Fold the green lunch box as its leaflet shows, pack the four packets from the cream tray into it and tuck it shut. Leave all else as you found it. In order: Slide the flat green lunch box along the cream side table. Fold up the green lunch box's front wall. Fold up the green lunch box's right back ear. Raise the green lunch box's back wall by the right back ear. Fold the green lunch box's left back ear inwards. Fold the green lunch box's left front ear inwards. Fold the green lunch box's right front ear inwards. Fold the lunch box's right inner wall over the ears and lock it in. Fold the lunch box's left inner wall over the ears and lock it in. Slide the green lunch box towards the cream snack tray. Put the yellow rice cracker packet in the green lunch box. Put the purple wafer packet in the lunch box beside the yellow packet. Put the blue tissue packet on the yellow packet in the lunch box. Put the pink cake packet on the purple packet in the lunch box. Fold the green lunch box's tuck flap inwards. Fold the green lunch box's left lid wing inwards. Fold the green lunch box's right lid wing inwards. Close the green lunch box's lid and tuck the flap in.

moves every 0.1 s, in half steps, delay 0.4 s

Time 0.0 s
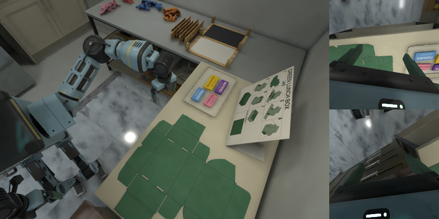C558 R391680252500600501580499560110e339643198 L503672378499600500579500561110e429618402

hold
B500501501
B498504502
B496508504
B495511506
B494515509
B492519511
B490522512
B489525514
B488528516
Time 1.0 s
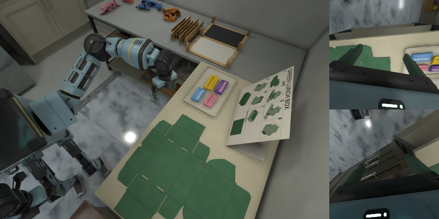C558 R394680256500600501579499561110e344643202 L504672384499600500578500562110e430618409

B486530517
B485532518
B484534519
B484536520
B483537521
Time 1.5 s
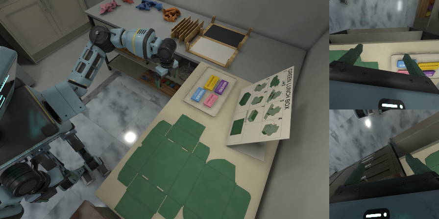C558 R404680273500600501576499565110e357643217 L507671406499600500575500566110e432618428

B483538522
B483538522
B483538521
B483538521
B483537521
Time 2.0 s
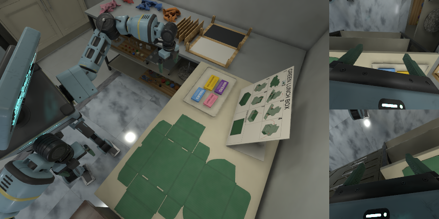C558 R416680298500600501571500571110e375643239 L509672439499600500570500572110e433618455

B483536521
B484535520
B485533519
B486531517
B487528516
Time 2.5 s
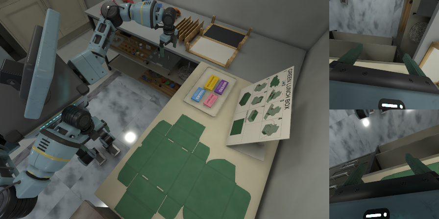C558 R428680325500600501565500576110e391643263 L509672473499600500564501577110e431618483

B489526514
B490523513
B491519511
B493516509
B495513507
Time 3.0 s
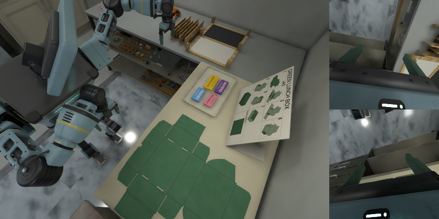C558 R436680349500600501559500580110e403643284 L507672502499600500559501581110e429618505

B496509505
B498505503
hold
hold
hold
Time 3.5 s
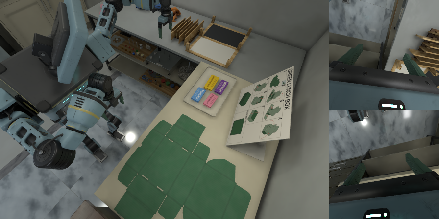C558 R439680361500600501556500583110e408643294 L505672517499600500556501583110e427618516

hold
hold
hold
Le500516507
Le501528513
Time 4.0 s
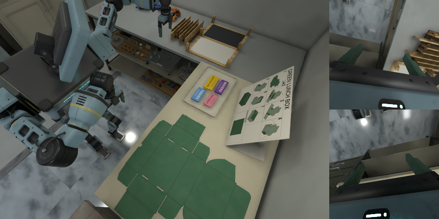C558 R440680362500600501556499583110e408643294 L505672518499600500555500583110e427618517

Le501530513
R500500500500500500460 L501502491498500499500
R498502496498500499460e497490498 L503504473496500495500
R497502493498500499460e492478490 L505506450495500489500
R496502495499500497460e491480492 L509510426491500484500
R496502495499500497460e493486493 L512512407486498481500e486516510
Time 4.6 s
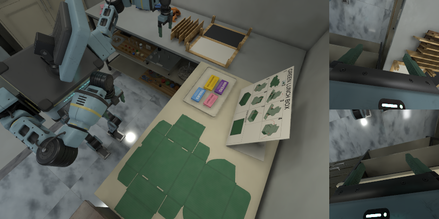C558 R440680362500600501556499583110e408643294 L505672518499600500555501583110e427623519

R496504492498500499460e494494494 L514514394486498478500
R496504492498500499460e494498491 L514514389486500478500
R494504491499500497466 L514512389484500477500
R493504488498500496500 L514512389484500477500
R493504488498500496500 L513512388486500478500
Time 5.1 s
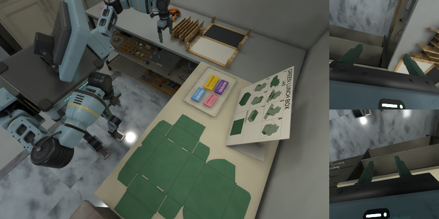C558 R439681361502600500556499583042e406639293 L507674499512599492555500584110e424626521

R495504487498500496500 L514512386487500479500
R493506486498500496500 L513512388488500482500
R491506484496500495500 L513510388488500485500
R490506483496500495500 L513510391490500486500e565530489
R491508482496500495500 L512510392492500487500e580546481
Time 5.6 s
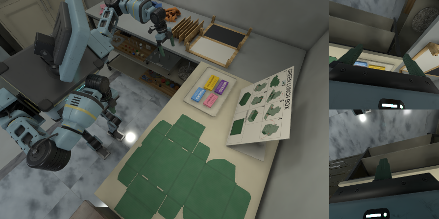C558 R437682358505600498556499583000e404639290 L511677469532592480554499584110e428628521

R491508482497500493500 L510508391494500491500
R489508481497500493500 L509508393494500494500
R489508481496500495500 L511508397496500495500
R488508482496500495500 L512508400498500496500e610622419
R489508481496500495500 L511508397498500496500e599610403
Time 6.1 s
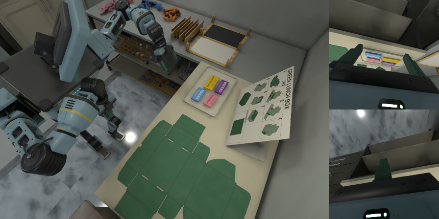C558 R435684354509599495556499583000e401639286 L514680439544585473554499584110e448639517

R489508481497500493500 L509506390e587582392
R488508478497500493500 L509508390499500497500e573560388
R489508481496500492500 L509508390498500496500
R489508481496500495500 L509510390
R489510481496500495500 L510508391497500498500
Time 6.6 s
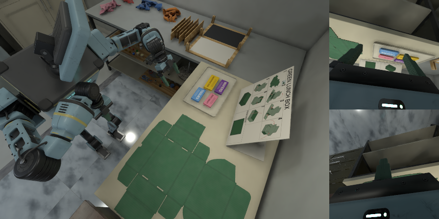C558 R432686349514599492556499583000e398640282 L516683414547583470554500584110e471663500

R489514481496500495500 L510508391498500496500
R490516486496500495500 L508508392498500496500
R493516488498500496500 L509508393497500498500
R494518491 L510508391497500498500e509498405
R496520492499500497500 L510508391498500496500
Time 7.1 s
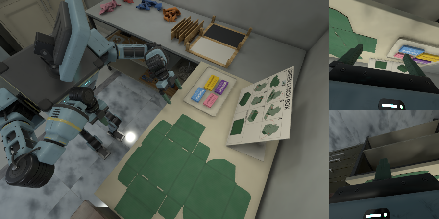C558 R428688343521597488556498583000e392641277 L519685381549582469554500584110e487676463

R498520496 L510506391498500496500
R499518497 L510508391497500498500
R500518500 L510508391497502498500
R500516500 L510510391498502496500
R500514500 L511514394496500495500
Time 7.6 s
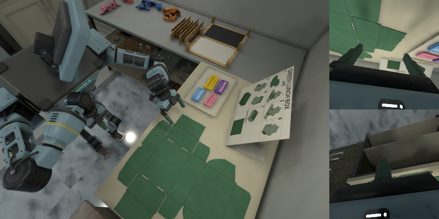C558 R427693340524596486556498583000e391644275 L521687351551580468553500585110e489676436

R500514500 L510526399496500495500
R500514500 L510538406496500495500
R500512500 L510552417494500494500
R500508500 L509554433
R500506500 L508548452495500497500
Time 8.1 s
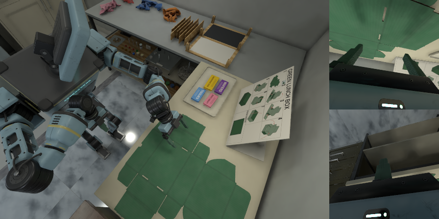C558 R427698340524596486556498583000e391647275 L523691322553578467553499584110e483673410

R500506500 L506538470
R499506502 L503534488
R500506500 L504524498
L502514501
L502512501500500500500
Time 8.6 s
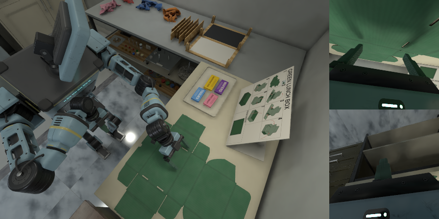C558 R427701340524596486556498583000e391648274 L525703303556575465553500585110e474674396

hold
hold
R500500500
hold
L502514501
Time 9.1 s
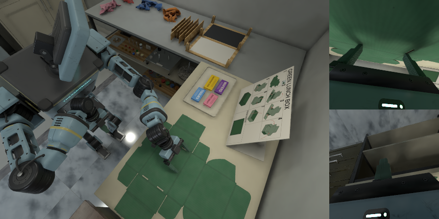C558 R427702340524596486556498583000e391649274 L525706302557574464553500585110e474676396

L502518501
L492520509504500505500
L481522518507502512500
L467522528510502517500
L459524535512500518500
L455524538514500522500
L454526539514500522500
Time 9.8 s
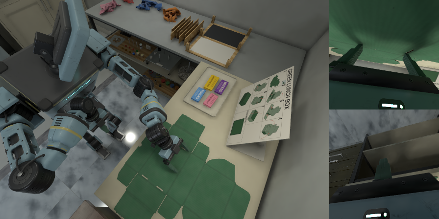C558 R427702340524596486556498583000e391649274 L523706303556575464554500584110e474676397

L454526539514502522500e509510518
L454526539514502522500
L452528540514500522500
L452528540514500522500
L454526539515502520500
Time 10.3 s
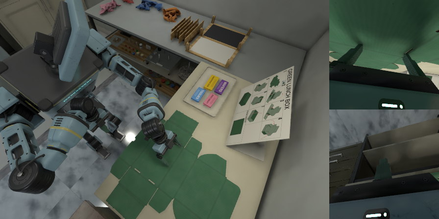C558 R426702340524596486556498583000e391649274 L512706312545585471555500584110e477678402

L454528539516502523500
L452528540516502523500
L452528540515502520500
L454526539515502520500e506508516
L454526539514502522500e511498519
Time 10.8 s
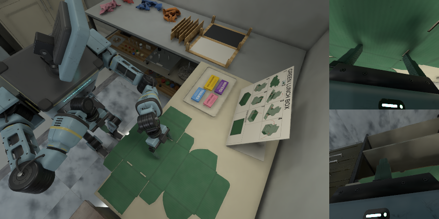C558 R426701340524596486556498583000e391649274 L501706320531593479555500584110e478680405

L457526536515500520500e510494517
L462526532512500518500e510496517
L473526523510502514500e507500512
hold
L494526508504500505500
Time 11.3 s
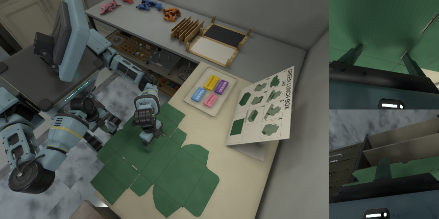C558 R426701340524596486556498583000e391649274 L490706329517598488556500583110e480680408

hold
L497524505
L498512503503502502500e504494505
L499496502502502501500e510478507
L491492503502510501500e512472511
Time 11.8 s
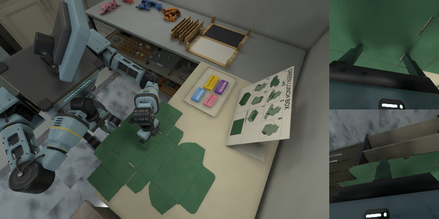C558 R426701340524596486556498583000e391649274 L487706331513599491555500583110e481678409

L481492507502518501500e513472513
L481506507501516503500e512478515
L492526504501508503500e509486511
L502524501502500501500e504496508
L508522498502494501500e500502500
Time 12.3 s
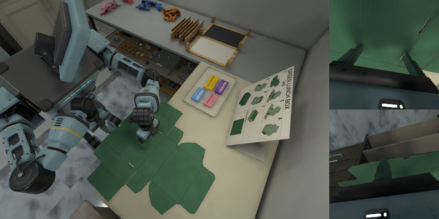C558 R427701340524596486556498583000e391649274 L484705332512599491561500580110e483673411

L512522496502488501500
L515522496500484500500
L514522497500488500500
hold
L507522500500496500500
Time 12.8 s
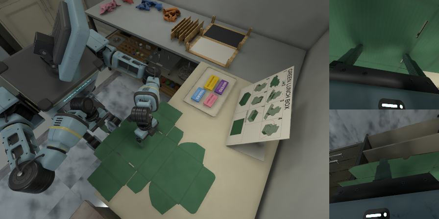C558 R426701340524596486556498583000e391649274 L484706332511599491561500580110e484670412

hold
hold
L507528500
L507536500
L507540500
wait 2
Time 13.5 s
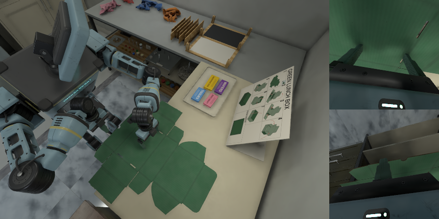C558 R426701340524596486556498583000e391649274 L485706332512599492557500582110e484670411

R504516501498504496500
R504532501496506492500
R513550495496506492500e508520506
R522562488494504494500
R524558485496502495500
R524542485499500494500
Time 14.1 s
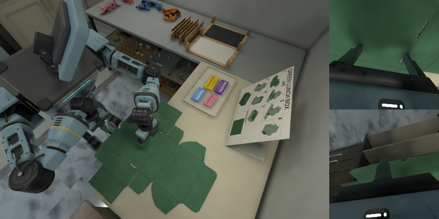C558 R426703341526595484557498582000e392651275 L485706332512599492557500582110e484670411

R518504488502500494500
R511470491504500493500
R510450492508500491500
R515446488514500490500
R519442482518500488500
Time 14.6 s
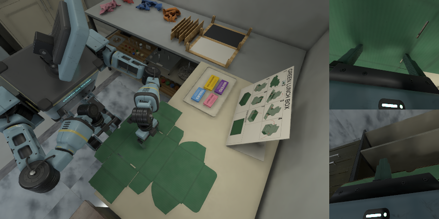C558 R431716338531593480559498581000e392656275 L485706332512599492557500582110e484670411

R525440473522500488500
R531444465524498492500
R536448457526496498500 L506540502
R541458450527494503500
R544470445528494505500
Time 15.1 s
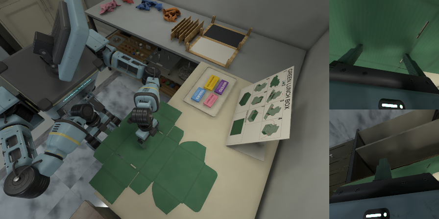C558 R433702335540591491558483580000e382651268 L485706332512599492556500583110e484670411

R545490441527494506500e458512484
R546506439523494508500
R543520447519494508500
R539530456514494504500
R531534468509496504500
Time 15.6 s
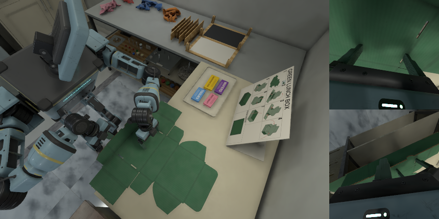C558 R441691325540591513555465576000e369652262 L485706331513599492556500583110e484670411

R524534478505498503500
R518534483502498504500
R519538482
R517536482
R514534486498502503500 L505542503
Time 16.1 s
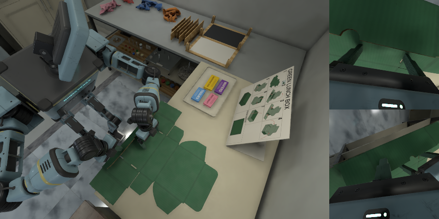C558 R450696313533589530553456573000e366658261 L485706331513599492556500583110e484670411

hold
hold
hold
hold
R503512495496504502500
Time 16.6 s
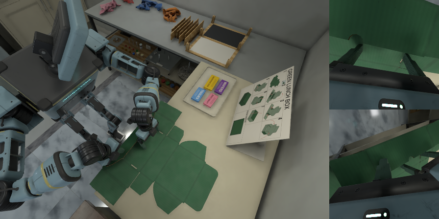C558 R452698312532589532551455573000e367660261 L485706331514599491555500583110e484670411

R494496501496504499500
R482478517492504497500
R469464532488506497500
R460464541484506499500
R456470540484504502500e505456503
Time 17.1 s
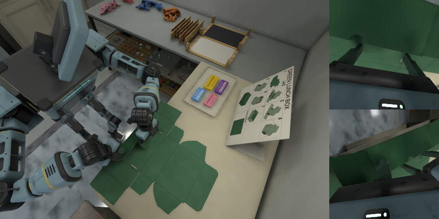C558 R452698312533589531552455573000e366659261 L485706331513599491555500583110e484670411

R457476529487502505500e505460503
R462476513488500507500
R480468484493500507500
R502458453494500506540 L505540503
R521472425491500506540
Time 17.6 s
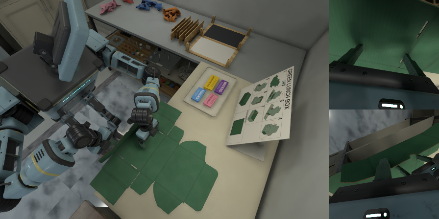C558 R441689321535592519555463575000e366650261 L485706331513599492555500583110e484670411

R534490410489500505540
R543506404488502504529
R549518405488502504500
R557528411488502504500e518506505
R563534417489500502500e528504509
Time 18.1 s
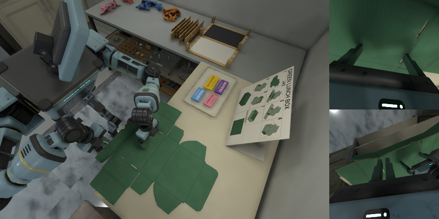C558 R440681311531595511556473578024e363646260 L485706331513599492555500583110e484670411

R569538423489500502500
R569540426489502502500
R568544430490502501500
R565544435490500501500
R554548452
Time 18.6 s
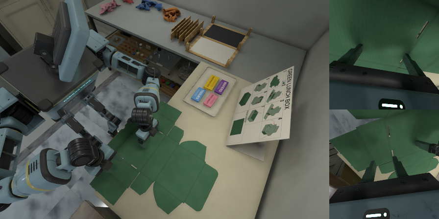C558 R453686287528596501558483580046e368647262 L485706331513599492555500583110e484670411

R543552471496500499500
R532548485
R522540493
R514522497
R507510497
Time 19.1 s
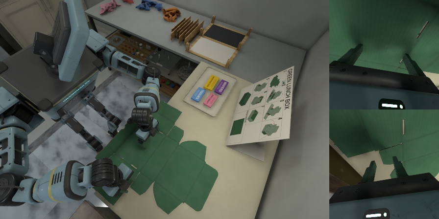C558 R467696271526596494558490580046e377651265 L485706331513599492555500583110e484670411

hold
hold
hold
hold
R506504499
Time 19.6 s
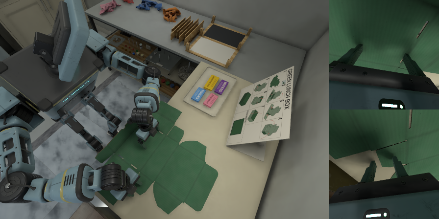C558 R471704269527596492558490581046e381655267 L485706331513599492555500583110e484670411

R507506497
R507506497
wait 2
R504504498
hold
R507506497
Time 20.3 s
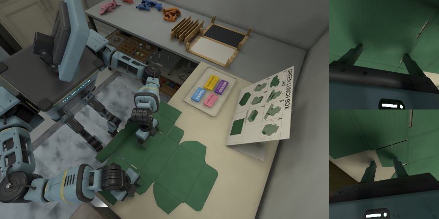C558 R471704269527596492558490581046e381655267 L485706331513599492555500583110e484670411

R509508497502498501500
R509508497502496501500
R508506496
R508506496500498500500
R508508496
R507510497
R504504498
hold
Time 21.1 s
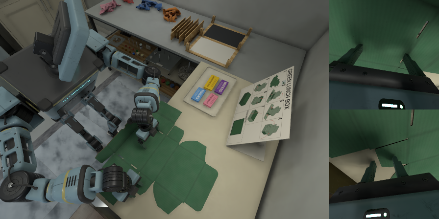C558 R472705268527596493557490582046e382656268 L485706331513599492555500583110e484670411

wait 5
R506504499
R507502500
R508502503
R507504504
R507504504
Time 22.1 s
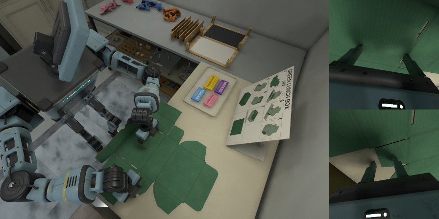C558 R473705268527596493557490582046e382656268 L485706331513599492555500583110e484670411

R508504503
R508502503
R508502503
R507504504
R507504504
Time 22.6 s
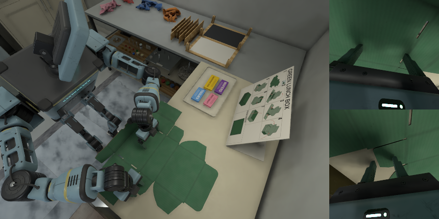C558 R474705269527596493557490582046e383656269 L485706331513599492555500583110e484670411

R507504504
R508504506
hold
R504504498
hold
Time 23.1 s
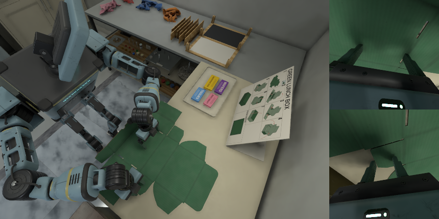C558 R474705270527596493557490582046e384656269 L485706331513599492555500583110e484670411

hold
hold
hold
hold
R504490501
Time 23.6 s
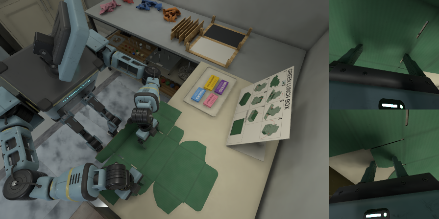C558 R475705270527596493557490582046e384656269 L485706331513599492555500583110e484670411

R505478503501498498500
R507466507504498498500
R511460512504500498500
R520456523507500497500
R528456533508500496500
R535466548513500492500
R545480559519500489500
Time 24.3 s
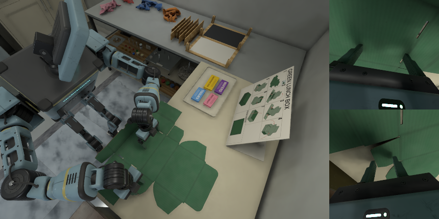C558 R475698271528596494556488582046e384653269 L485706331513599492555500583110e484670411

R550502570524498485500
R550524572527498485500
R546554565528498487500
R538576552527500489500
R527590532522502493500
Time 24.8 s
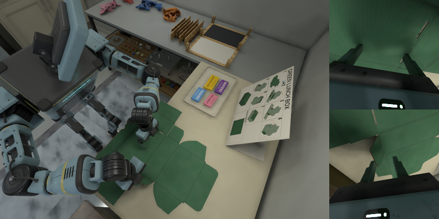C558 R483685283537593505555474580046e389649273 L485706331513599491555500583110e484670411

R524554526514500490500
R514534514
R507514504503500499500
hold
hold
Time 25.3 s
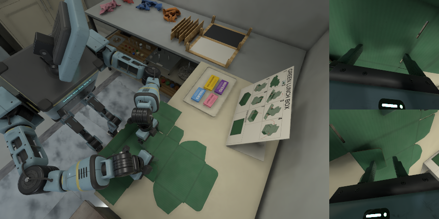C558 R492698295547586522550454573046e391661275 L485706331513599492555500583110e484670411

hold
R502500494496500502496
R496494488491500506500
R492486480486500510500
R487484472483500515496
R487486465479498520500
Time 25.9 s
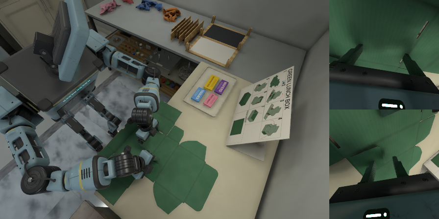C558 R492699296547586522550454573045e391661275 L485706331513599492555500583110e484670411

R487490462477498523496
R489500459479498527500
R492508458483498529496
R494512462487498527500
R495510468489498524496
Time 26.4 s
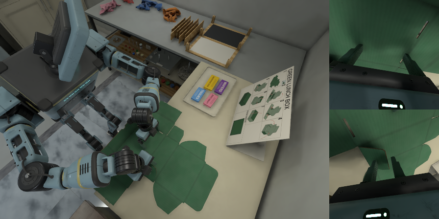C558 R488695288533594507555475580033e394653277 L485706331513599492555500583110e484670411

R498508474491500518500
R500506483492500512500
R501506491496500507500
hold
hold
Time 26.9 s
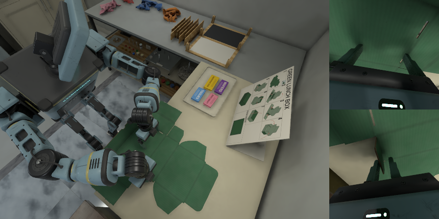C558 R485696279512599496557497582025e403649286 L485706331513599492555500583110e484670411

R504504498500500500496
hold
R504504498502500501496
hold
R504504498500500500496
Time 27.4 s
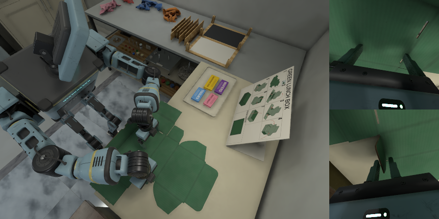C558 R485696279509599494557500582022e404649288 L485706331513599492555500583110e484670411

hold
R504504498500500500497
hold
R503504499502500501497
hold
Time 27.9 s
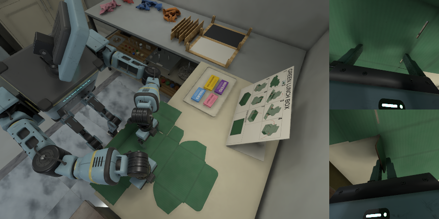C558 R485696278509599494557500582014e404649288 L485706331513599492555500583110e484670411

R504504498499500502497
hold
R499502494
R491494499498500499500
R481484507495500497500
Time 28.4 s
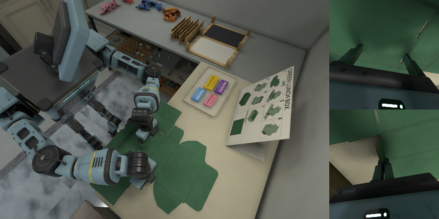C558 R485696279509599494557499582003e404649288 L485706331513599492555500583110e484670411

R473476515495498497506
R466470523497496498500 L508540503
R461474526498496499506
R459480528498498499500
R459490528498498499500
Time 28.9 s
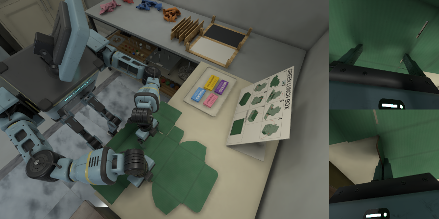C558 R482694280514599490558500582003e399648281 L484706331512599491558500582110e484670411

R458498530498496499500
R458508530497496498500
R459518528496498499500
R461528526496498502500e475504483
R463538523496498502500e478506485
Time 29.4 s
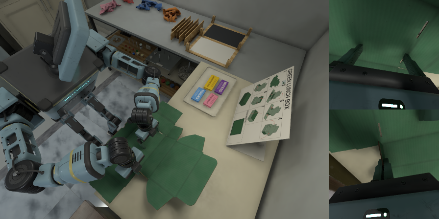C558 R472690287521597487557499582004e388647273 L484706331512599492558500581110e484670411

R472548517498498503500
R482556509
R491562503500500507500
R499564497
R504564493 L511542502
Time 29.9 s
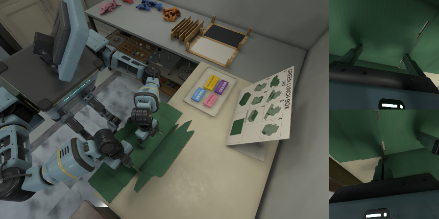C558 R463693294527595483556498583003e381647268 L484706331512599491558500581110e484670411

R506564492
R508566491
R508554491
R507540490
hold
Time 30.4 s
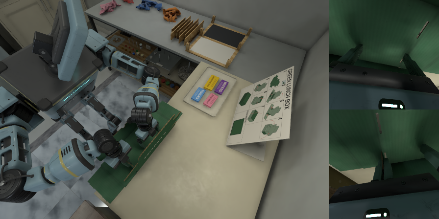C558 R461702295527595483556499583003e380652267 L484706331513599491558500582109e484670411

hold
R507534490504502505490 L512526508
R507538490 L515506513
L524476526
L531446536499500504495e522454536
L543448551497502508500e528452559
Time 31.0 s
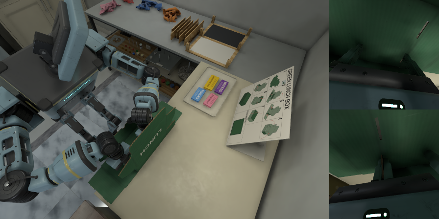C558 R461705295526595483556500583003e381653267 L484706331513599491557500582109e484670411

L558472568493502510500
L567494579494502513500
L569502580494502513500
L569504577494504513500
L569504577494504513500
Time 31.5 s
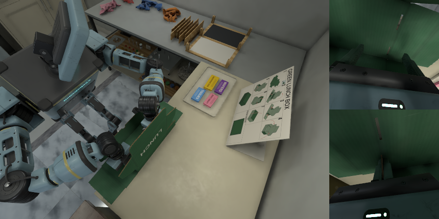C558 R462705295526595483556499583003e381653267 L494697344508599489557505582105e490664424

L574504573494502513500
L578504560493502510500e500494546
L585504521496502507500e502484501
L585504480
L561506452501500503500
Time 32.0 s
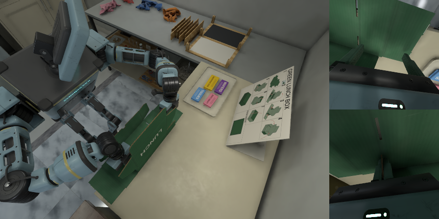C558 R462705295526595483556499583003e381653267 L510696364497598483558516580105e492666442

L530504445
L492504461498498499500
L463508483494498494500
L449510504492496487500
L442510511488496482500
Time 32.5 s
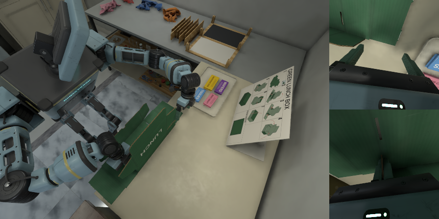C558 R462705295526595483556499583003e381653267 L529697363491598480558522579105e492662436

L438512506489496481500
L437510494493496481500
L441506477496498481500e499504509
L446506462498498482500e501502488
L455504448498498482500e502500465
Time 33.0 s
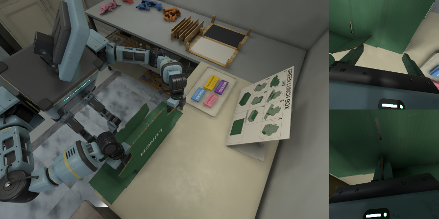C558 R462705295526595482556500583003e381653267 L515698363505596471558521579105e491668449

L466500439496498481500
L484500431493498481500
L500500428492498483500
L512502438495498487500
L517502453496500492500
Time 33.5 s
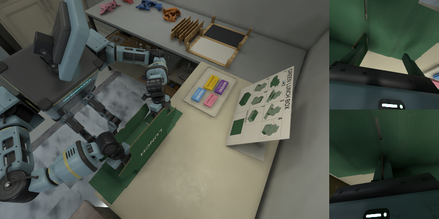C558 R462705295526595483556499583003e381653267 L501698353524592468558513580105e491669445

L515504474
L509504489498500499500
hold
hold
hold
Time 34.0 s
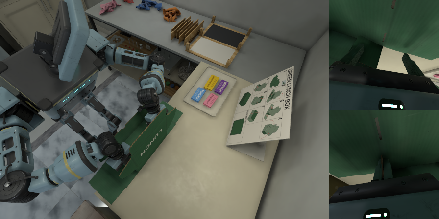C558 R462705295526595483556499583003e381653267 L502697340533587464559510580105e490670434

hold
L505506496
L507508493
hold
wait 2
L501504513503500502500
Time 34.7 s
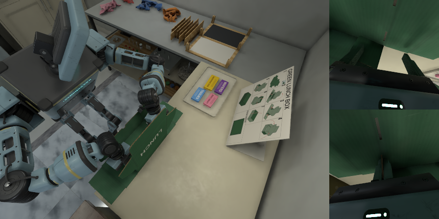C558 R462705295526595483556500583003e381653267 L502698340534587464559511580105e490670434

L499504531507502507500
L507504558510502514500
L512504578512502518460e505488561
L509504590517502518460
L494502592521502519460
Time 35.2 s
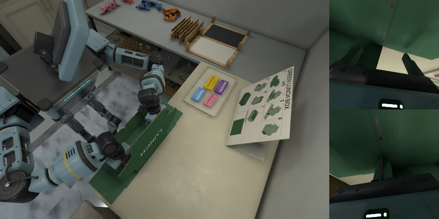C558 R462705295526595483556499583003e381653267 L502698343532588465559510580105e491670436

L464502586522502517460
L438502581521500512460
L425502580520500509460e497488544
L423504576519500511460e497470544
L418504565514500507473e496472538
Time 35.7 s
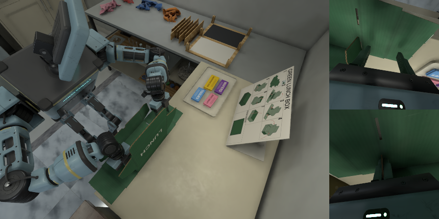C558 R462705295526595483556499583003e381653267 L499697367517596479559508580056e491668452

L417504545509500504500e497484522
L432512508507500504500e504486491
L457518471504500505500e510488461
L490516450e509498448
L520508446502500504500e507502454
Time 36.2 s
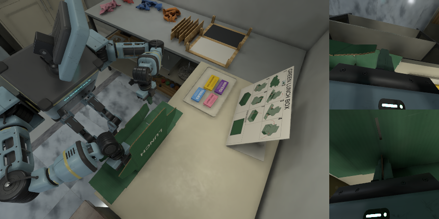C558 R462705295526595483556499583003e381653267 L477697386511599492559500581000e490663463

L545500451
L558494453498500503500
L555496443494500506500
L541502431491500506500
L522508424492502509500
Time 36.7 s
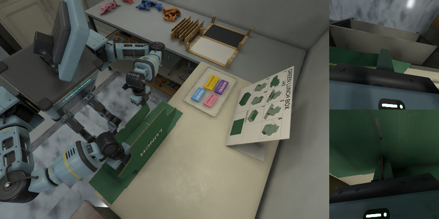C558 R462705295526595483556499583003e381653267 L474699377509599494559500581000e492661453

L503510420492502512500
R502538494501500506500 L482510423494500513500
L464510432496500514500e495504443
L446512447499502516500
L437516468502502516500
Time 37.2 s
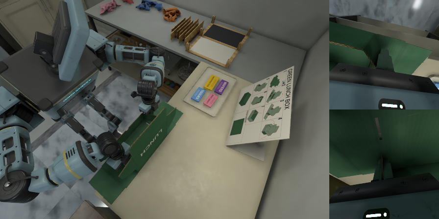C558 R462705295526595483557499582003e381653267 L484699358501599488559510580000e492663440

L443516484502502511500
L459514497503502507500
L478510500
L498504499
L516498501499498497500
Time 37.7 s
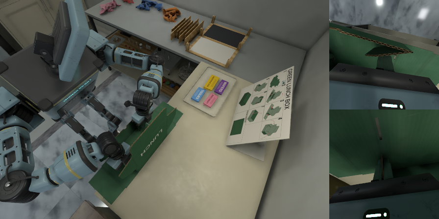C558 R462705295526595482557500582003e381653267 L471702347489599487558517579000e491665429

L535490509497498493500
L552476523496498485500
L564462534496498478500
L558444539495496472500
L546432536495496468500e506450538
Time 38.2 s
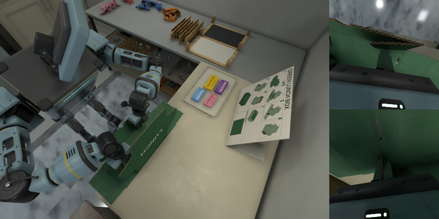C558 R462705295526595482556500583003e381653267 L470701348490599487558517579000e491666429

L538430518498498467500e503448517
L531436497498498470540e500454493
L513458480501498481540e498468477
L497478472500500493540e496472473
L495494479501500498540e497478483
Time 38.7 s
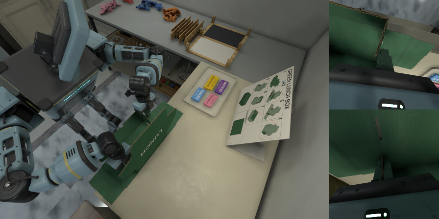C558 R462705295526595482556500583003e381653267 L483686357516597482559505580000e492655439

L499500490500500500529
hold
hold
hold
hold
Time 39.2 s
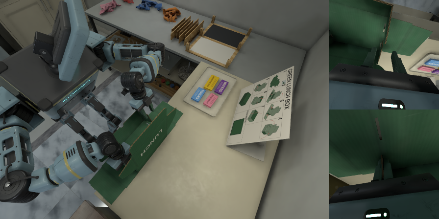C558 R462705295526595482556500583003e381653267 L483679354525595482559500581055e492648435

L494516506
L485532512500500500495
L485558512
L488580507502502501500
L496588499
L502580494500500500480
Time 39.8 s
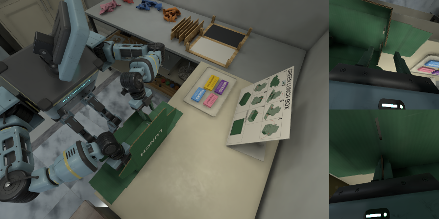C558 R462705295526595482556500583003e381653267 L481682355525595481559500581050e492650436

L512558489
L519534482500500500486
L526516476e499500490
L527510475501500503494e499498487
L528510476e499498487
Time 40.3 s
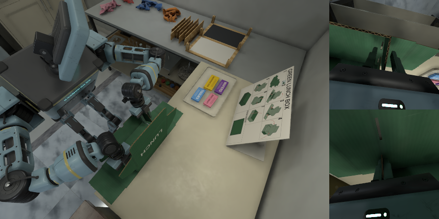C558 R462705295526595482556500583003e381653267 L480701356526595482559500580030e492661438

L528512476500500500495
L529512478
R502536494 L528514480
R502528494 L524516482
R502520497 L520514485
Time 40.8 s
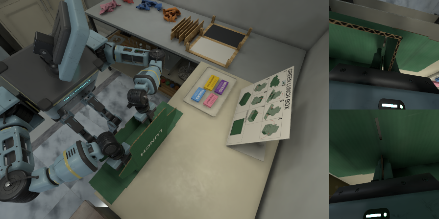C558 R462705295526595482556500583003e381653267 L486704350525595482559500580011e492661435

R502512497 L514514490
R504504498 L506514494
R503502499502500501500 L504516498
hold
L504516498500500500489
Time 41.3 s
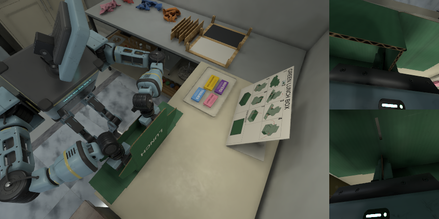C558 R462705295526595483557500582003e381653267 L491706346525595482560500580011e491662432

hold
L501516498
hold
L501518498
L501526498
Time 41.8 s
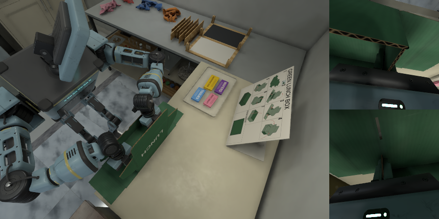C558 R462705295525595483557500582003e381653268 L492706346524595482560500580003e491662432

L501534498
L501536498
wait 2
R503500499500500500518
R502496501
R492490504
R479484510498502499500
R461476522498504496500
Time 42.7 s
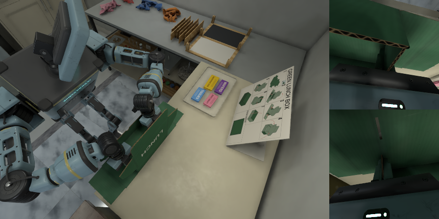C558 R462705295525595483557500582003e381653268 L492706346524595482560500580002e491662432

R446468526498504496500
R431470514502504501500
R417478495504504508500 L501534498
R411492471508504513500e424486470
R409502456512502518480e414494471
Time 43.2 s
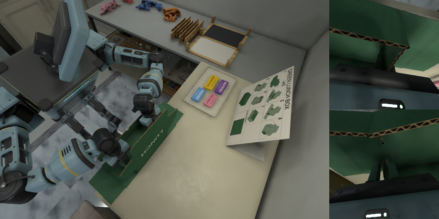C558 R455700299526595481558500581021e377650265 L492706346524595482560500580002e491662432

R409506453513500521500
R410506466514500519500
R426504506510500514500
R448504545
R491504557502500504500
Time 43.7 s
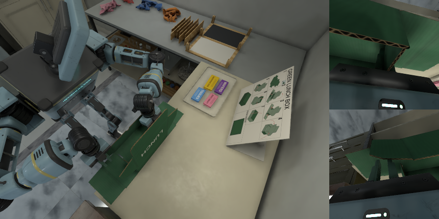C558 R432696295518598487560500580005e357648258 L492706346524595482560500580002e491662432

R529504543502500504500
R552506516502500504500
R559506491e541494511
R561510474503500499500
R564514466504500498500
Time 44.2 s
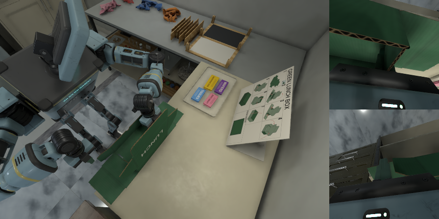C558 R419696302510599493560500580000e356649258 L492706346525595482560500580002e491662432

R566522477509500497500
R570524492512500493500
R570522511513500495500
R566520527514500497500
R556514545514498500500
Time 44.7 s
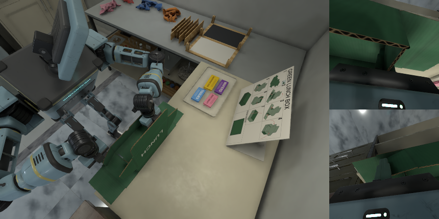C558 R434699298509599496560498580000e365650260 L492706346525595482560500580002e491662432

R545508559513498502500
R525504567512498503500
R505504568511498505500e530502516
R494502556508498506500e518496509
R490500537505500503500
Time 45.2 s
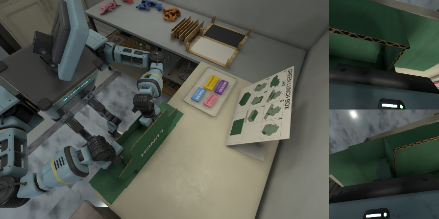C558 R449703303512599507560487579000e375654264 L492706346525595482560500580002e491662432

R495500518503500502500
R499504502
R504502483498500499500
R502502465495500497500
R496502442491502496500
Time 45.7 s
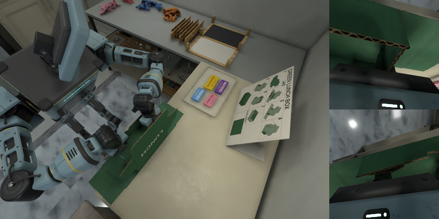C558 R451703319508598516559483579000e383655268 L492706346524595482560500580002e491662432

R486504423489502495500
R465500416486502496500
R443496420486502496500
R430492432494502491500
R425488440503502485500
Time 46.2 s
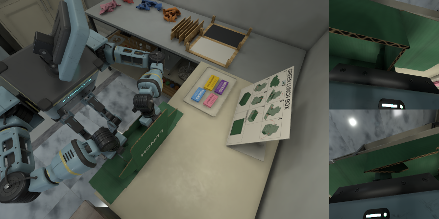C558 R450703310511599511560485579000e377654265 L492706346524595482560500580002e491662432

R424488441507502483500e365496475
R425486443507502483500e365496486
R425486443507502483500
R428488442507502483500
R438502442506502487500
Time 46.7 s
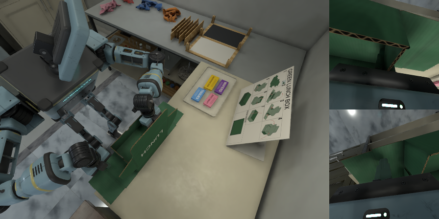C558 R432701292521598506559483579000e348654256 L492706346524595482560500580002e491662432

R452516446504502493500
R470524456
R485522468
R495514482500500500500
hold
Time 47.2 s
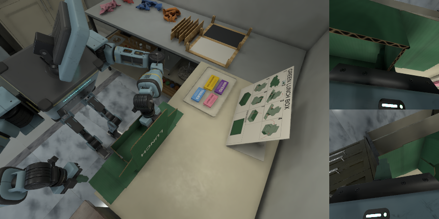C558 R412698276535593510557470576000e316655259 L492706346524595482560500580002e491662432

R504504498
hold
R504504498
R506514499504500498500
R511526502507500493500
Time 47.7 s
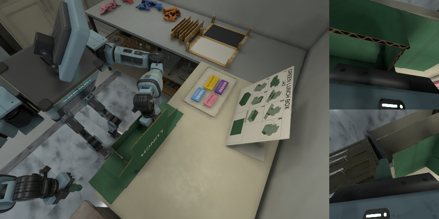C558 R408702271536593510557469576000e313656260 L492706346524595482560500580002e491662432

R518540505511502488500
R526550508513502485500
R531554511512502486500
R533548512509502489500
R528524509504502493500
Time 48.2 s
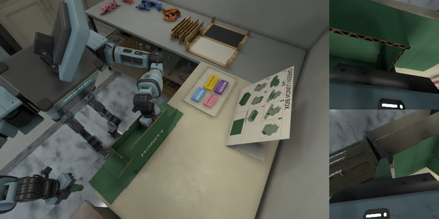C558 R410705271540591513556465575000e312657260 L492706346524595482560500580002e491662432

R522494507502500497500
R517464507
R516442506e512484496
R522430510502498501500e519480493
R530426513502498504500e536482490
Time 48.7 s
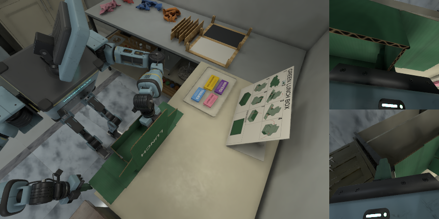C558 R417715274549585519553454571000e315660260 L492706346524595482560500580002e491662432

R540428512501498506500e549484487
R550430512500496507500e569482486
R556434514497496512500e585476488
R559440513493496514500
R564452512490498515500
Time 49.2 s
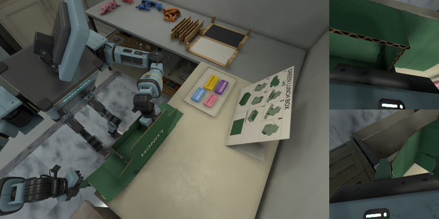C558 R422698276548585521553453570000e322656258 L492706346524595482560500580002e491662432

R565464510491498513500
R556478506493498510500
R542488502496500507500
R526498498
R513502499499500502500
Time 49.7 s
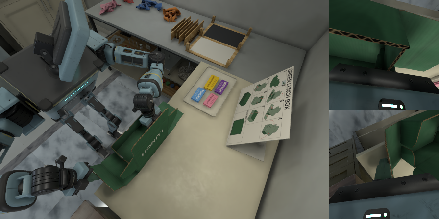C558 R437683280537591518556463574000e346649256 L492706346524595481559500580002e491662432

hold
hold
R529496503493494503520
R551488510488490507540
R553486526491492506540
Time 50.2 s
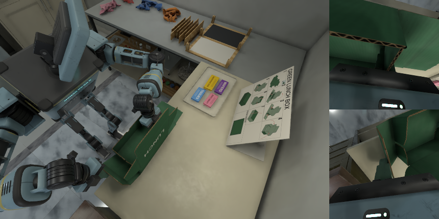C558 R443680281533593515557467575000e353647257 L492706346525595483558499581003e491662432

R540492537496498502540
R533502541499500502540
R533510544500500500533e537490513
R531522540
R527530532 L500534500
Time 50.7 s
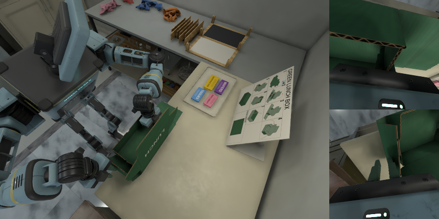C558 R452677285529595512554474580035e365644261 L492706346526595483558499582003e491662431

R519542522504500498500
R513546513509500494500
R508542506511500495500
R506534502507500497488
R507524504
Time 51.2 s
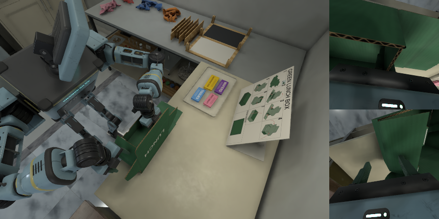C558 R459680295529595512554473580075e372645264 L492706346525595483558499581003e491662432

R510516507499500502487
R512512511495500504500
R512512511491500506500
R511524509487500508500
R508538506486500510500
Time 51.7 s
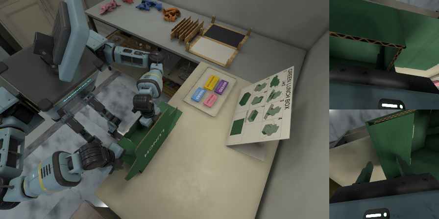C558 R460688298533593518553466578057e372649263 L492706346525595483558499581003e491662432

R504546501483502508500
R504550498479502505490
R501546496478502504500
R498536492481502504488
R498524489483502503500
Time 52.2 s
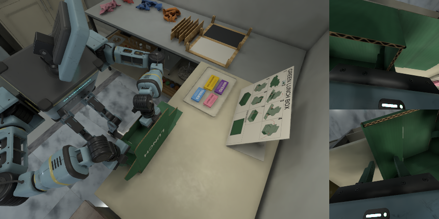C558 R462693301527596509554477581053e378649266 L492706346525595482558499581003e491662432

R498518492485500504490
R497510491488500504500
R496510488491500506490
R494508484494500506490
R492504483495498504490
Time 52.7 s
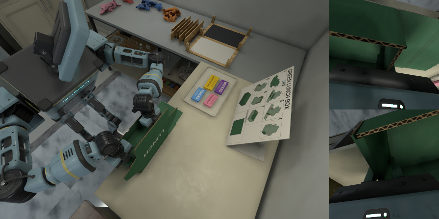C558 R462701299524597491556494582030e382649268 L492706346525595482559500581003e491662432

R492500483495498504490
R496496485495500504491
R499496487496500502493
R499498490499500502495
R499500490499500502495
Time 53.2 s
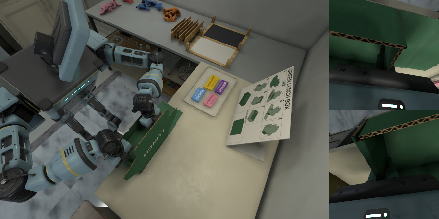C558 R460701298523597487556498583016e381648268 L492706346525595482559500581003e491662432

R501500491500500500495
hold
R501500491500500500508
R498504492
R497512493500502500500
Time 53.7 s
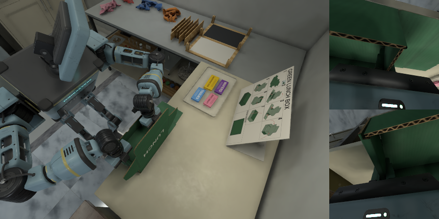C558 R460701297521597485556500583009e382648268 L492706346525595482559500581003e491662432

R497520493
R497528493e495506497
R497538493e493506496
R499544494e493514496
R500548493502500501508e499524497
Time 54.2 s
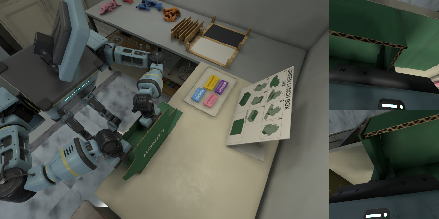C558 R460701297522597485557500582010e381648268 L492706346525595482559500581003e491662432

R500548493
hold
hold
R501538491
hold
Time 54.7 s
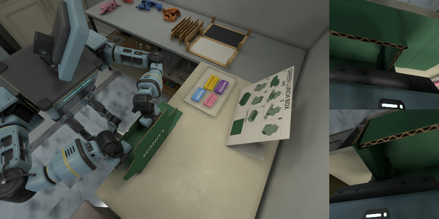C558 R459704297521597485557500582010e382649268 L492706346525595482559500581003e491663431

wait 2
R501534491498500499490 L501524503
R501532491 L501516503500502500522
R501530491 L501506503
L501498503
L494484498
L492466502e501478506
L486442510e503462507
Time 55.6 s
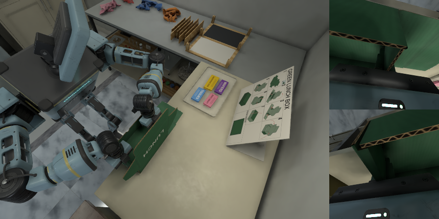C558 R459705297521597486557500582009e381649268 L492706346525595483559499581016e491662432

L483424515500500500476
L479414520
L485412529
L506442555
L529478582
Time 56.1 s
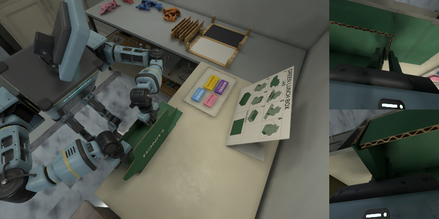C558 R459705297521597486557499582009e381649268 L488694349525595481559500580024e492656433

L539508596497500505500e499508613
L533524594493500510500
L524540591489500517500
L515552585485500522500
L512558583482498524500
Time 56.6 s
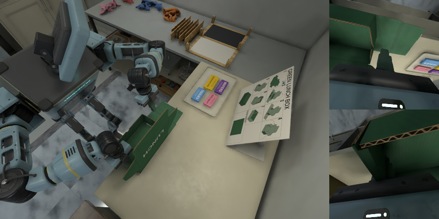C558 R459705297521597486557499582009e381649268 L491681366524595480559502580000e492651450

L511558580482498524500
L517556572488500518500
L525550560492500512500
L528540541496500507500
L525528527
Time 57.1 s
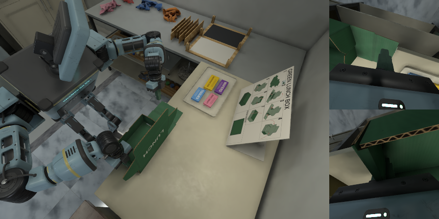C558 R459705297521597486557499582009e381649268 L495694390507594466556525579000e482660484

L515516513
hold
hold
hold
hold
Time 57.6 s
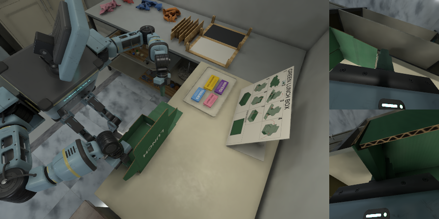C558 R459705297521597486557499582009e381649268 L501703401501593462555531578000e475660495

hold
L501500496
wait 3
L506514492496498502500
L507526486489498505500
L506542477486498507500
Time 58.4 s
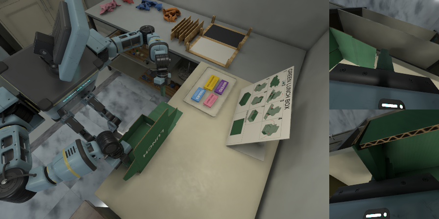C558 R459705297521597486557499582009e381649268 L500703401502593462555531578000e475660495

L503550471483498508500
L502554465484498506500
L502548465488498504500
L500524471492500502500
L498492477e506496494
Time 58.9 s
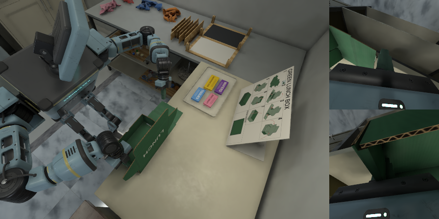C558 R459705297521597486557499582009e381649268 L501710397498588453552541575000e475663495

L498462482
L498440482501500503500
L496430473
L499426466503502502500
L503428456505504503500
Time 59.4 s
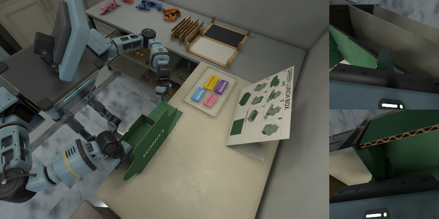C558 R459705297521597486557500582009e381649268 L501712391497585448550547573000e476665493

L506430448508504503500
L511436440512502501500e541478421
L513442434516502498500
L514454432517502497500
L516464433515502496500
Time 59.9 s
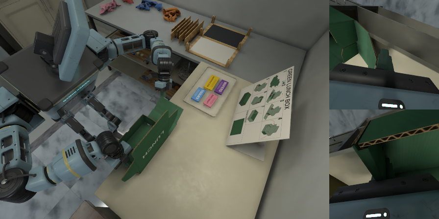C558 R459705297521597486559499581009e381649268 L500695383494586449551546573000e481663486

L515478445512502496500
L511488462508500498500
L507494478504500498500
hold
hold
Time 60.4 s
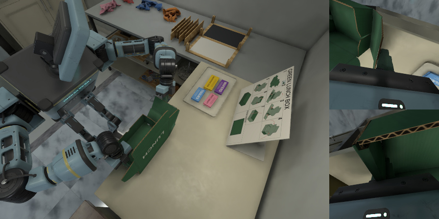C558 R459705297521597486558499581009e381649268 L504681366495592462554534577000e491656458

hold
R501530496
L502502494502500501520
L497494476507502497500
L491488456512504493540
L481486449509504494532
L475490452504500498540
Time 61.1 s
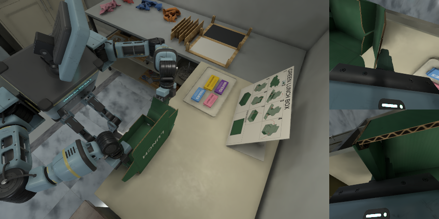C558 R459705297521597486558499581009e381649268 L504680363496593464554532578000e492655455

L474498453501500498528e499488458
L471508454500500500519e498492463
L473518458
L475526462
L484538470495500504500
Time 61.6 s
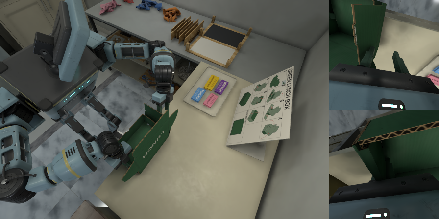C558 R459705297521597486558499581009e381649268 L499677353499595469557526578064e492651441

L490546479490500508500
L497542491490500508500
L499530494492502504488
L497520491
L495516487503500499482
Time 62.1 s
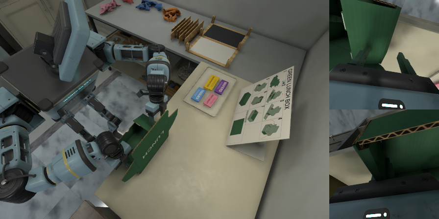C558 R459705297521597486558499582009e381649268 L493684344498594467556528578075e492655437

L492510483507500497500
L494510484509500494500
L496522488513500492500
L497536491514500490500
L497548493513498487500e497500483
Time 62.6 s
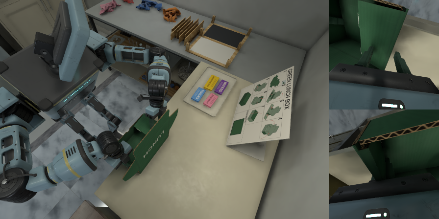C558 R459705297521597485558500582009e381649268 L491689342495593463556533576052e492658437

L499554494511498483490
L502552497509498482500
L501546496507500486488
L502536497508500488500
L501528496506502492490
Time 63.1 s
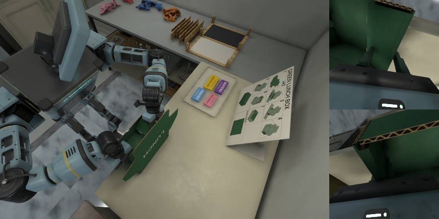C558 R459705297521597485558500582009e381648268 L490695340506596474558518580052e491656430

L503522499506502494500
L501520498505502496490
L505516503503500499490
L507510507503500499490
L507506507504502498490
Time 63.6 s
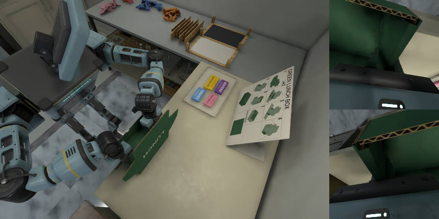C558 R459705297521597485558500582009e381649268 L492701342520596483558502581028e491656427

L508504506506502499490
L505504503506502499490
L504504501505500496490
L504504501505502496491
L503506499504502498492
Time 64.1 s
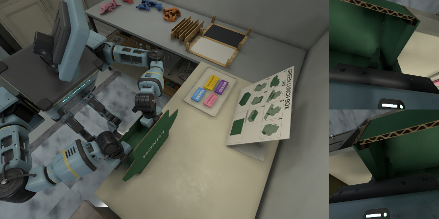C558 R459705297521597485558500582009e381648268 L492701343520596483558503581021e491656429

L502506497504502498494
L499506494501502498495
hold
L499502494
L499498494
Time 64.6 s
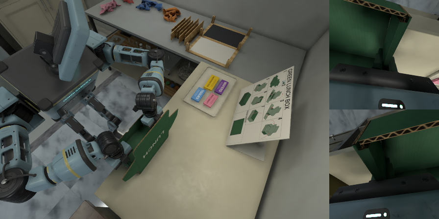C558 R459705297521597485558500582009e381648268 L493700344521597485558500581009e491655429

L499496494
L499496494
hold
hold
L499512497499502502508
L499522497499500502500
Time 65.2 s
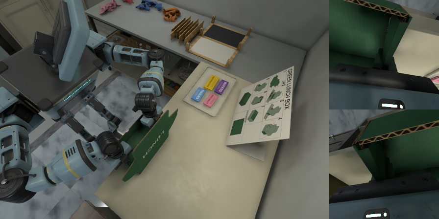C558 R459705297521597486558500582009e381648268 L493700344522597486558499581009e491655428

L499528497
L499536497
L501544498e501514506
L501546498501502503508
L501546498
L501540498
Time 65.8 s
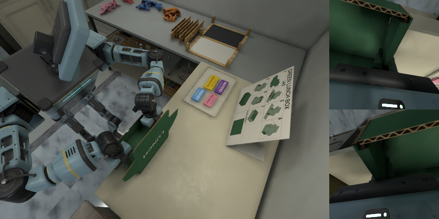C558 R459705297521597485558500582009e381649268 L493701344522596485558499582009e491657429

L501540498
hold
hold
L502538497
R502522497 L502528497498502499490
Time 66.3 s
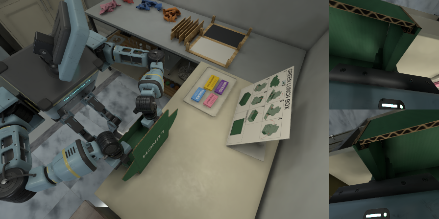C558 R459705297521597485558500582009e381649268 L493705344521597485558500581010e491658429

R502510497 L502512497
R500502507 L500502507
R497502522 L497502522
R493502536 L493502536
R491502542500498500500 L491502542
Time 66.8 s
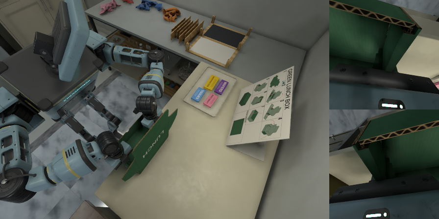C558 R459705297521597485558500582009e381649268 L493705344521597486558500581009e491658429

R493502532 L494502534
R497502515
hold
L500502500
hold
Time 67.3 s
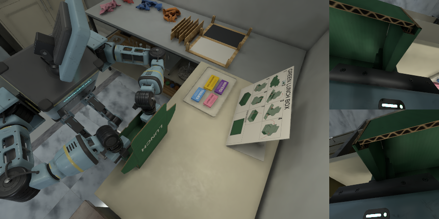C558 R458705305521596485558500582009e383648269 L491705352521597485558500581009e492658437

B501501500
B505506500
B511513500
B517520500
B522525500
B526529500
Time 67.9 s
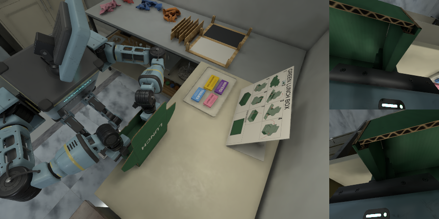C558 R458705305521597485558500582009e384648269 L491705353521597485558500581009e492658437

B529532500
B531534500
B531534500
B529533500
B527531500
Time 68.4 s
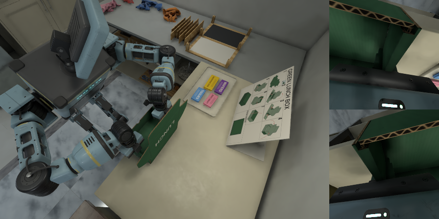C558 R476705310521597485557500582009e403648274 L510705358521597485558500582009e511658442

B524528501
B520523501
B515517500
B510510500
B504504500
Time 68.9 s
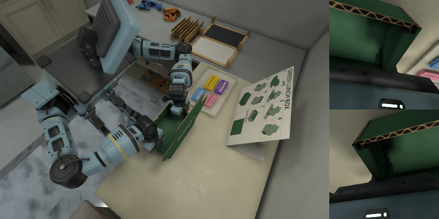C558 R499705316521597486557500582009e425648280 L533705364520597485558500582009e534658448

hold
hold
hold
hold
R500496500500500500515 L500496500500500500515
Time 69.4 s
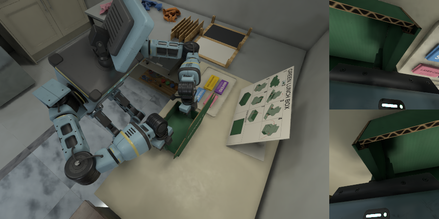C558 R506705318521597486558500582009e432648282 L540705365520597485558500581009e540658450

R500490500 L500490500
R499478502 L496478502
R494466506 L492462504
R487444508 L487438508
R482424509500500500540 L484420513500502500540
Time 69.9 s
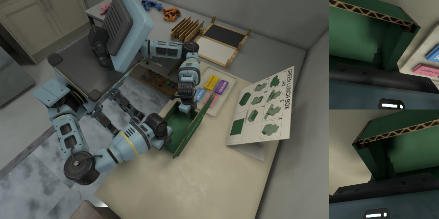C558 R506704318521597486558500582024e432648282 L539704365520597486558500582024e540658450

R473412511500500500540 L488414525502508501540
R464412507500500500532 L497420534503514499534e499460526
R441428494 L514452543504524501500e499474540
R420444483499500502500 L530486549506534502500e499494548
R410456476e424478470 L539502550509536501500e500508553
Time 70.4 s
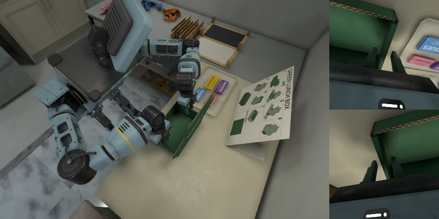C558 R502687320521597486558500582053e430640282 L536687369520597485560500580052e540650452

R409460475e417482473 L540502551509536501500e495508550
R407460474e415488476 L538502552509538501500e494506549
R407464474499502502500e416492482 L538504552507538500500e491506549
R413466475 L539504553507538500500
R424468478 L539504553509538501500
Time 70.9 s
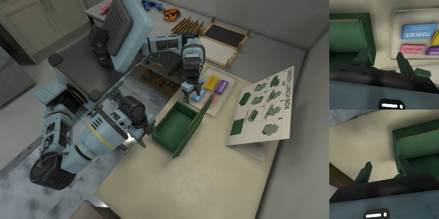C558 R481671316521597485557500582070e412633276 L544681382515598485581497559072e540648465

R442476483 L538504552508538503500
R460484488 L539502553506536502500
R480492494 L541502554507536500500
L539504553509538501500
L538504552509538501500
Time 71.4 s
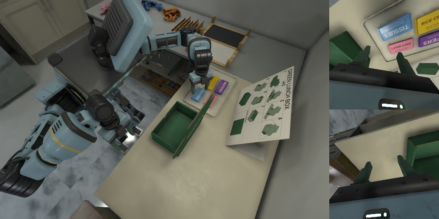C558 R460662311521597485558500581070e392632272 L554682396508599487596495526072e538650476

L539502553507538500500e491496528
L539502553507538500500
L539502553507538500500
L539502553507538500500
L539504553509536501500
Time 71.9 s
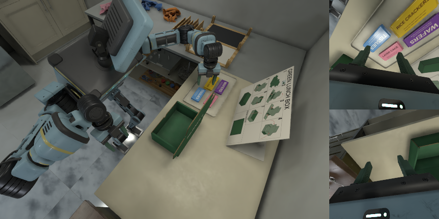C558 R457661310521597485558500581070e390632272 L565683410503600492600496491072e536650484

L540506551507536500500
L537514549507534500500
L525538534506524499500
L513562516503514499500e494516513
L506562506e495512511
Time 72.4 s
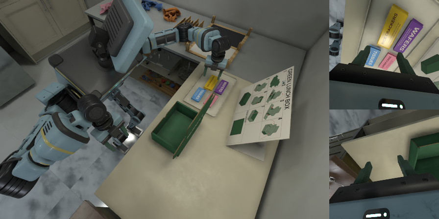C558 R457661310521597485558500581070e390633272 L576684425500600497590499457072e534651488

L503544502
R498502499500500500500 L499526502
R500498500
hold
hold
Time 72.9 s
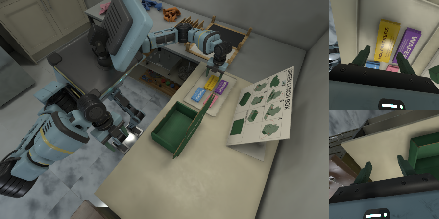C558 R457661310521597485558500581070e390632272 L580696430500600500584500446072e533654491

hold
hold
R497498501
R496498502 L497498501
R496498502
L499498502
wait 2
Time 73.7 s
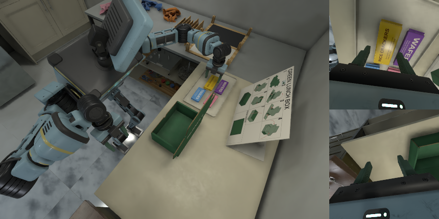C558 R457661310521597485558500581070e389632272 L580697430500600500584500446072e533655491

L503510502500500500497
L507520504
L507526507500498500500
L504528505
L503526502
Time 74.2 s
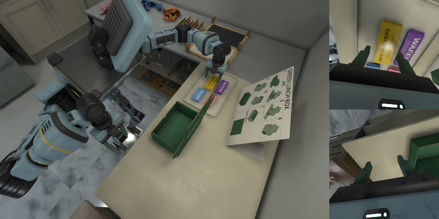C558 R456661310521597485558500581070e389632272 L579698430500600500584500446071e533655492

L503520499500500500460
L501512498500500500460
L502506497500500500460
L504506498500500500490
L501506498500500500490
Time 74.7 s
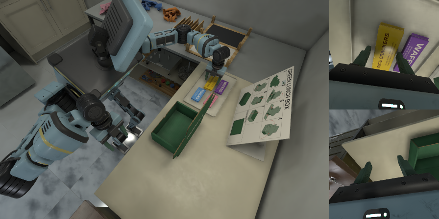C558 R457661310521597485558500581070e389632272 L581704431500600500585500447058e533657492

L500506500500500500490
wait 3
L500490500
L500470500
L499442497500498500500
L493424493500496500500
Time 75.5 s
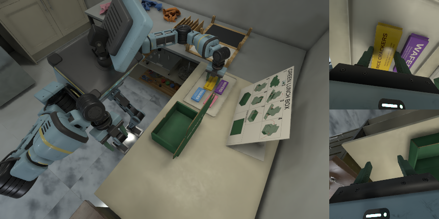C558 R456661310521597485558500581070e389632272 L581704431500600500585500447057e533657492

L481428475500484500500
L466446458502472501500e510478475
L458466448502466501500e508482477
L456480444500464500500
L456488444499464502500
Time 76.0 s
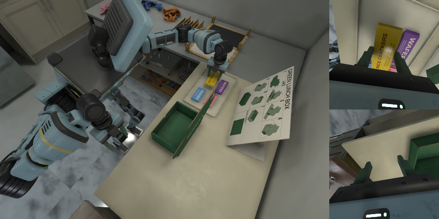C558 R457661310521597485558500581070e389632272 L579690428500600499588500452057e534653489

L456486444499464502500
L456488444499464502500
L456486444500464500500e509488465
L456486444500464500500e507472464
L456486444499464502500e505470467
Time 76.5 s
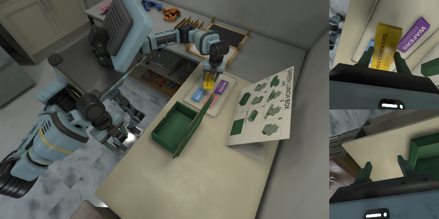C558 R457661310521597485558500581070e389632272 L567683414500600500599500483057e537650482

L456488444497462501500
L456488444500462500500
L455488441500464500500
L454488440499464502500
L451490433499464502500
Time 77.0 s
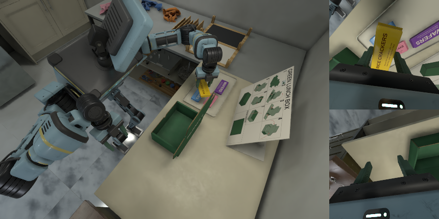C558 R457661310521597485558500581070e389632272 L555680398500600500598500518057e539645472

L448492427500464500500e499484434
L444498419498466499500e495482425
L443502413497468501500e492486422
L444506412499472502500
L445508413500474500500
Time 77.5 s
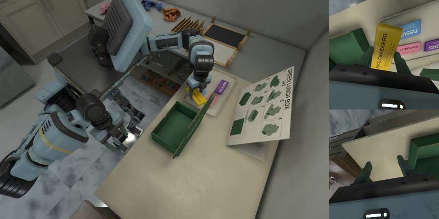C558 R457661310521597485558500581070e389632272 L542677381500600501587500550057e540642456

L445512410500476500500
L447510411497478501500
L449510418497478501500e469494421
L455510427498480499500e467494427
L466506443500486500500e470492444
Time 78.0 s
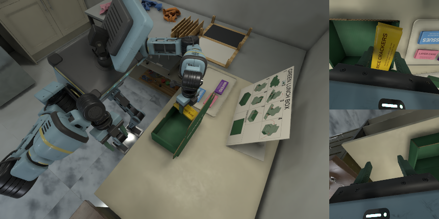C558 R457661310521597485558500581070e389632272 L527679357500600501571500571057e535640432

L475504462500492500500e478494464
L488502482498496499500e491502482
Le499506497
hold
L500498500
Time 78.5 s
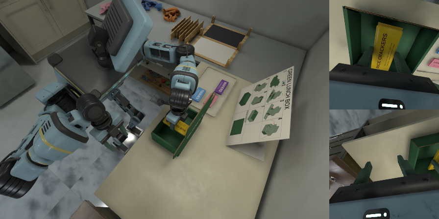C558 R456661310521597485558500581070e389632272 L516681339500600501559500581057e528638415

L500500500
L498512499
L498526499
L498544499
L499558497
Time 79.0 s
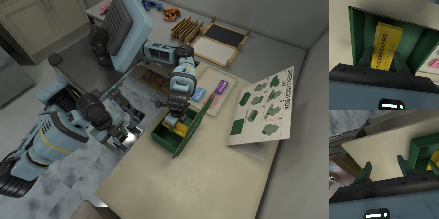C558 R457661310521597485558500581070e389632272 L515681339500600500558500581057e527639415

L501566498e506532502
L500566500e505526503
L500554500
L500540500
L500530500
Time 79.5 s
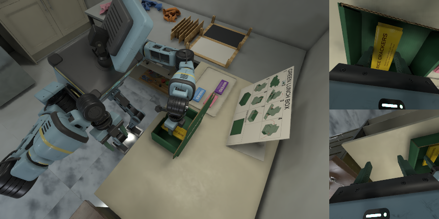C558 R457661310521597485558500581070e389632272 L515694338500600500558500581057e529646415

L500522500500500500511
L500512500
hold
hold
hold
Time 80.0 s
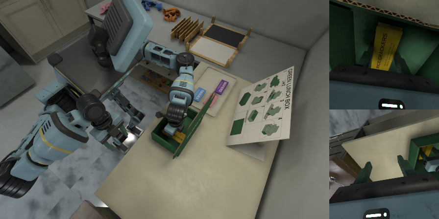C558 R457661310521597485558500581070e389632272 L515704338500600500558500581067e529651415

hold
L499482502
L497464501
L497438501
L498420503
L501406510e497446505
L505404521500504500496
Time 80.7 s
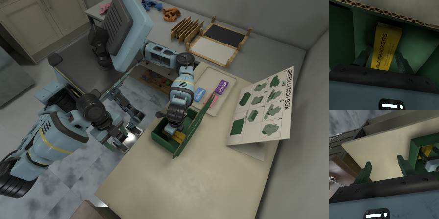C558 R457661310521597485558500581070e389632272 L515702339500600500558500581068e529651415

L525428546500512500500
L544460571502520501500
L557484587502522501500
L558494590500524500500e534504590
L558498590500524500500e528506591
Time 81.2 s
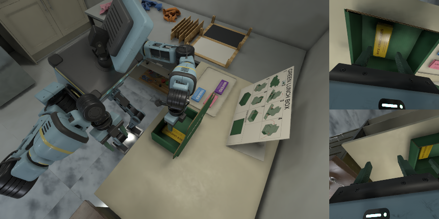C558 R456661310521597485558500581070e390632272 L517679344501600499562500579064e530638419

L559500588502526501500e521510587
L563502586503528499500e513496588
L567500583501530498500e506486588
L566500578500534500500
L564504570502536501500
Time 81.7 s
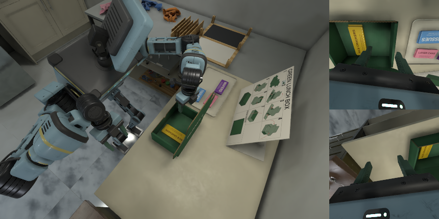C558 R456661310521597485558500581070e389632272 L531676365500600499576501565064e537639438

L565506558503536499500
L563508550501538498500
L561508546501538498500
L561508546500536500500e497502529
L561508546500536500500
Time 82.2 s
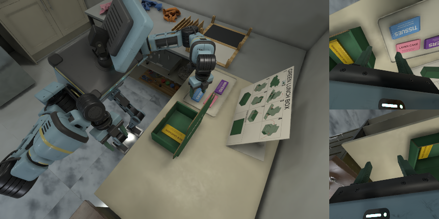C558 R457661310521597485558500581070e389632272 L550677387500600500594500535064e539641462

L561508546501538498500
L559510545501538498500
L559508545501538498500
L561508546500538500500
L561508546500538500500
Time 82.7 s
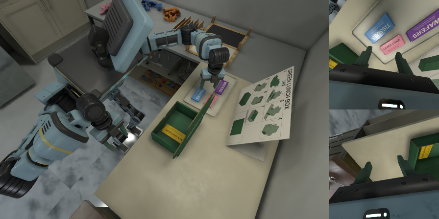C558 R457661310521597485558500581070e389632272 L567679400500600500600500501064e539643470

L559508545501536498500
L560508543501536498500e499498504
L559514542501536498500e500498500
L554522538499534497500e501504498
L537544527501522498500
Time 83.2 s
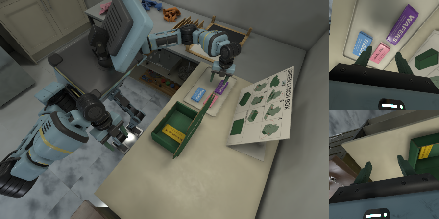C558 R457661310521597485558500581070e389632272 L583682412499600500594501466064e538645473

L518560512500512500500
L507560504
L502544501
L500522500
hold
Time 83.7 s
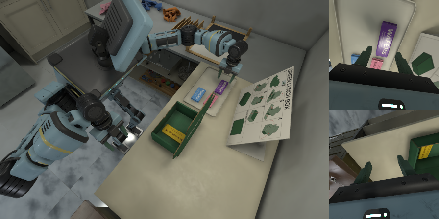C558 R457661310521597485558500581070e389632272 L595691420499600500583501444064e539648473

hold
L502510501
L502520504
L502526504
L501526503
L502524501
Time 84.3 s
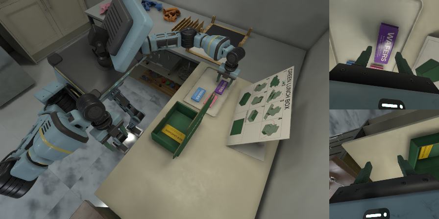C558 R457661310521597485558500581070e389632272 L595697421500600500583500444064e539651474

L502520501
L500512500
hold
hold
L500500500500498500460
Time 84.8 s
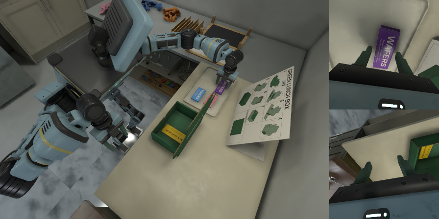C558 R457661310521597485558500581070e389632272 L596704421500600500583500444064e539654474

L500500500500498500460
L500500500500500500460
L500500500500500500490
L500500500500500500490
L500500500500500500490
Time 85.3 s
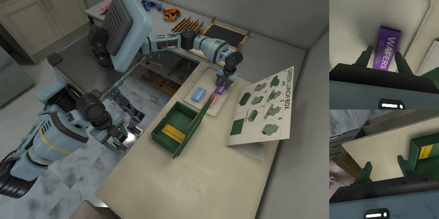C558 R457661310521597485558500581070e389632272 L596705421500600500583500444055e539654474

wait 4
L500484500
L500466500
L497440498e499470497
L492426494500496500500e499464494
L475428480500484500500e501466496
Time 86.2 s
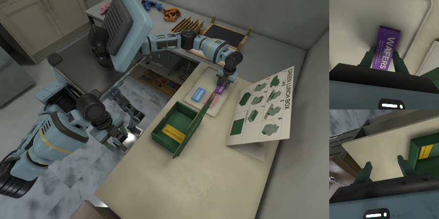C558 R457661310521597485558500581070e389632272 L596704422500600500583500444049e539654474

Re500502500 L456446465500472500500
L443468459502466501500
L441476455500466500500
R500502500 L438490456499464502500
L441488455499464502500
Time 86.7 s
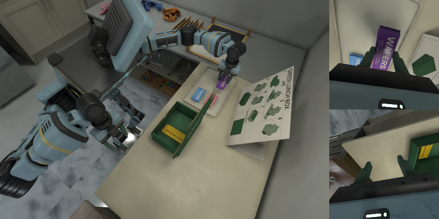C558 R456661310521597485558500581070e390633272 L590688417500600500589500454049e538646474

L441488455499464502500
L439488454499464502500
L439488454499462502500
L441488455500462500500
L441486455500464500500
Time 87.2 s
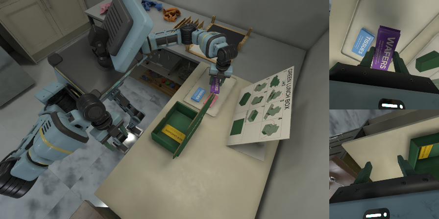C558 R457661310521597485558500581070e389632272 L574683405500600500599500486049e538644473

L439486454499464502500
L440486453499464502500
L442488454499464502500e501486467
L442490454500464500500e499480466
L442492449500462500500
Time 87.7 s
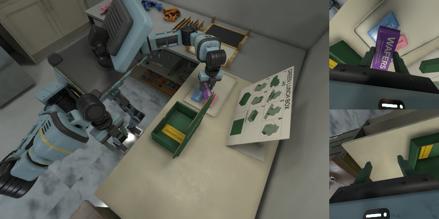C558 R457661310521597485558500581070e389632272 L559680394500600500599500517049e539643468

L444496440499462502500
L447502435499464502500
L450508428499464502500
L452512424500464500500
L456514425500466500500e486492428
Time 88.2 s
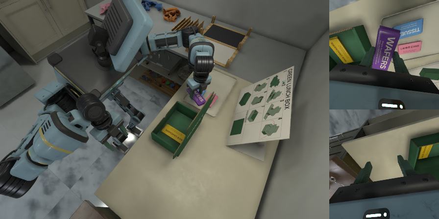C558 R457661310521597485558500581070e389632272 L542677379500600500585500553049e539639455

L460514430498470499500e485494437
L471510447498478499500e486494449
L480506465499484502500
L490504483499492502500
hold
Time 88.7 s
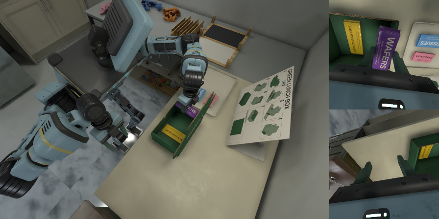C558 R457661310521597485558500581070e389632272 L529680360500600501564499577049e536638436

L500500500
hold
L500502500
L502512501
L503526499500498500500
L503544499
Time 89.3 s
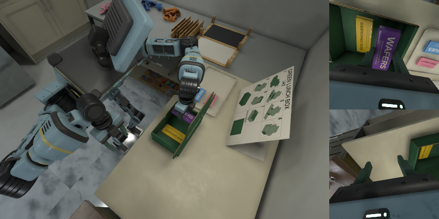C558 R457661310521597485558500581070e389632272 L526681355500600500558500581049e535637431

L502558501
L500566500
L500566500
L500554500
L500538500e502514501
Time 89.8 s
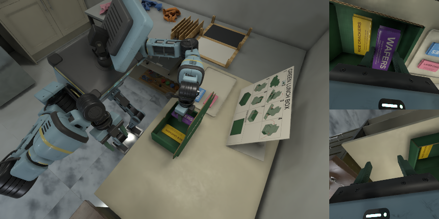C558 R457661310521597485558500581070e389632272 L527690355500600500557500582049e536642432

L500528500e502508501
L500522500500500500511e500506500
L500512500e501504503
hold
hold
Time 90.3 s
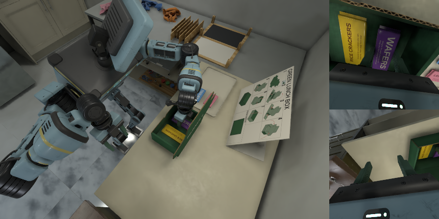C558 R457661310521597485558500581070e389632272 L527703355500600500558500582049e537649432

hold
hold
L500484500
L498466499
L497442501
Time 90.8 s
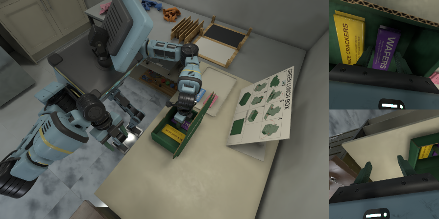C558 R457661310521597485558500581070e389632272 L527705355500600500558500582060e537649432

L496422502
L497408508500502500500
L503406517500506500511
L521426541500516500500e503462536
L537454563500526500500e510478560
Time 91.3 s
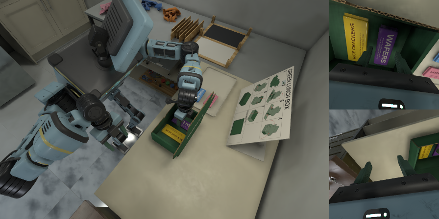C558 R457661310521597485558500581070e389632272 L526693355500600500557500582060e536644432

L547478577500534500500e514496572
L547492577501536498500
L543500572501536498500
L538502562502536501500
L530504552502536501500
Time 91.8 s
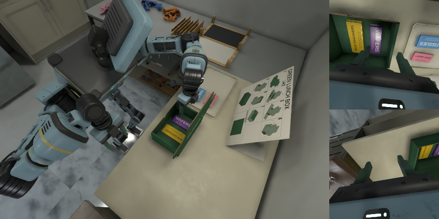C558 R457661310521597485558500581070e389632272 L532677365500600499569501572071e537636440

L524504543501536498500
L521506533501536498500
L519508529500536500500e499502526
L517508528500536500500
L515508527501536498500
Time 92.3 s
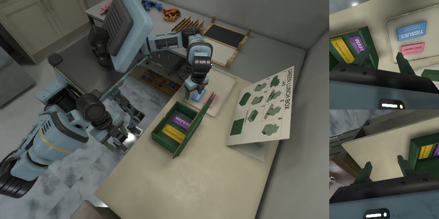C558 R457661310521597485558500581070e389632272 L543677383500600500591500542071e539640459

L517510526503536499500
L517508526500536500500
L515508527500534500500
L515508527500534500500
L517508526500536500500
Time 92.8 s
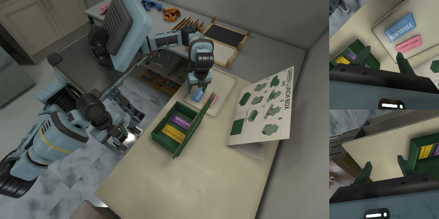C558 R457661310521597485558500581070e389632272 L547679391500600500600500508071e539642466

L518508527501536498500
L517508528501536498500
L515510527500536500500
L514516526500534500500
L515524524500532500500e495504521
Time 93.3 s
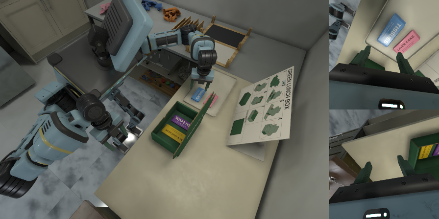C558 R457661310521597485558500581070e389632272 L552681398500600500597500475071e538645473

L512544515500522500500
L506560506500510500500
L501558503
L500542500
L500522500
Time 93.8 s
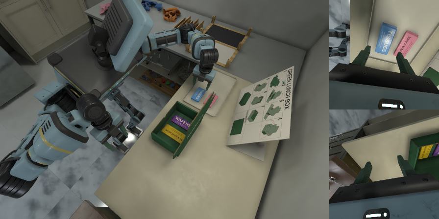C558 R457661310521597485558500581070e389632272 L556688405500600499585500448071e537648479

hold
L500500500
hold
L500500500
L502510501500502500500
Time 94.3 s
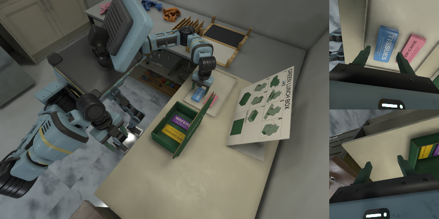C558 R457661310521597485558500581070e389632272 L556697405500600500585500447071e537652480

L502520504
L502526504500502500500
L503526502
L502524501
L500520500
L500512500
hold
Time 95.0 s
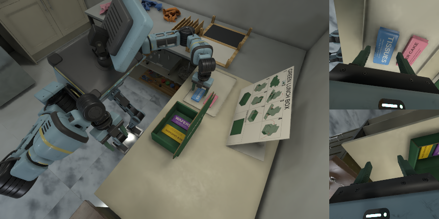C558 R457661310521597485558500581070e389632272 L556701406500600500584500446071e537653481

L500500500
L498500499500500500460
L500500500500500500460
L500500500500500500460
L500500500500500500490
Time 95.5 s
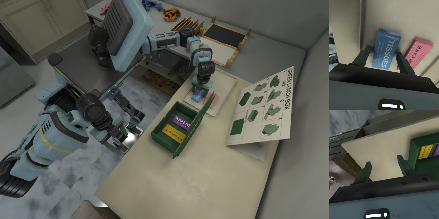C558 R457661310521597485558500581070e389632272 L557705406500600500584500446071e537655481

L500500500500500500490
L500500500500500500490
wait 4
L500484500
L500464500
L498440499e502474494
L498426496500496500500e502466489
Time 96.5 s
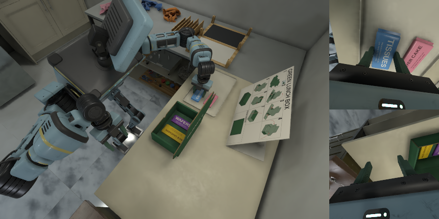C558 R457661310521597485558500581070e389632272 L556705406500600500584500446053e537655481

L492430487500484500500e503468485
L487446479500472500500
L483466474502466501500
L483480472502464501500
L483486472500464500500
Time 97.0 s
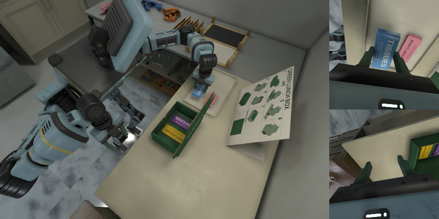C558 R457661310521597485558500581070e389632272 L556690404500600499587500450053e537649479

L483488472498464499500
L483488472500464500500
L483488472499464502500
L483486472499464502500
L485486473500464500500e500484478
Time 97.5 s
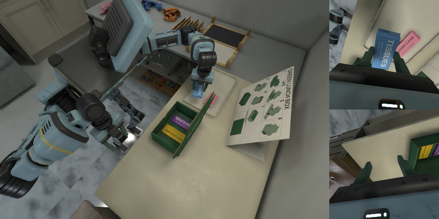C558 R457661310521597485558500581070e390632272 L551683397500600500598500482053e539646472

L485488473500462500500
L483488472500462500500
L481488471500464500500
L481488468497464501500
L475490462497464501500
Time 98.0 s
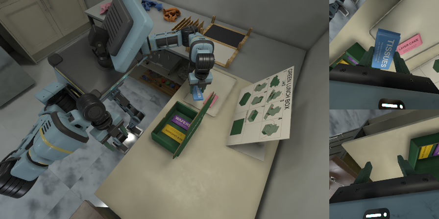C558 R457661310521597485558500581070e389632272 L547680389500600500599500516053e539642465

L470492451500464500500
L461496436500464500500e495484439
L454502421500466500500e491484427
L449506415500470500500e486486416
L447510411499474502500
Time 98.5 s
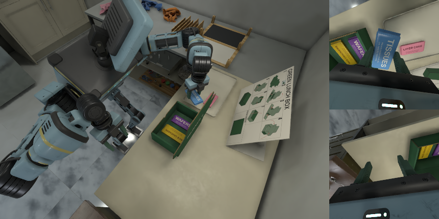C558 R457661310521597485558500581070e389632272 L540677379500600500587500549053e539640455

L445512410499476502500
L447510411498476499500
L449510418498478499500
L455510427498480499500e467496427
L466508443500486500500e470494444
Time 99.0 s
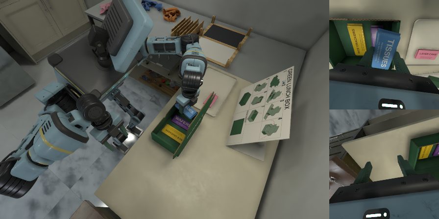C558 R457661310521597485558500581070e389632272 L528679359499600500572500569053e536637438

L478504461499490502500
L489502481
hold
hold
hold
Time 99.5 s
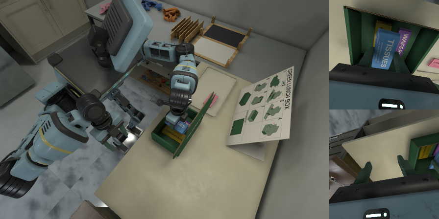C558 R457661310521597485558500581070e389632272 L516681339500600500558500582053e527637415

L500514500
L498532499
L498554499
L499568502501502498500
L500566500
L500552500e505524503
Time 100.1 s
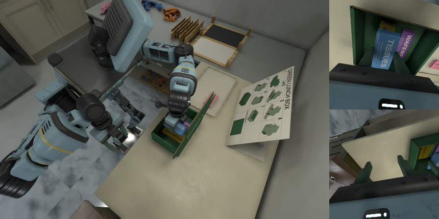C558 R457661310521597485558500581070e389632272 L515682338499600500557501582053e527637415

L500538500e503516502
L500526500500500500511e502510504
L500514500
hold
hold
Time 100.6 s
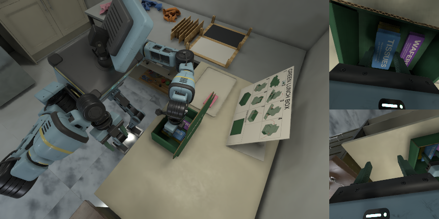C558 R457661310521597485558500581070e390632272 L515699338500600500558500581053e529646415

hold
hold
L500484500
L499464502
L496438502
L497420505500500500503
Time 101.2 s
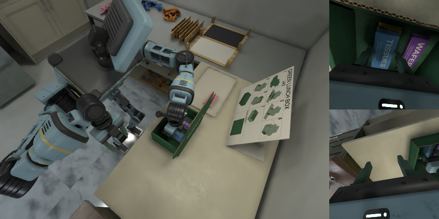C558 R457661310521597485558500581070e389632272 L515701338500600500558500581064e529647415

L505412518500504500500e499450516
L517416536500508500500
L536444561500516500500
L550478580500522500500
L558494590502524501500
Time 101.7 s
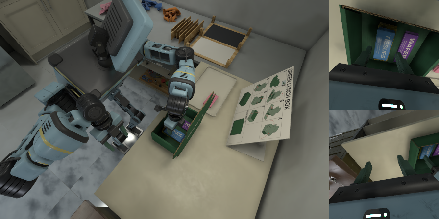C558 R457661310521597485558500581070e389632272 L515684340500600500559500581067e528638416

L558496590502526501500e529506589
L559496588500528500500e524506591
L560498586500528500500e519512587
L559500578503532499500e512512575
L557504570503536499500e507510565
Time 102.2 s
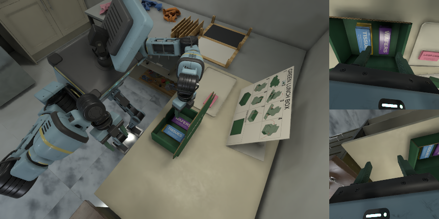C558 R457661310521597485558500581070e389632272 L528676360500600500574500567067e536637437

L551504553501536498500
L545506537500536500500
L539506524502536501500
L537508517503536499500
L535508516501538498500
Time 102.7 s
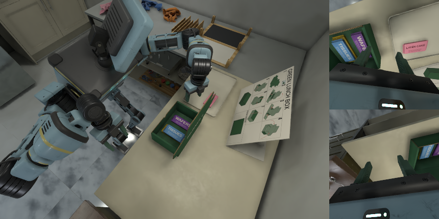C558 R457661310521597485558500581070e389632272 L543677380500600500591500542067e539640456

L533508515500538500500
L534506513500536500500
L534508513501536498500
L535508516501536498500e501500510
L535508516500538500500e501498510
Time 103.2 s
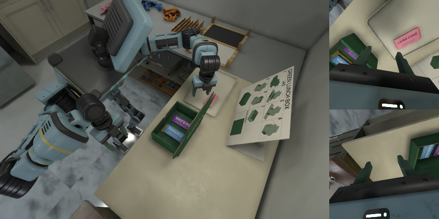C558 R457661310521597485558500581070e389632272 L553679386499600500600501508067e540642460

L536506515498538499500
L534508513500536500500
L534508513500536500500
L533510515501536498500
L533514515501536498500
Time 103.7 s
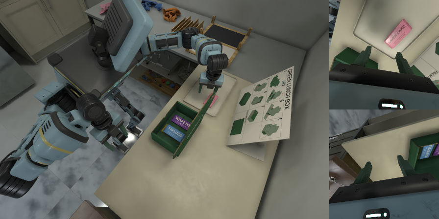C558 R457661310521597485558500581070e389632272 L563681390500600500596500473067e540643462

L530522513500534500500
L520544509498522499500
L511562505498510499500
L504558501500504500500
L503542499e501512503
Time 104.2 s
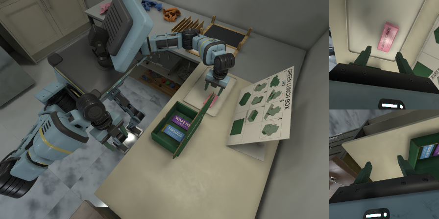C558 R457661310521597485558500581070e389632272 L572684393499600500582501443067e540646462

L498522499
hold
L500500500
hold
L500502500
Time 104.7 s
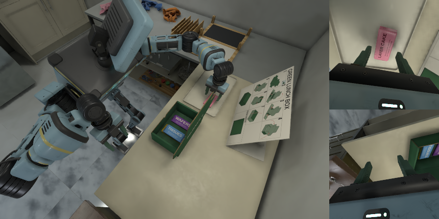C558 R457661310521597485558500581070e389632272 L573697394500600500579500439067e540651464

L501510503
L504520505
L504526505
L502526504
L502524501
L500522500
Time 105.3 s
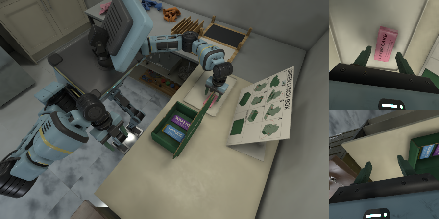C558 R457661310521597485558500581070e389632272 L573698394500600500579500439067e540652465

hold
hold
L500500500
L500500500500500500460
L500500500500500500460
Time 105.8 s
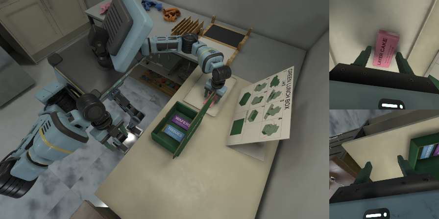C558 R457661310521597485558500581070e389632272 L574705395500600500579500439067e540655465

L500500500500500500460
L500500500500500500490
L500500500500500500490
L500500500500500500490
hold
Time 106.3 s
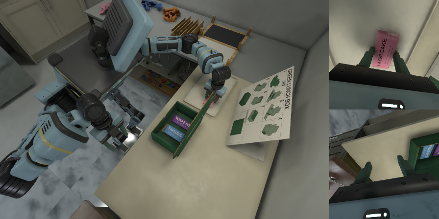C558 R457661310521597485558500581070e389632272 L574705395500600500579500439051e540655465

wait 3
L500482500
L500462500
L498436499500498500500
L494422498500494500500e499462494
L483428493500482500500
L470450487500470500500
L465470484500464500500
L465482484500462500500
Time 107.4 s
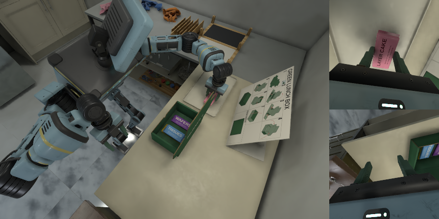C558 R457661310521597485558500581070e389632272 L574695395500600499580500440051e540649464

L465488484502462501500
L463488483501464503500
L463486483499464502500
L464486485500462500500e498486499
L464488485500462500500
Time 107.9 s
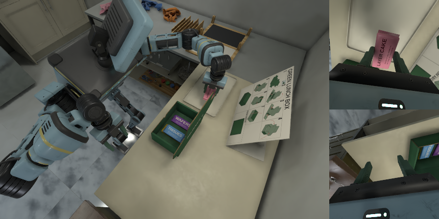C558 R457661310521597485558500581070e389632272 L566684391500600500594500466051e540646463

L463488483500462500500
L463488483499462502500
L465488484499464502500
L465488484500464500500
L463488483500462500500
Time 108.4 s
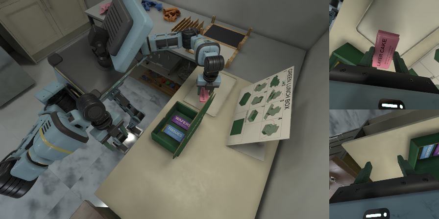C558 R457661310521597485558500581070e389632272 L556681387500600500600500501051e540643461

L464488478499462502500
L463492473499462502500e497486479
L461498462500462500500
L459502450500464500500
L458508438499464502500
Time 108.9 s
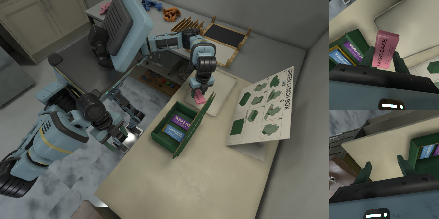C558 R457661310521597485558500581070e389632272 L546678382500600500594500535051e540641457

L456512429499462502500
L457514428500464500500
L462514431500468500500e484492431
L469510446498476499500
L481506463498484499500
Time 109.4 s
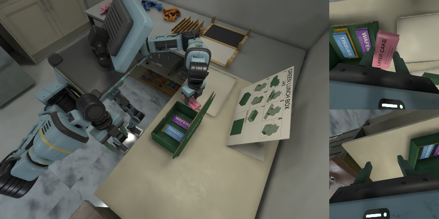C558 R457661310521597485558500581070e390632272 L535678369499600500576500565051e538639443

L491504482
L496502495499498502500
hold
hold
L502514501
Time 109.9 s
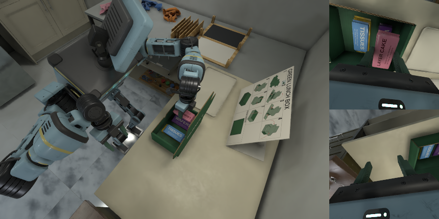C558 R457661310521597485558500581070e389632272 L526681355500600500558500581051e535638431

L503532499
L503554499500498500500
L502566501
L502564501
L500552500e503522502
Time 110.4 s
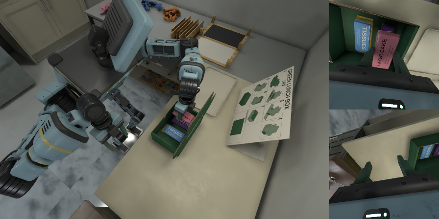C558 R457661310521597485558500581070e389632272 L526683355500600500558500581051e535640431

L500538500e502512501
L500528500500500500511
L500514500
hold
hold
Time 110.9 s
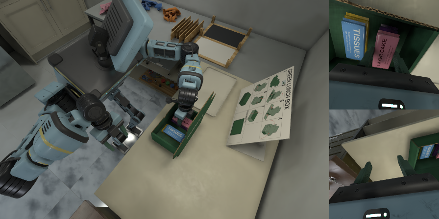C558 R457661310521597485558500581070e389632272 L527699355500600500557500582051e537648432

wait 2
R505496503503504499505 L497484501500502500500
R512492508507508500500 L495466504500506500500
R523486513511512498500 L492444504501510498500
R529480517517516497500 L493426507501512498488
R534476521519520496500 L492410512498516499500
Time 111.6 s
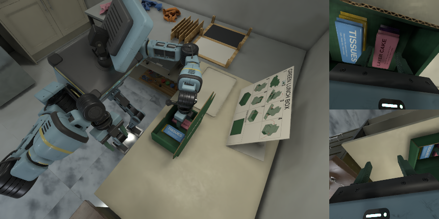C558 R457661310521597485558500581070e390632272 L527701355500600500558500582062e537648432

R538474523522522496500 L496408517496522499500e497452522
R541472525523522494500 L506426523491528499500
R542472523523522494500e525484510 L517448528488530499500
R544472525522524496500 L522466532486532500500
R542472523522524496500 L525474531484532499500
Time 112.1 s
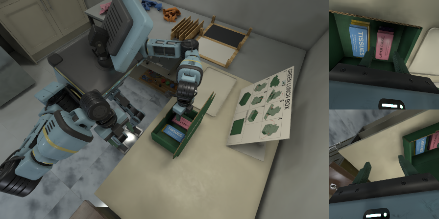C558 R464656314522597496569488571075e397629273 L525682357500600499567501574050e536638434

R541472525524522497500 L527478532482532498500
R542472523525524495500 L525476531482532498500
R542472523523524494500 L524476533484530499500
R542472523522524496500 L524476533485530497500
R542470523522522496500 L525476531485532497500
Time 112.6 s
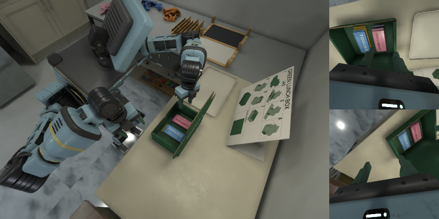C558 R475648321527596511582471550075e404626275 L530670365499599486585508551050e538638449

R543470522523522494500e518490509 L523476530484532499500
R543472519523524494500e515488510 L522476532484532499500
R542472516522524496500 L524474533484532499500
R543474512522524496500 L524474533484532499500
R543478505523524494500 L525476531484530499500
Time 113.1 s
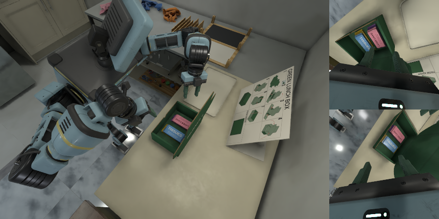C558 R487640327535590525589460523075e410624278 L537664373494596471597512522050e539641462

R541480493523522494500 L528478523484530499500
R540482484523522494500 L530478513485532497500e499502512
R539486474524524497500 L537480498485532497500
R537488467524524497500 L542482485485532497500
R538490461523524494500 L547486469485532497500
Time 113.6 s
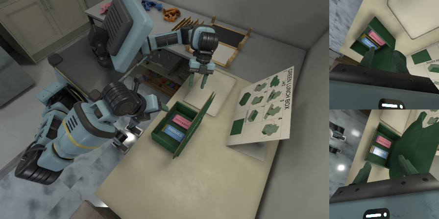C558 R499633330545582535588454493075e414624279 L543657382485590459599513491050e539645472

R538490458523524494500 L551486460485532497500
R534490460519522496500 L551488457485530497500
R529492464517518497500 L546488461488526497500
R522494474514514497500 L536490471491520496500
R514496483509510497500 L523494480494512498500
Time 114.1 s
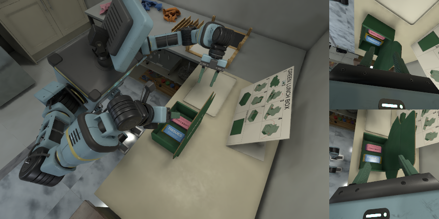C558 R509629321557571540582455464075e414627278 L554652378473584453591507460050e540644463

R507498493504504498500 L511496491497506498500
hold
R500500500500500500500
hold
R502500501 L501502498
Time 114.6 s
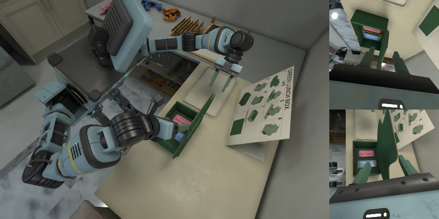C558 R515628313565564541575459448075e414630277 L564650370464580451582502443050e539642450

R509504504 L498508492502500501500
R520510509502500501500 L495516487
R532520514e520498509 L489528481501500503500
R540528520 L486536478
R541532525 L482540476e503518502
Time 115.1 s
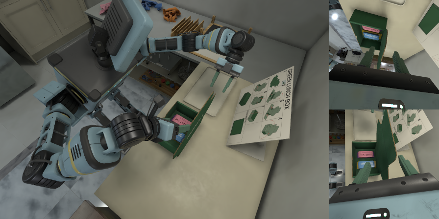C558 R516628314565564541575459448075e415630277 L564650370465580451582501443050e539642449

R538534523 L482538476
R529528517 L486530481
R520522513 L490522486
R510510507500502500500 L494510494
hold
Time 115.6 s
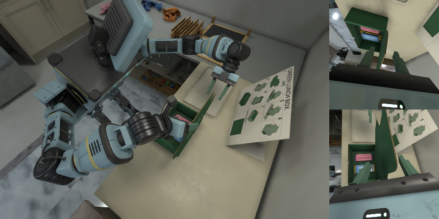C558 R526635319564565541575459448075e422631280 L560659364464580452582502443050e540647449

hold
R499500502500500500460 L500500500500500500460
R500500500500500500460 L500500500500500500460
R500500500500500500460 L500500500500500500460
R498500499500500500460
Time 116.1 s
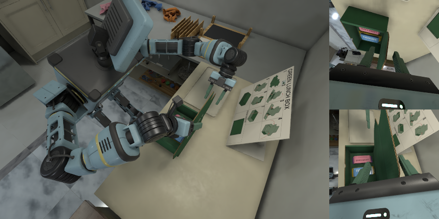C558 R529638321564565541574460447075e425632281 L558662362464580452582502442050e540649449

R500500500500500500460
R500502500500500500468
hold
R501498498500500500500
hold
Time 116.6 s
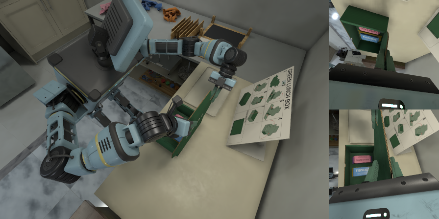C558 R529638321565565541574459447018e424631281 L558662362464580452582502442002e540649449

R499498502497500493500
R499500502493500488500
R496500502488500482500
R496502502484500477500
R495504504482500473500
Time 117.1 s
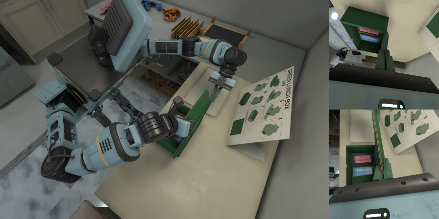C558 R528639321564565541575459447003e424632281 L559662362464580451582501443002e540649449

R495506504481500471500
R495506504480500469500
R495506504480500469500
R496506502480500469500
R496508502480500469500e475506490
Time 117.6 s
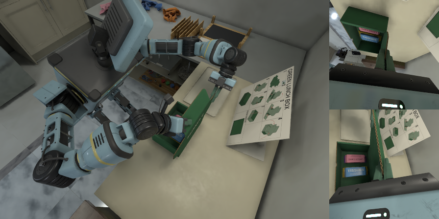C558 R527639322577556532564438454003e418633277 L559662362464580451582501443002e540649449

R496508502480500469500
R496508502480500472500
R497508501480500472500
R497508501480500469500
R499508502480500469500
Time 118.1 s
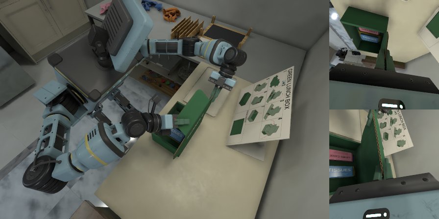C558 R526641323590537523543415469003e411636274 L559662362464580451582501443002e540649449

R499508502481500471500
R500508500481500471500
R500508500481500471500
R501506498483500472500e500572500
R499506497485500476500e502578504
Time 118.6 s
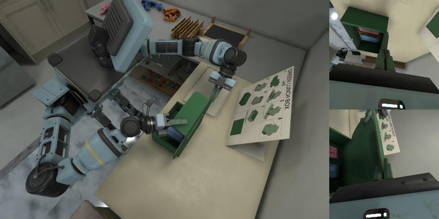C558 R525644323597516518519403487003e409647272 L559662362464580451582501443002e540649449

R500504500489500481500e504574508
R501502498493500486500e505564511
hold
hold
hold
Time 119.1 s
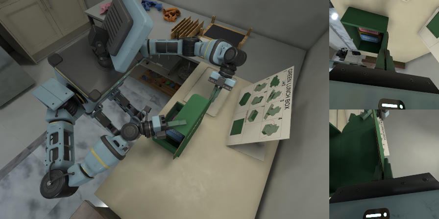C558 R525646323599498517498400502003e409662272 L558662362464580451582502442002e540649449

R498498499499500497528
hold
hold
hold
hold
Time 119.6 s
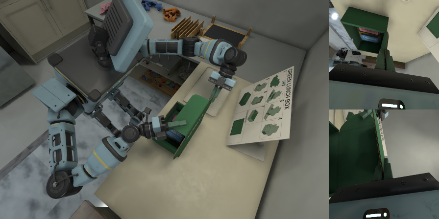C558 R525646323598495517494400505007e409669273 L559662362464580451582502442002e540649449

hold
R496502495503500502500e496506499
R487500487506500506500e485504497
R473496472508502513500e466486489
R460492459513500521500
R451492450515500524520
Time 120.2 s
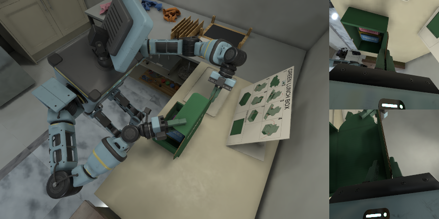C558 R525646323598495517494400505031e409670273 L558662362464580451582502442002e540649449

R450492449517500528500
R458494455519500529500
R470496463518502531500
R481500471518502534500
R485500476517502533500
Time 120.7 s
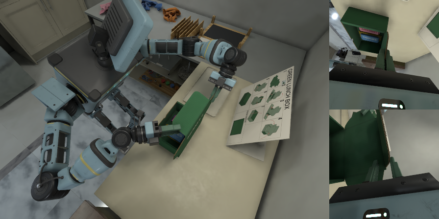C558 R515644314598509516510401493041e395659269 L558662362464580451582502442002e540649449

R487500477517502533500e502470501
R487500477517504533500e506470502
R487500477517504533500
R486500478517504533500
R484500477517504533500
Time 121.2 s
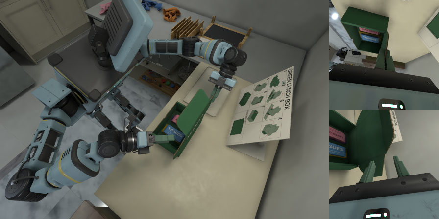C558 R508643304592534518537410476051e389649269 L559662362464580451582502443002e540649449

R487498477518502531500
R488500478518502531500
R492502480515504532500
R498502484515504532500
R506504487517504533500
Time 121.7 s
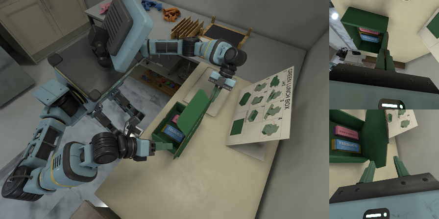C558 R505643299581554522558428463051e392644269 L559662362464580451582502443002e540649449

R512506489517504533500
R518510491517504533500
R522510493517504533500
R524510497516504530500e564476524
R524508497514504529500
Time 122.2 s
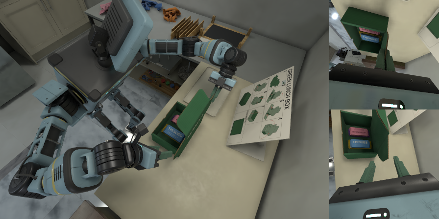C558 R504644293561573531576458450051e404639272 L559662362464580451582502443002e540649449

R521508495514502529500
R517506497512502522500
R513504499509502516500
R508502498505502511500
hold
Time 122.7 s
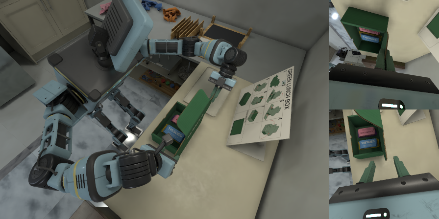C558 R509646292539582542582490443051e421634279 L559662362464580451582502443002e540649449

hold
hold
R507514504500498500500
R517530511
R523548523500498500500
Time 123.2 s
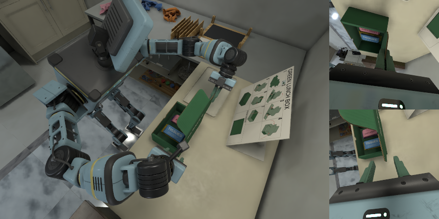C558 R512647291530583547582503442051e427633282 L559662362464580452582502443002e540649449

R523558530
R519552529
R514538522
R507520512
hold
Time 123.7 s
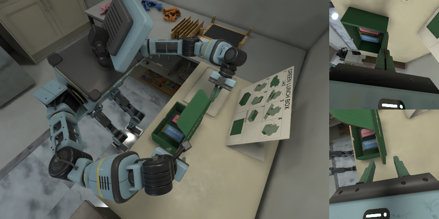C558 R515655295530583547582503443051e429637282 L558662362464580452582502443002e540649449

hold
R500498500500500500460
R500500500500500500460
R500500500500500500460
R500500500500500500467
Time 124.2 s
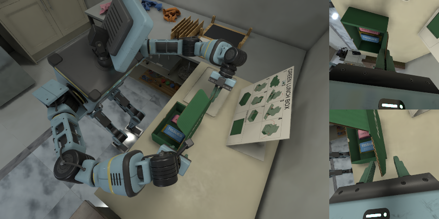C558 R518662299530583547582503443051e429640281 L559662362464580452582502443002e540649449

hold
hold
hold
R499500502500506500500 L498500499501496498500
R495500504500512500500 L496500502501488498500
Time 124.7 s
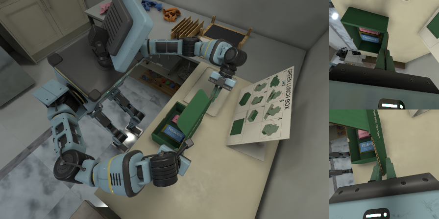C558 R518662299530583547582502443003e429640281 L558662362464580452582502443002e540649449

R493500507502520501500 L493500503499478497500
R492500509502528501500 L491500503501472498500
R491500511502534501500 L488500504501468498500
R491500511501536503500e463484487 L487500505501464498500
R492500512501538503500e468482490 L485502504500462500500e499496540
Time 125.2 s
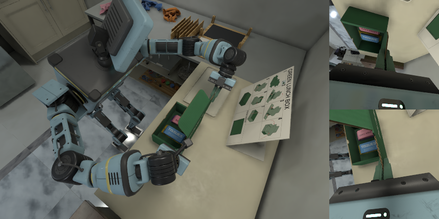C558 R518662299533583545580501440002e427640280 L558662362466580450584503446002e540649450

R492500512501538503500 L486502503500462500500e498492535
R492502512501538503500 L487500501501462498500
R494502513501538503500 L487500501501462498500
R496502514501538503500 L486502500500464500500
R496502514501538503500 L487500498502464501500
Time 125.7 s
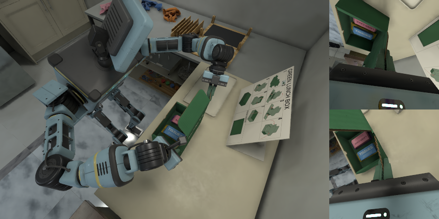C558 R515661301546583531555501416002e416637276 L555662364485580442598502478002e540650463

R497502512501538503500 L487500498502462501500
R497502512501538503500 L487502498500462500500
R498502513499538502500 L488502497501464498500
R499502512501538503500 L489502495502464501500e499476487
R501502513501538503500 L487502494502462501500e501474484
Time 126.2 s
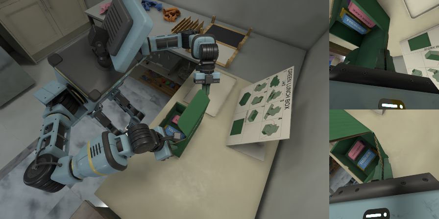C558 R514661305553583515525501403002e413634275 L552662364504580441599502510002e540648467

R501502513501538503500 L487502494502462501500e501482474
R502502511501538503500 L490502493502462501500e501488469
R502502511499538504500 L491502492502462501500e499480466
R504502512501538503500 L491502492502462501500e498480460
R504502512499538502500 L491502492502462501500
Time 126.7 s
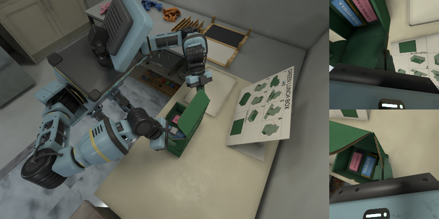C558 R513661309555583493487501401002e416627279 L548662363527581448588501547002e540643464

R505502511499538502500 L492502490502462501500
R506502509499536502500 L492502490500464500500
R505506511496532495500e527480528 L494506494496468495500
R504510512492526487500 L494510498491474489500
R501516513486514481500 L496514507486484481500
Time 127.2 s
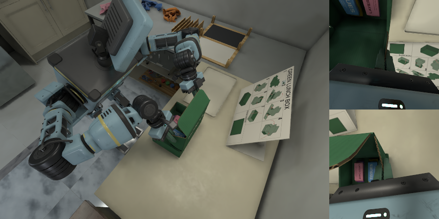C558 R514661312549584475453501412002e425621286 L545662360544581461566500575002e539638453

R499520512482504473500 L499518512482494476500
R499522512478500471500 L503522514480498472500e505518528
R501524510478500471500 L503524514480498472500e504518522
R502526508480500469500e509504501 L501526513478498471500e505524518
R503528507480500469500e522514507 L504528512478498471500
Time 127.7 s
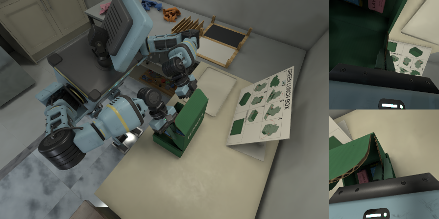C558 R515663316552575458435502424002e429618290 L543663360561571466548501588002e539639450

R506530506480500469500 L505528511478498471500
R508530506481500471500 L508530510480498472500
R507530504483502472500 L506528509480498472500
R507528504483502474500 L507526507482498476500
R505522503488500482500 L506520506485498483500e502522501
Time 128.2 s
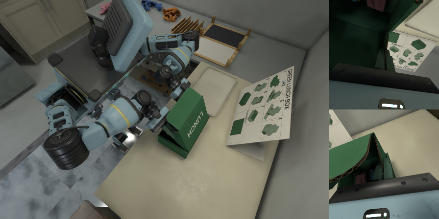C558 R516669319570547446437505422002e433621291 L543670363578542454548505587002e540646455

R503516502492500487500 L504514505491500489500e498512499
R500508500497500493500 L502506504496500495500
R501504498 L502502501
hold
hold
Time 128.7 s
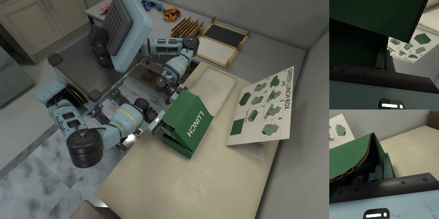C558 R517675320578521441439507421002e441628294 L544676365585516450549507587002e541654455

R501502498 L502500501499500502523
R500500500500500500500 L499500502
L489496505503500507500
L478492512507500512500
L464484522509502518500
L456480530514504522500
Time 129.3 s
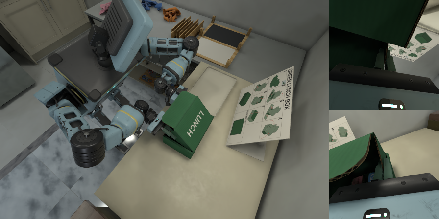C558 R517676320578519441439507421002e441629294 L545677365586514450549507587012e541654456

L472482539519508518500e497468537
L496488545523514513500e495466576
L517492550525522510500
L530494549525524505500
L531492547526526501500
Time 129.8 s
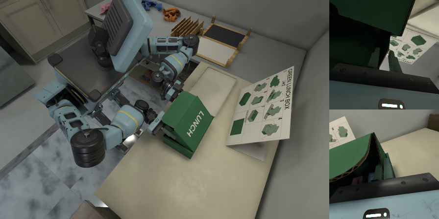C558 R517676320578519441439507421002e441629294 L536673371581530450550506586025e540649460

L529490543526526501540
L522482532528526502540
L512472518528526502540
L503464509525526502530
L500460507525524502500e487466515
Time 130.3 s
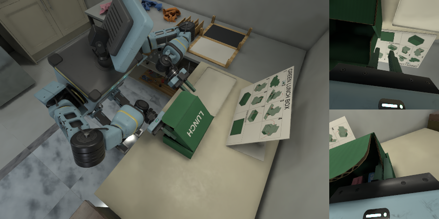C558 R517676320578519441439507421002e441629294 L542671384568547444567490574026e534645488

L500458507526524501500e491466506
L501458506526526501500
L501462506528526502500
L499460504528526502500
L497462501526526501500
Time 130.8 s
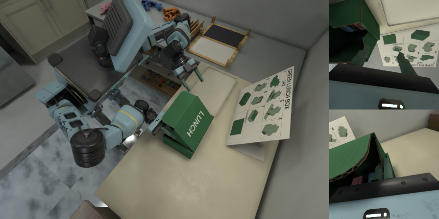C558 R517676320578519441439507421002e441628294 L544661388554562443582476551076e529638495

L493466493526526501500e513484463
L486474481526524501500
L480480469528524502500
L473484458526526501500
L471488449525526502500
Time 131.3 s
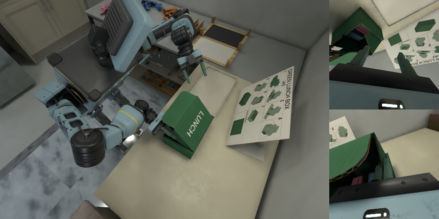C558 R517676320578519441439507421002e441628294 L544651389539576448592468522076e531632490

L471490447525524502500
L468490447526524501500
L467490444526526501500e493464413
L467492442526526501500e486464409
L465496431524524500500e483472397
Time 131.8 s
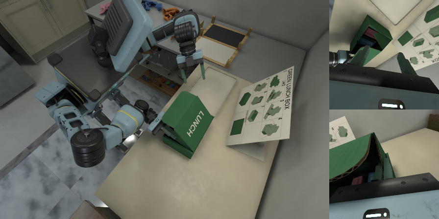C558 R517676320578519441439506421002e441628294 L537646378526588460594468491076e534624470

L462504417523522501500e477480388
L460512408521520502500e469484385
L460514408516518501500
L463514415514514500500
L466514424512512501500
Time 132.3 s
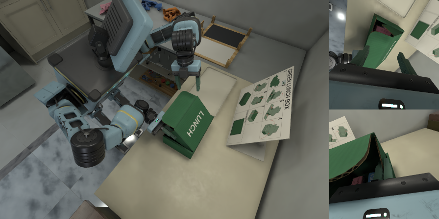C558 R517676320578519441439506421002e441629294 L528644361518596478589475462076e530616443

L477518448507508500500
L489522473503504499500
L498516489
hold
hold
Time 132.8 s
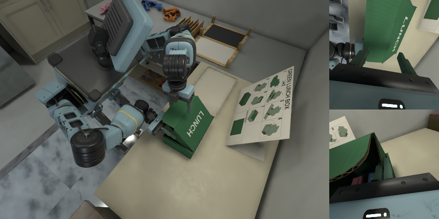C558 R517676320578519441439506421002e441628294 L518648339514599490583483446076e520616418

hold
L502508501
L504520501
L504526501
R500500500500500500523 L503526499500498500500e505504503
L501522498
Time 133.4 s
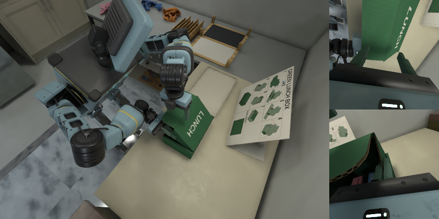C558 R517676320578519441439506421002e441628294 L517651337514598490582483446076e520617417

L500518500
R491496506505500503500 L500512500
R480490515509498508500e486480496
R464480524512498515500
R452478528514496522500
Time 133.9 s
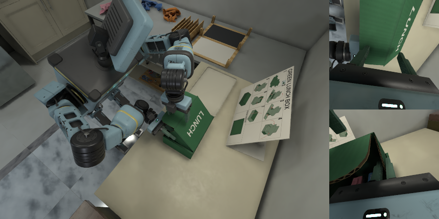C558 R517676320578519441439506421025e441628294 L518657337515598490583483446076e522619417

R451480505512488522500
R455484477508476517500
R458490455502468511500
R463494444499466509475e362536422
R477500444497464508500e365562431
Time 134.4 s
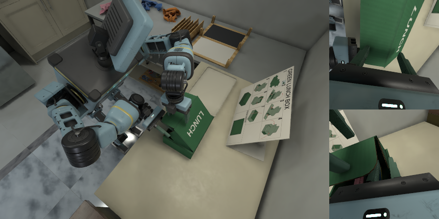C558 R509672326577535446441507420025e433622290 L518658337514598490583483446076e522620417

R493504449497464508500e383556452
R513508458496464507500
R531510465496462507500
R540514469497462508500e471522493
R542514470497464508500
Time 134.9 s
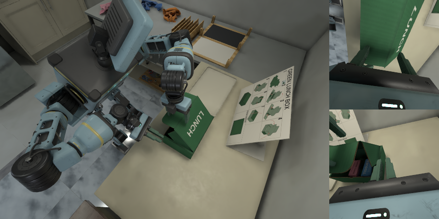C558 R500670313585544471467502406000e400632273 L518658337514598490583483446076e522620417

R540516469497464508500
R539516471498462506500e507482504
R534512475498468506500e514484504
R526508479498474503500e519494503
R524508482498476503500e520512499
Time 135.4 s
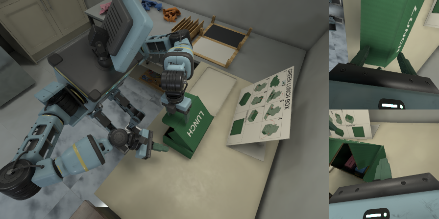C558 R508673303587549499500498400000e392635271 L518658337514598490583483446076e522620417

R525508481497476505500e523536494
R527508482498474506500e532556492
R528510480499472504500e535558495
R532512481497468505500
R538510487497464505500
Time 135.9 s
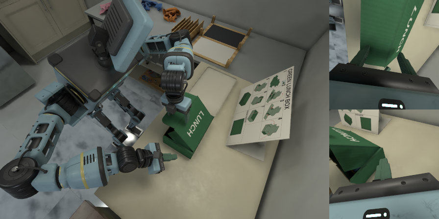C558 R517676296583553520526497403000e398636271 L518658337514598490583483446076e522620417

R542510499498462506500
R543510507497464505500
R546510514497464505500
R545510518497464505500
R542510521497468505500
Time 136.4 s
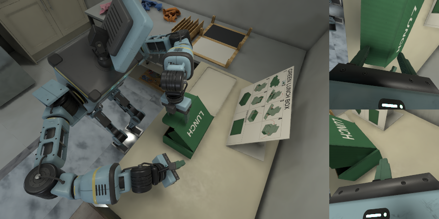C558 R525679291570558541553497415000e413649273 L518658337514598490583483446076e522620417

R538510518497474505500
R534516521497478505500
R537530535498484503500
R536542546499490502500
R530540542
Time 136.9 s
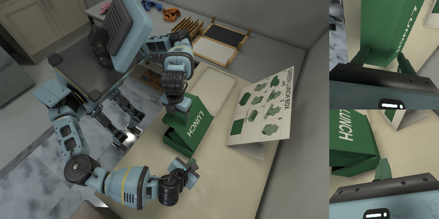C558 R537682296550562560577499436000e438652286 L518658337514599490583483446076e522620417

R518528527
R509514511
hold
R500500500
hold
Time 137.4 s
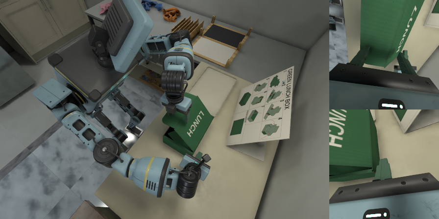C558 R546690306542564564584500446000e451656298 L518658337514599490583483446076e522620417

hold
R504512512 L499508497500500500496
R505524525 L496516495500500500490
R502522523 L496528495
R498512513 L499536497500500500497
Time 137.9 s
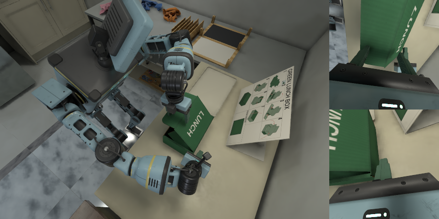C558 R546691307542564564584500445000e451656298 L518658337514598490583483446076e522620417

L505538496
L512532493
R501500503 L514530493
L516528491
L513528492
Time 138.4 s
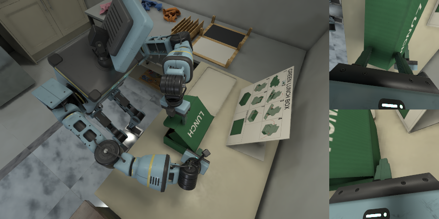C558 R547695311542564564584499445000e450658297 L517664336514599491583483446064e523623417

L512526493
L508526496e503506499
L505526496500500500503
L504526498
L504526498498500499505
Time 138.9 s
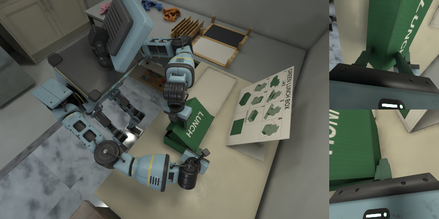C558 R547695311542564564584500445000e450658297 L520671335514599491583483446064e524627416

L504526498
L504524498500500500508
L504524498
L504522498
L504520498
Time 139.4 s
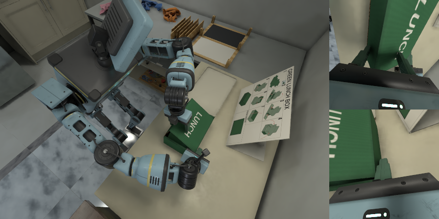C558 R547695311542564564584500445000e450658297 L520677334514599490583483446072e525630416

hold
hold
hold
L509512494504500505528
L508518491507500512500
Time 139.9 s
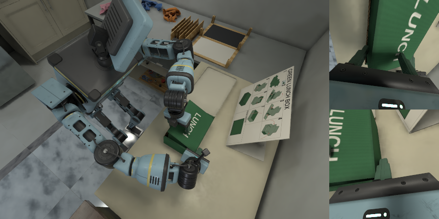C558 R547695311542564564584500445000e450658297 L520681334515598490582482446081e526631416

L503518495510498514500
L493512503508500513500
L491512506506500509500
L491518506503500507500
L493518503502500504500
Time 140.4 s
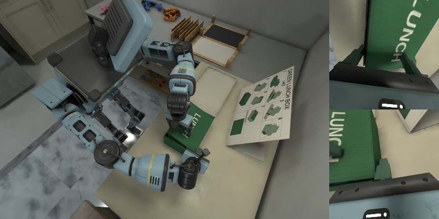C558 R547695311542564564584500445000e450658297 L521683333509599494584489446109e525634413

L496516502
L497514501
L497514501
hold
hold
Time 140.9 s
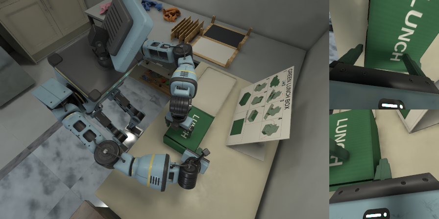C558 R547695311542564564584500445000e450658297 L520686334506600496584493446109e526635413

R497490486 L499490502e497490501
R492478473 L499470502e494480501
R487462455 L499440504e492468502
R479452442499498502540 L502420511499498502500e493462510
R464444439492496502540 L513426538494490501500e512466539
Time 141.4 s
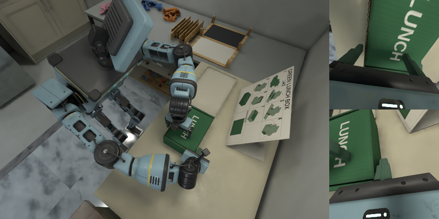C558 R546695310542564564584500445000e450658297 L520687334505600497584494446109e526636413

R449440447483496500540 L524440564493484500500e529472572
R439448466476496503540 L528458577490482501500e534478586
R433460484473494504540 L526472576490482501500
R429464491469494503540 L530480581490480501500
R423460489466494504540e419444460 L536480587490478501500
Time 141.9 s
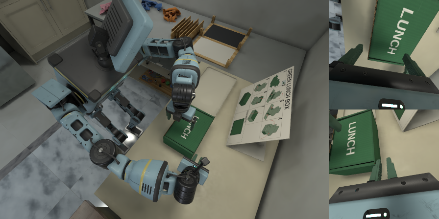C558 R538681296541568561585497447030e445649292 L523670342505600494587493452109e528627422

R418456489464494503538e425440469 L537476592490478501500
R417454490464492503500 L535474596489478502500
R420456490466492504500 L534478593489478502500
R427460490468494505500 L532480584490480501500e498506593
R441468491473494504500 L526482568493484500500e493502575
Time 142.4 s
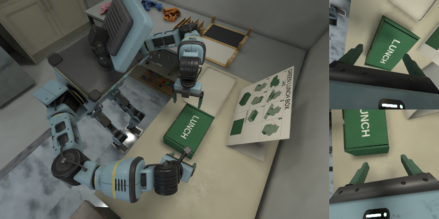C558 R519670293536584540587485454102e424635279 L532663364507599485595489470109e535626448

R457474493481496504500 L520486549496488499500
R475486495488498504500 L513494528497492501500
R491496496 L507498512
R498500499
hold
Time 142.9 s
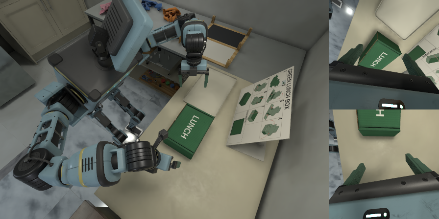C558 R501660291532593518590476464110e409626277 L539657385510597478598487488109e535628471

hold
hold
R500500500
hold
hold
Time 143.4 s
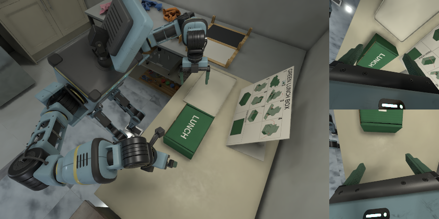C558 R500659291531594516590476465110e408625277 L540657386510597477599488489109e535628473

hold
hold
hold
hold
hold
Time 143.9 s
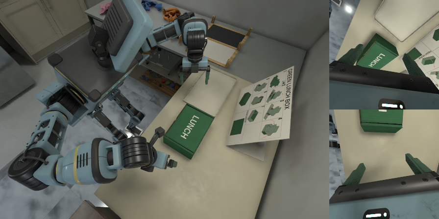C558 R500659291531594516590476465110e408625277 L540657386510597477599488489109e535628473

done
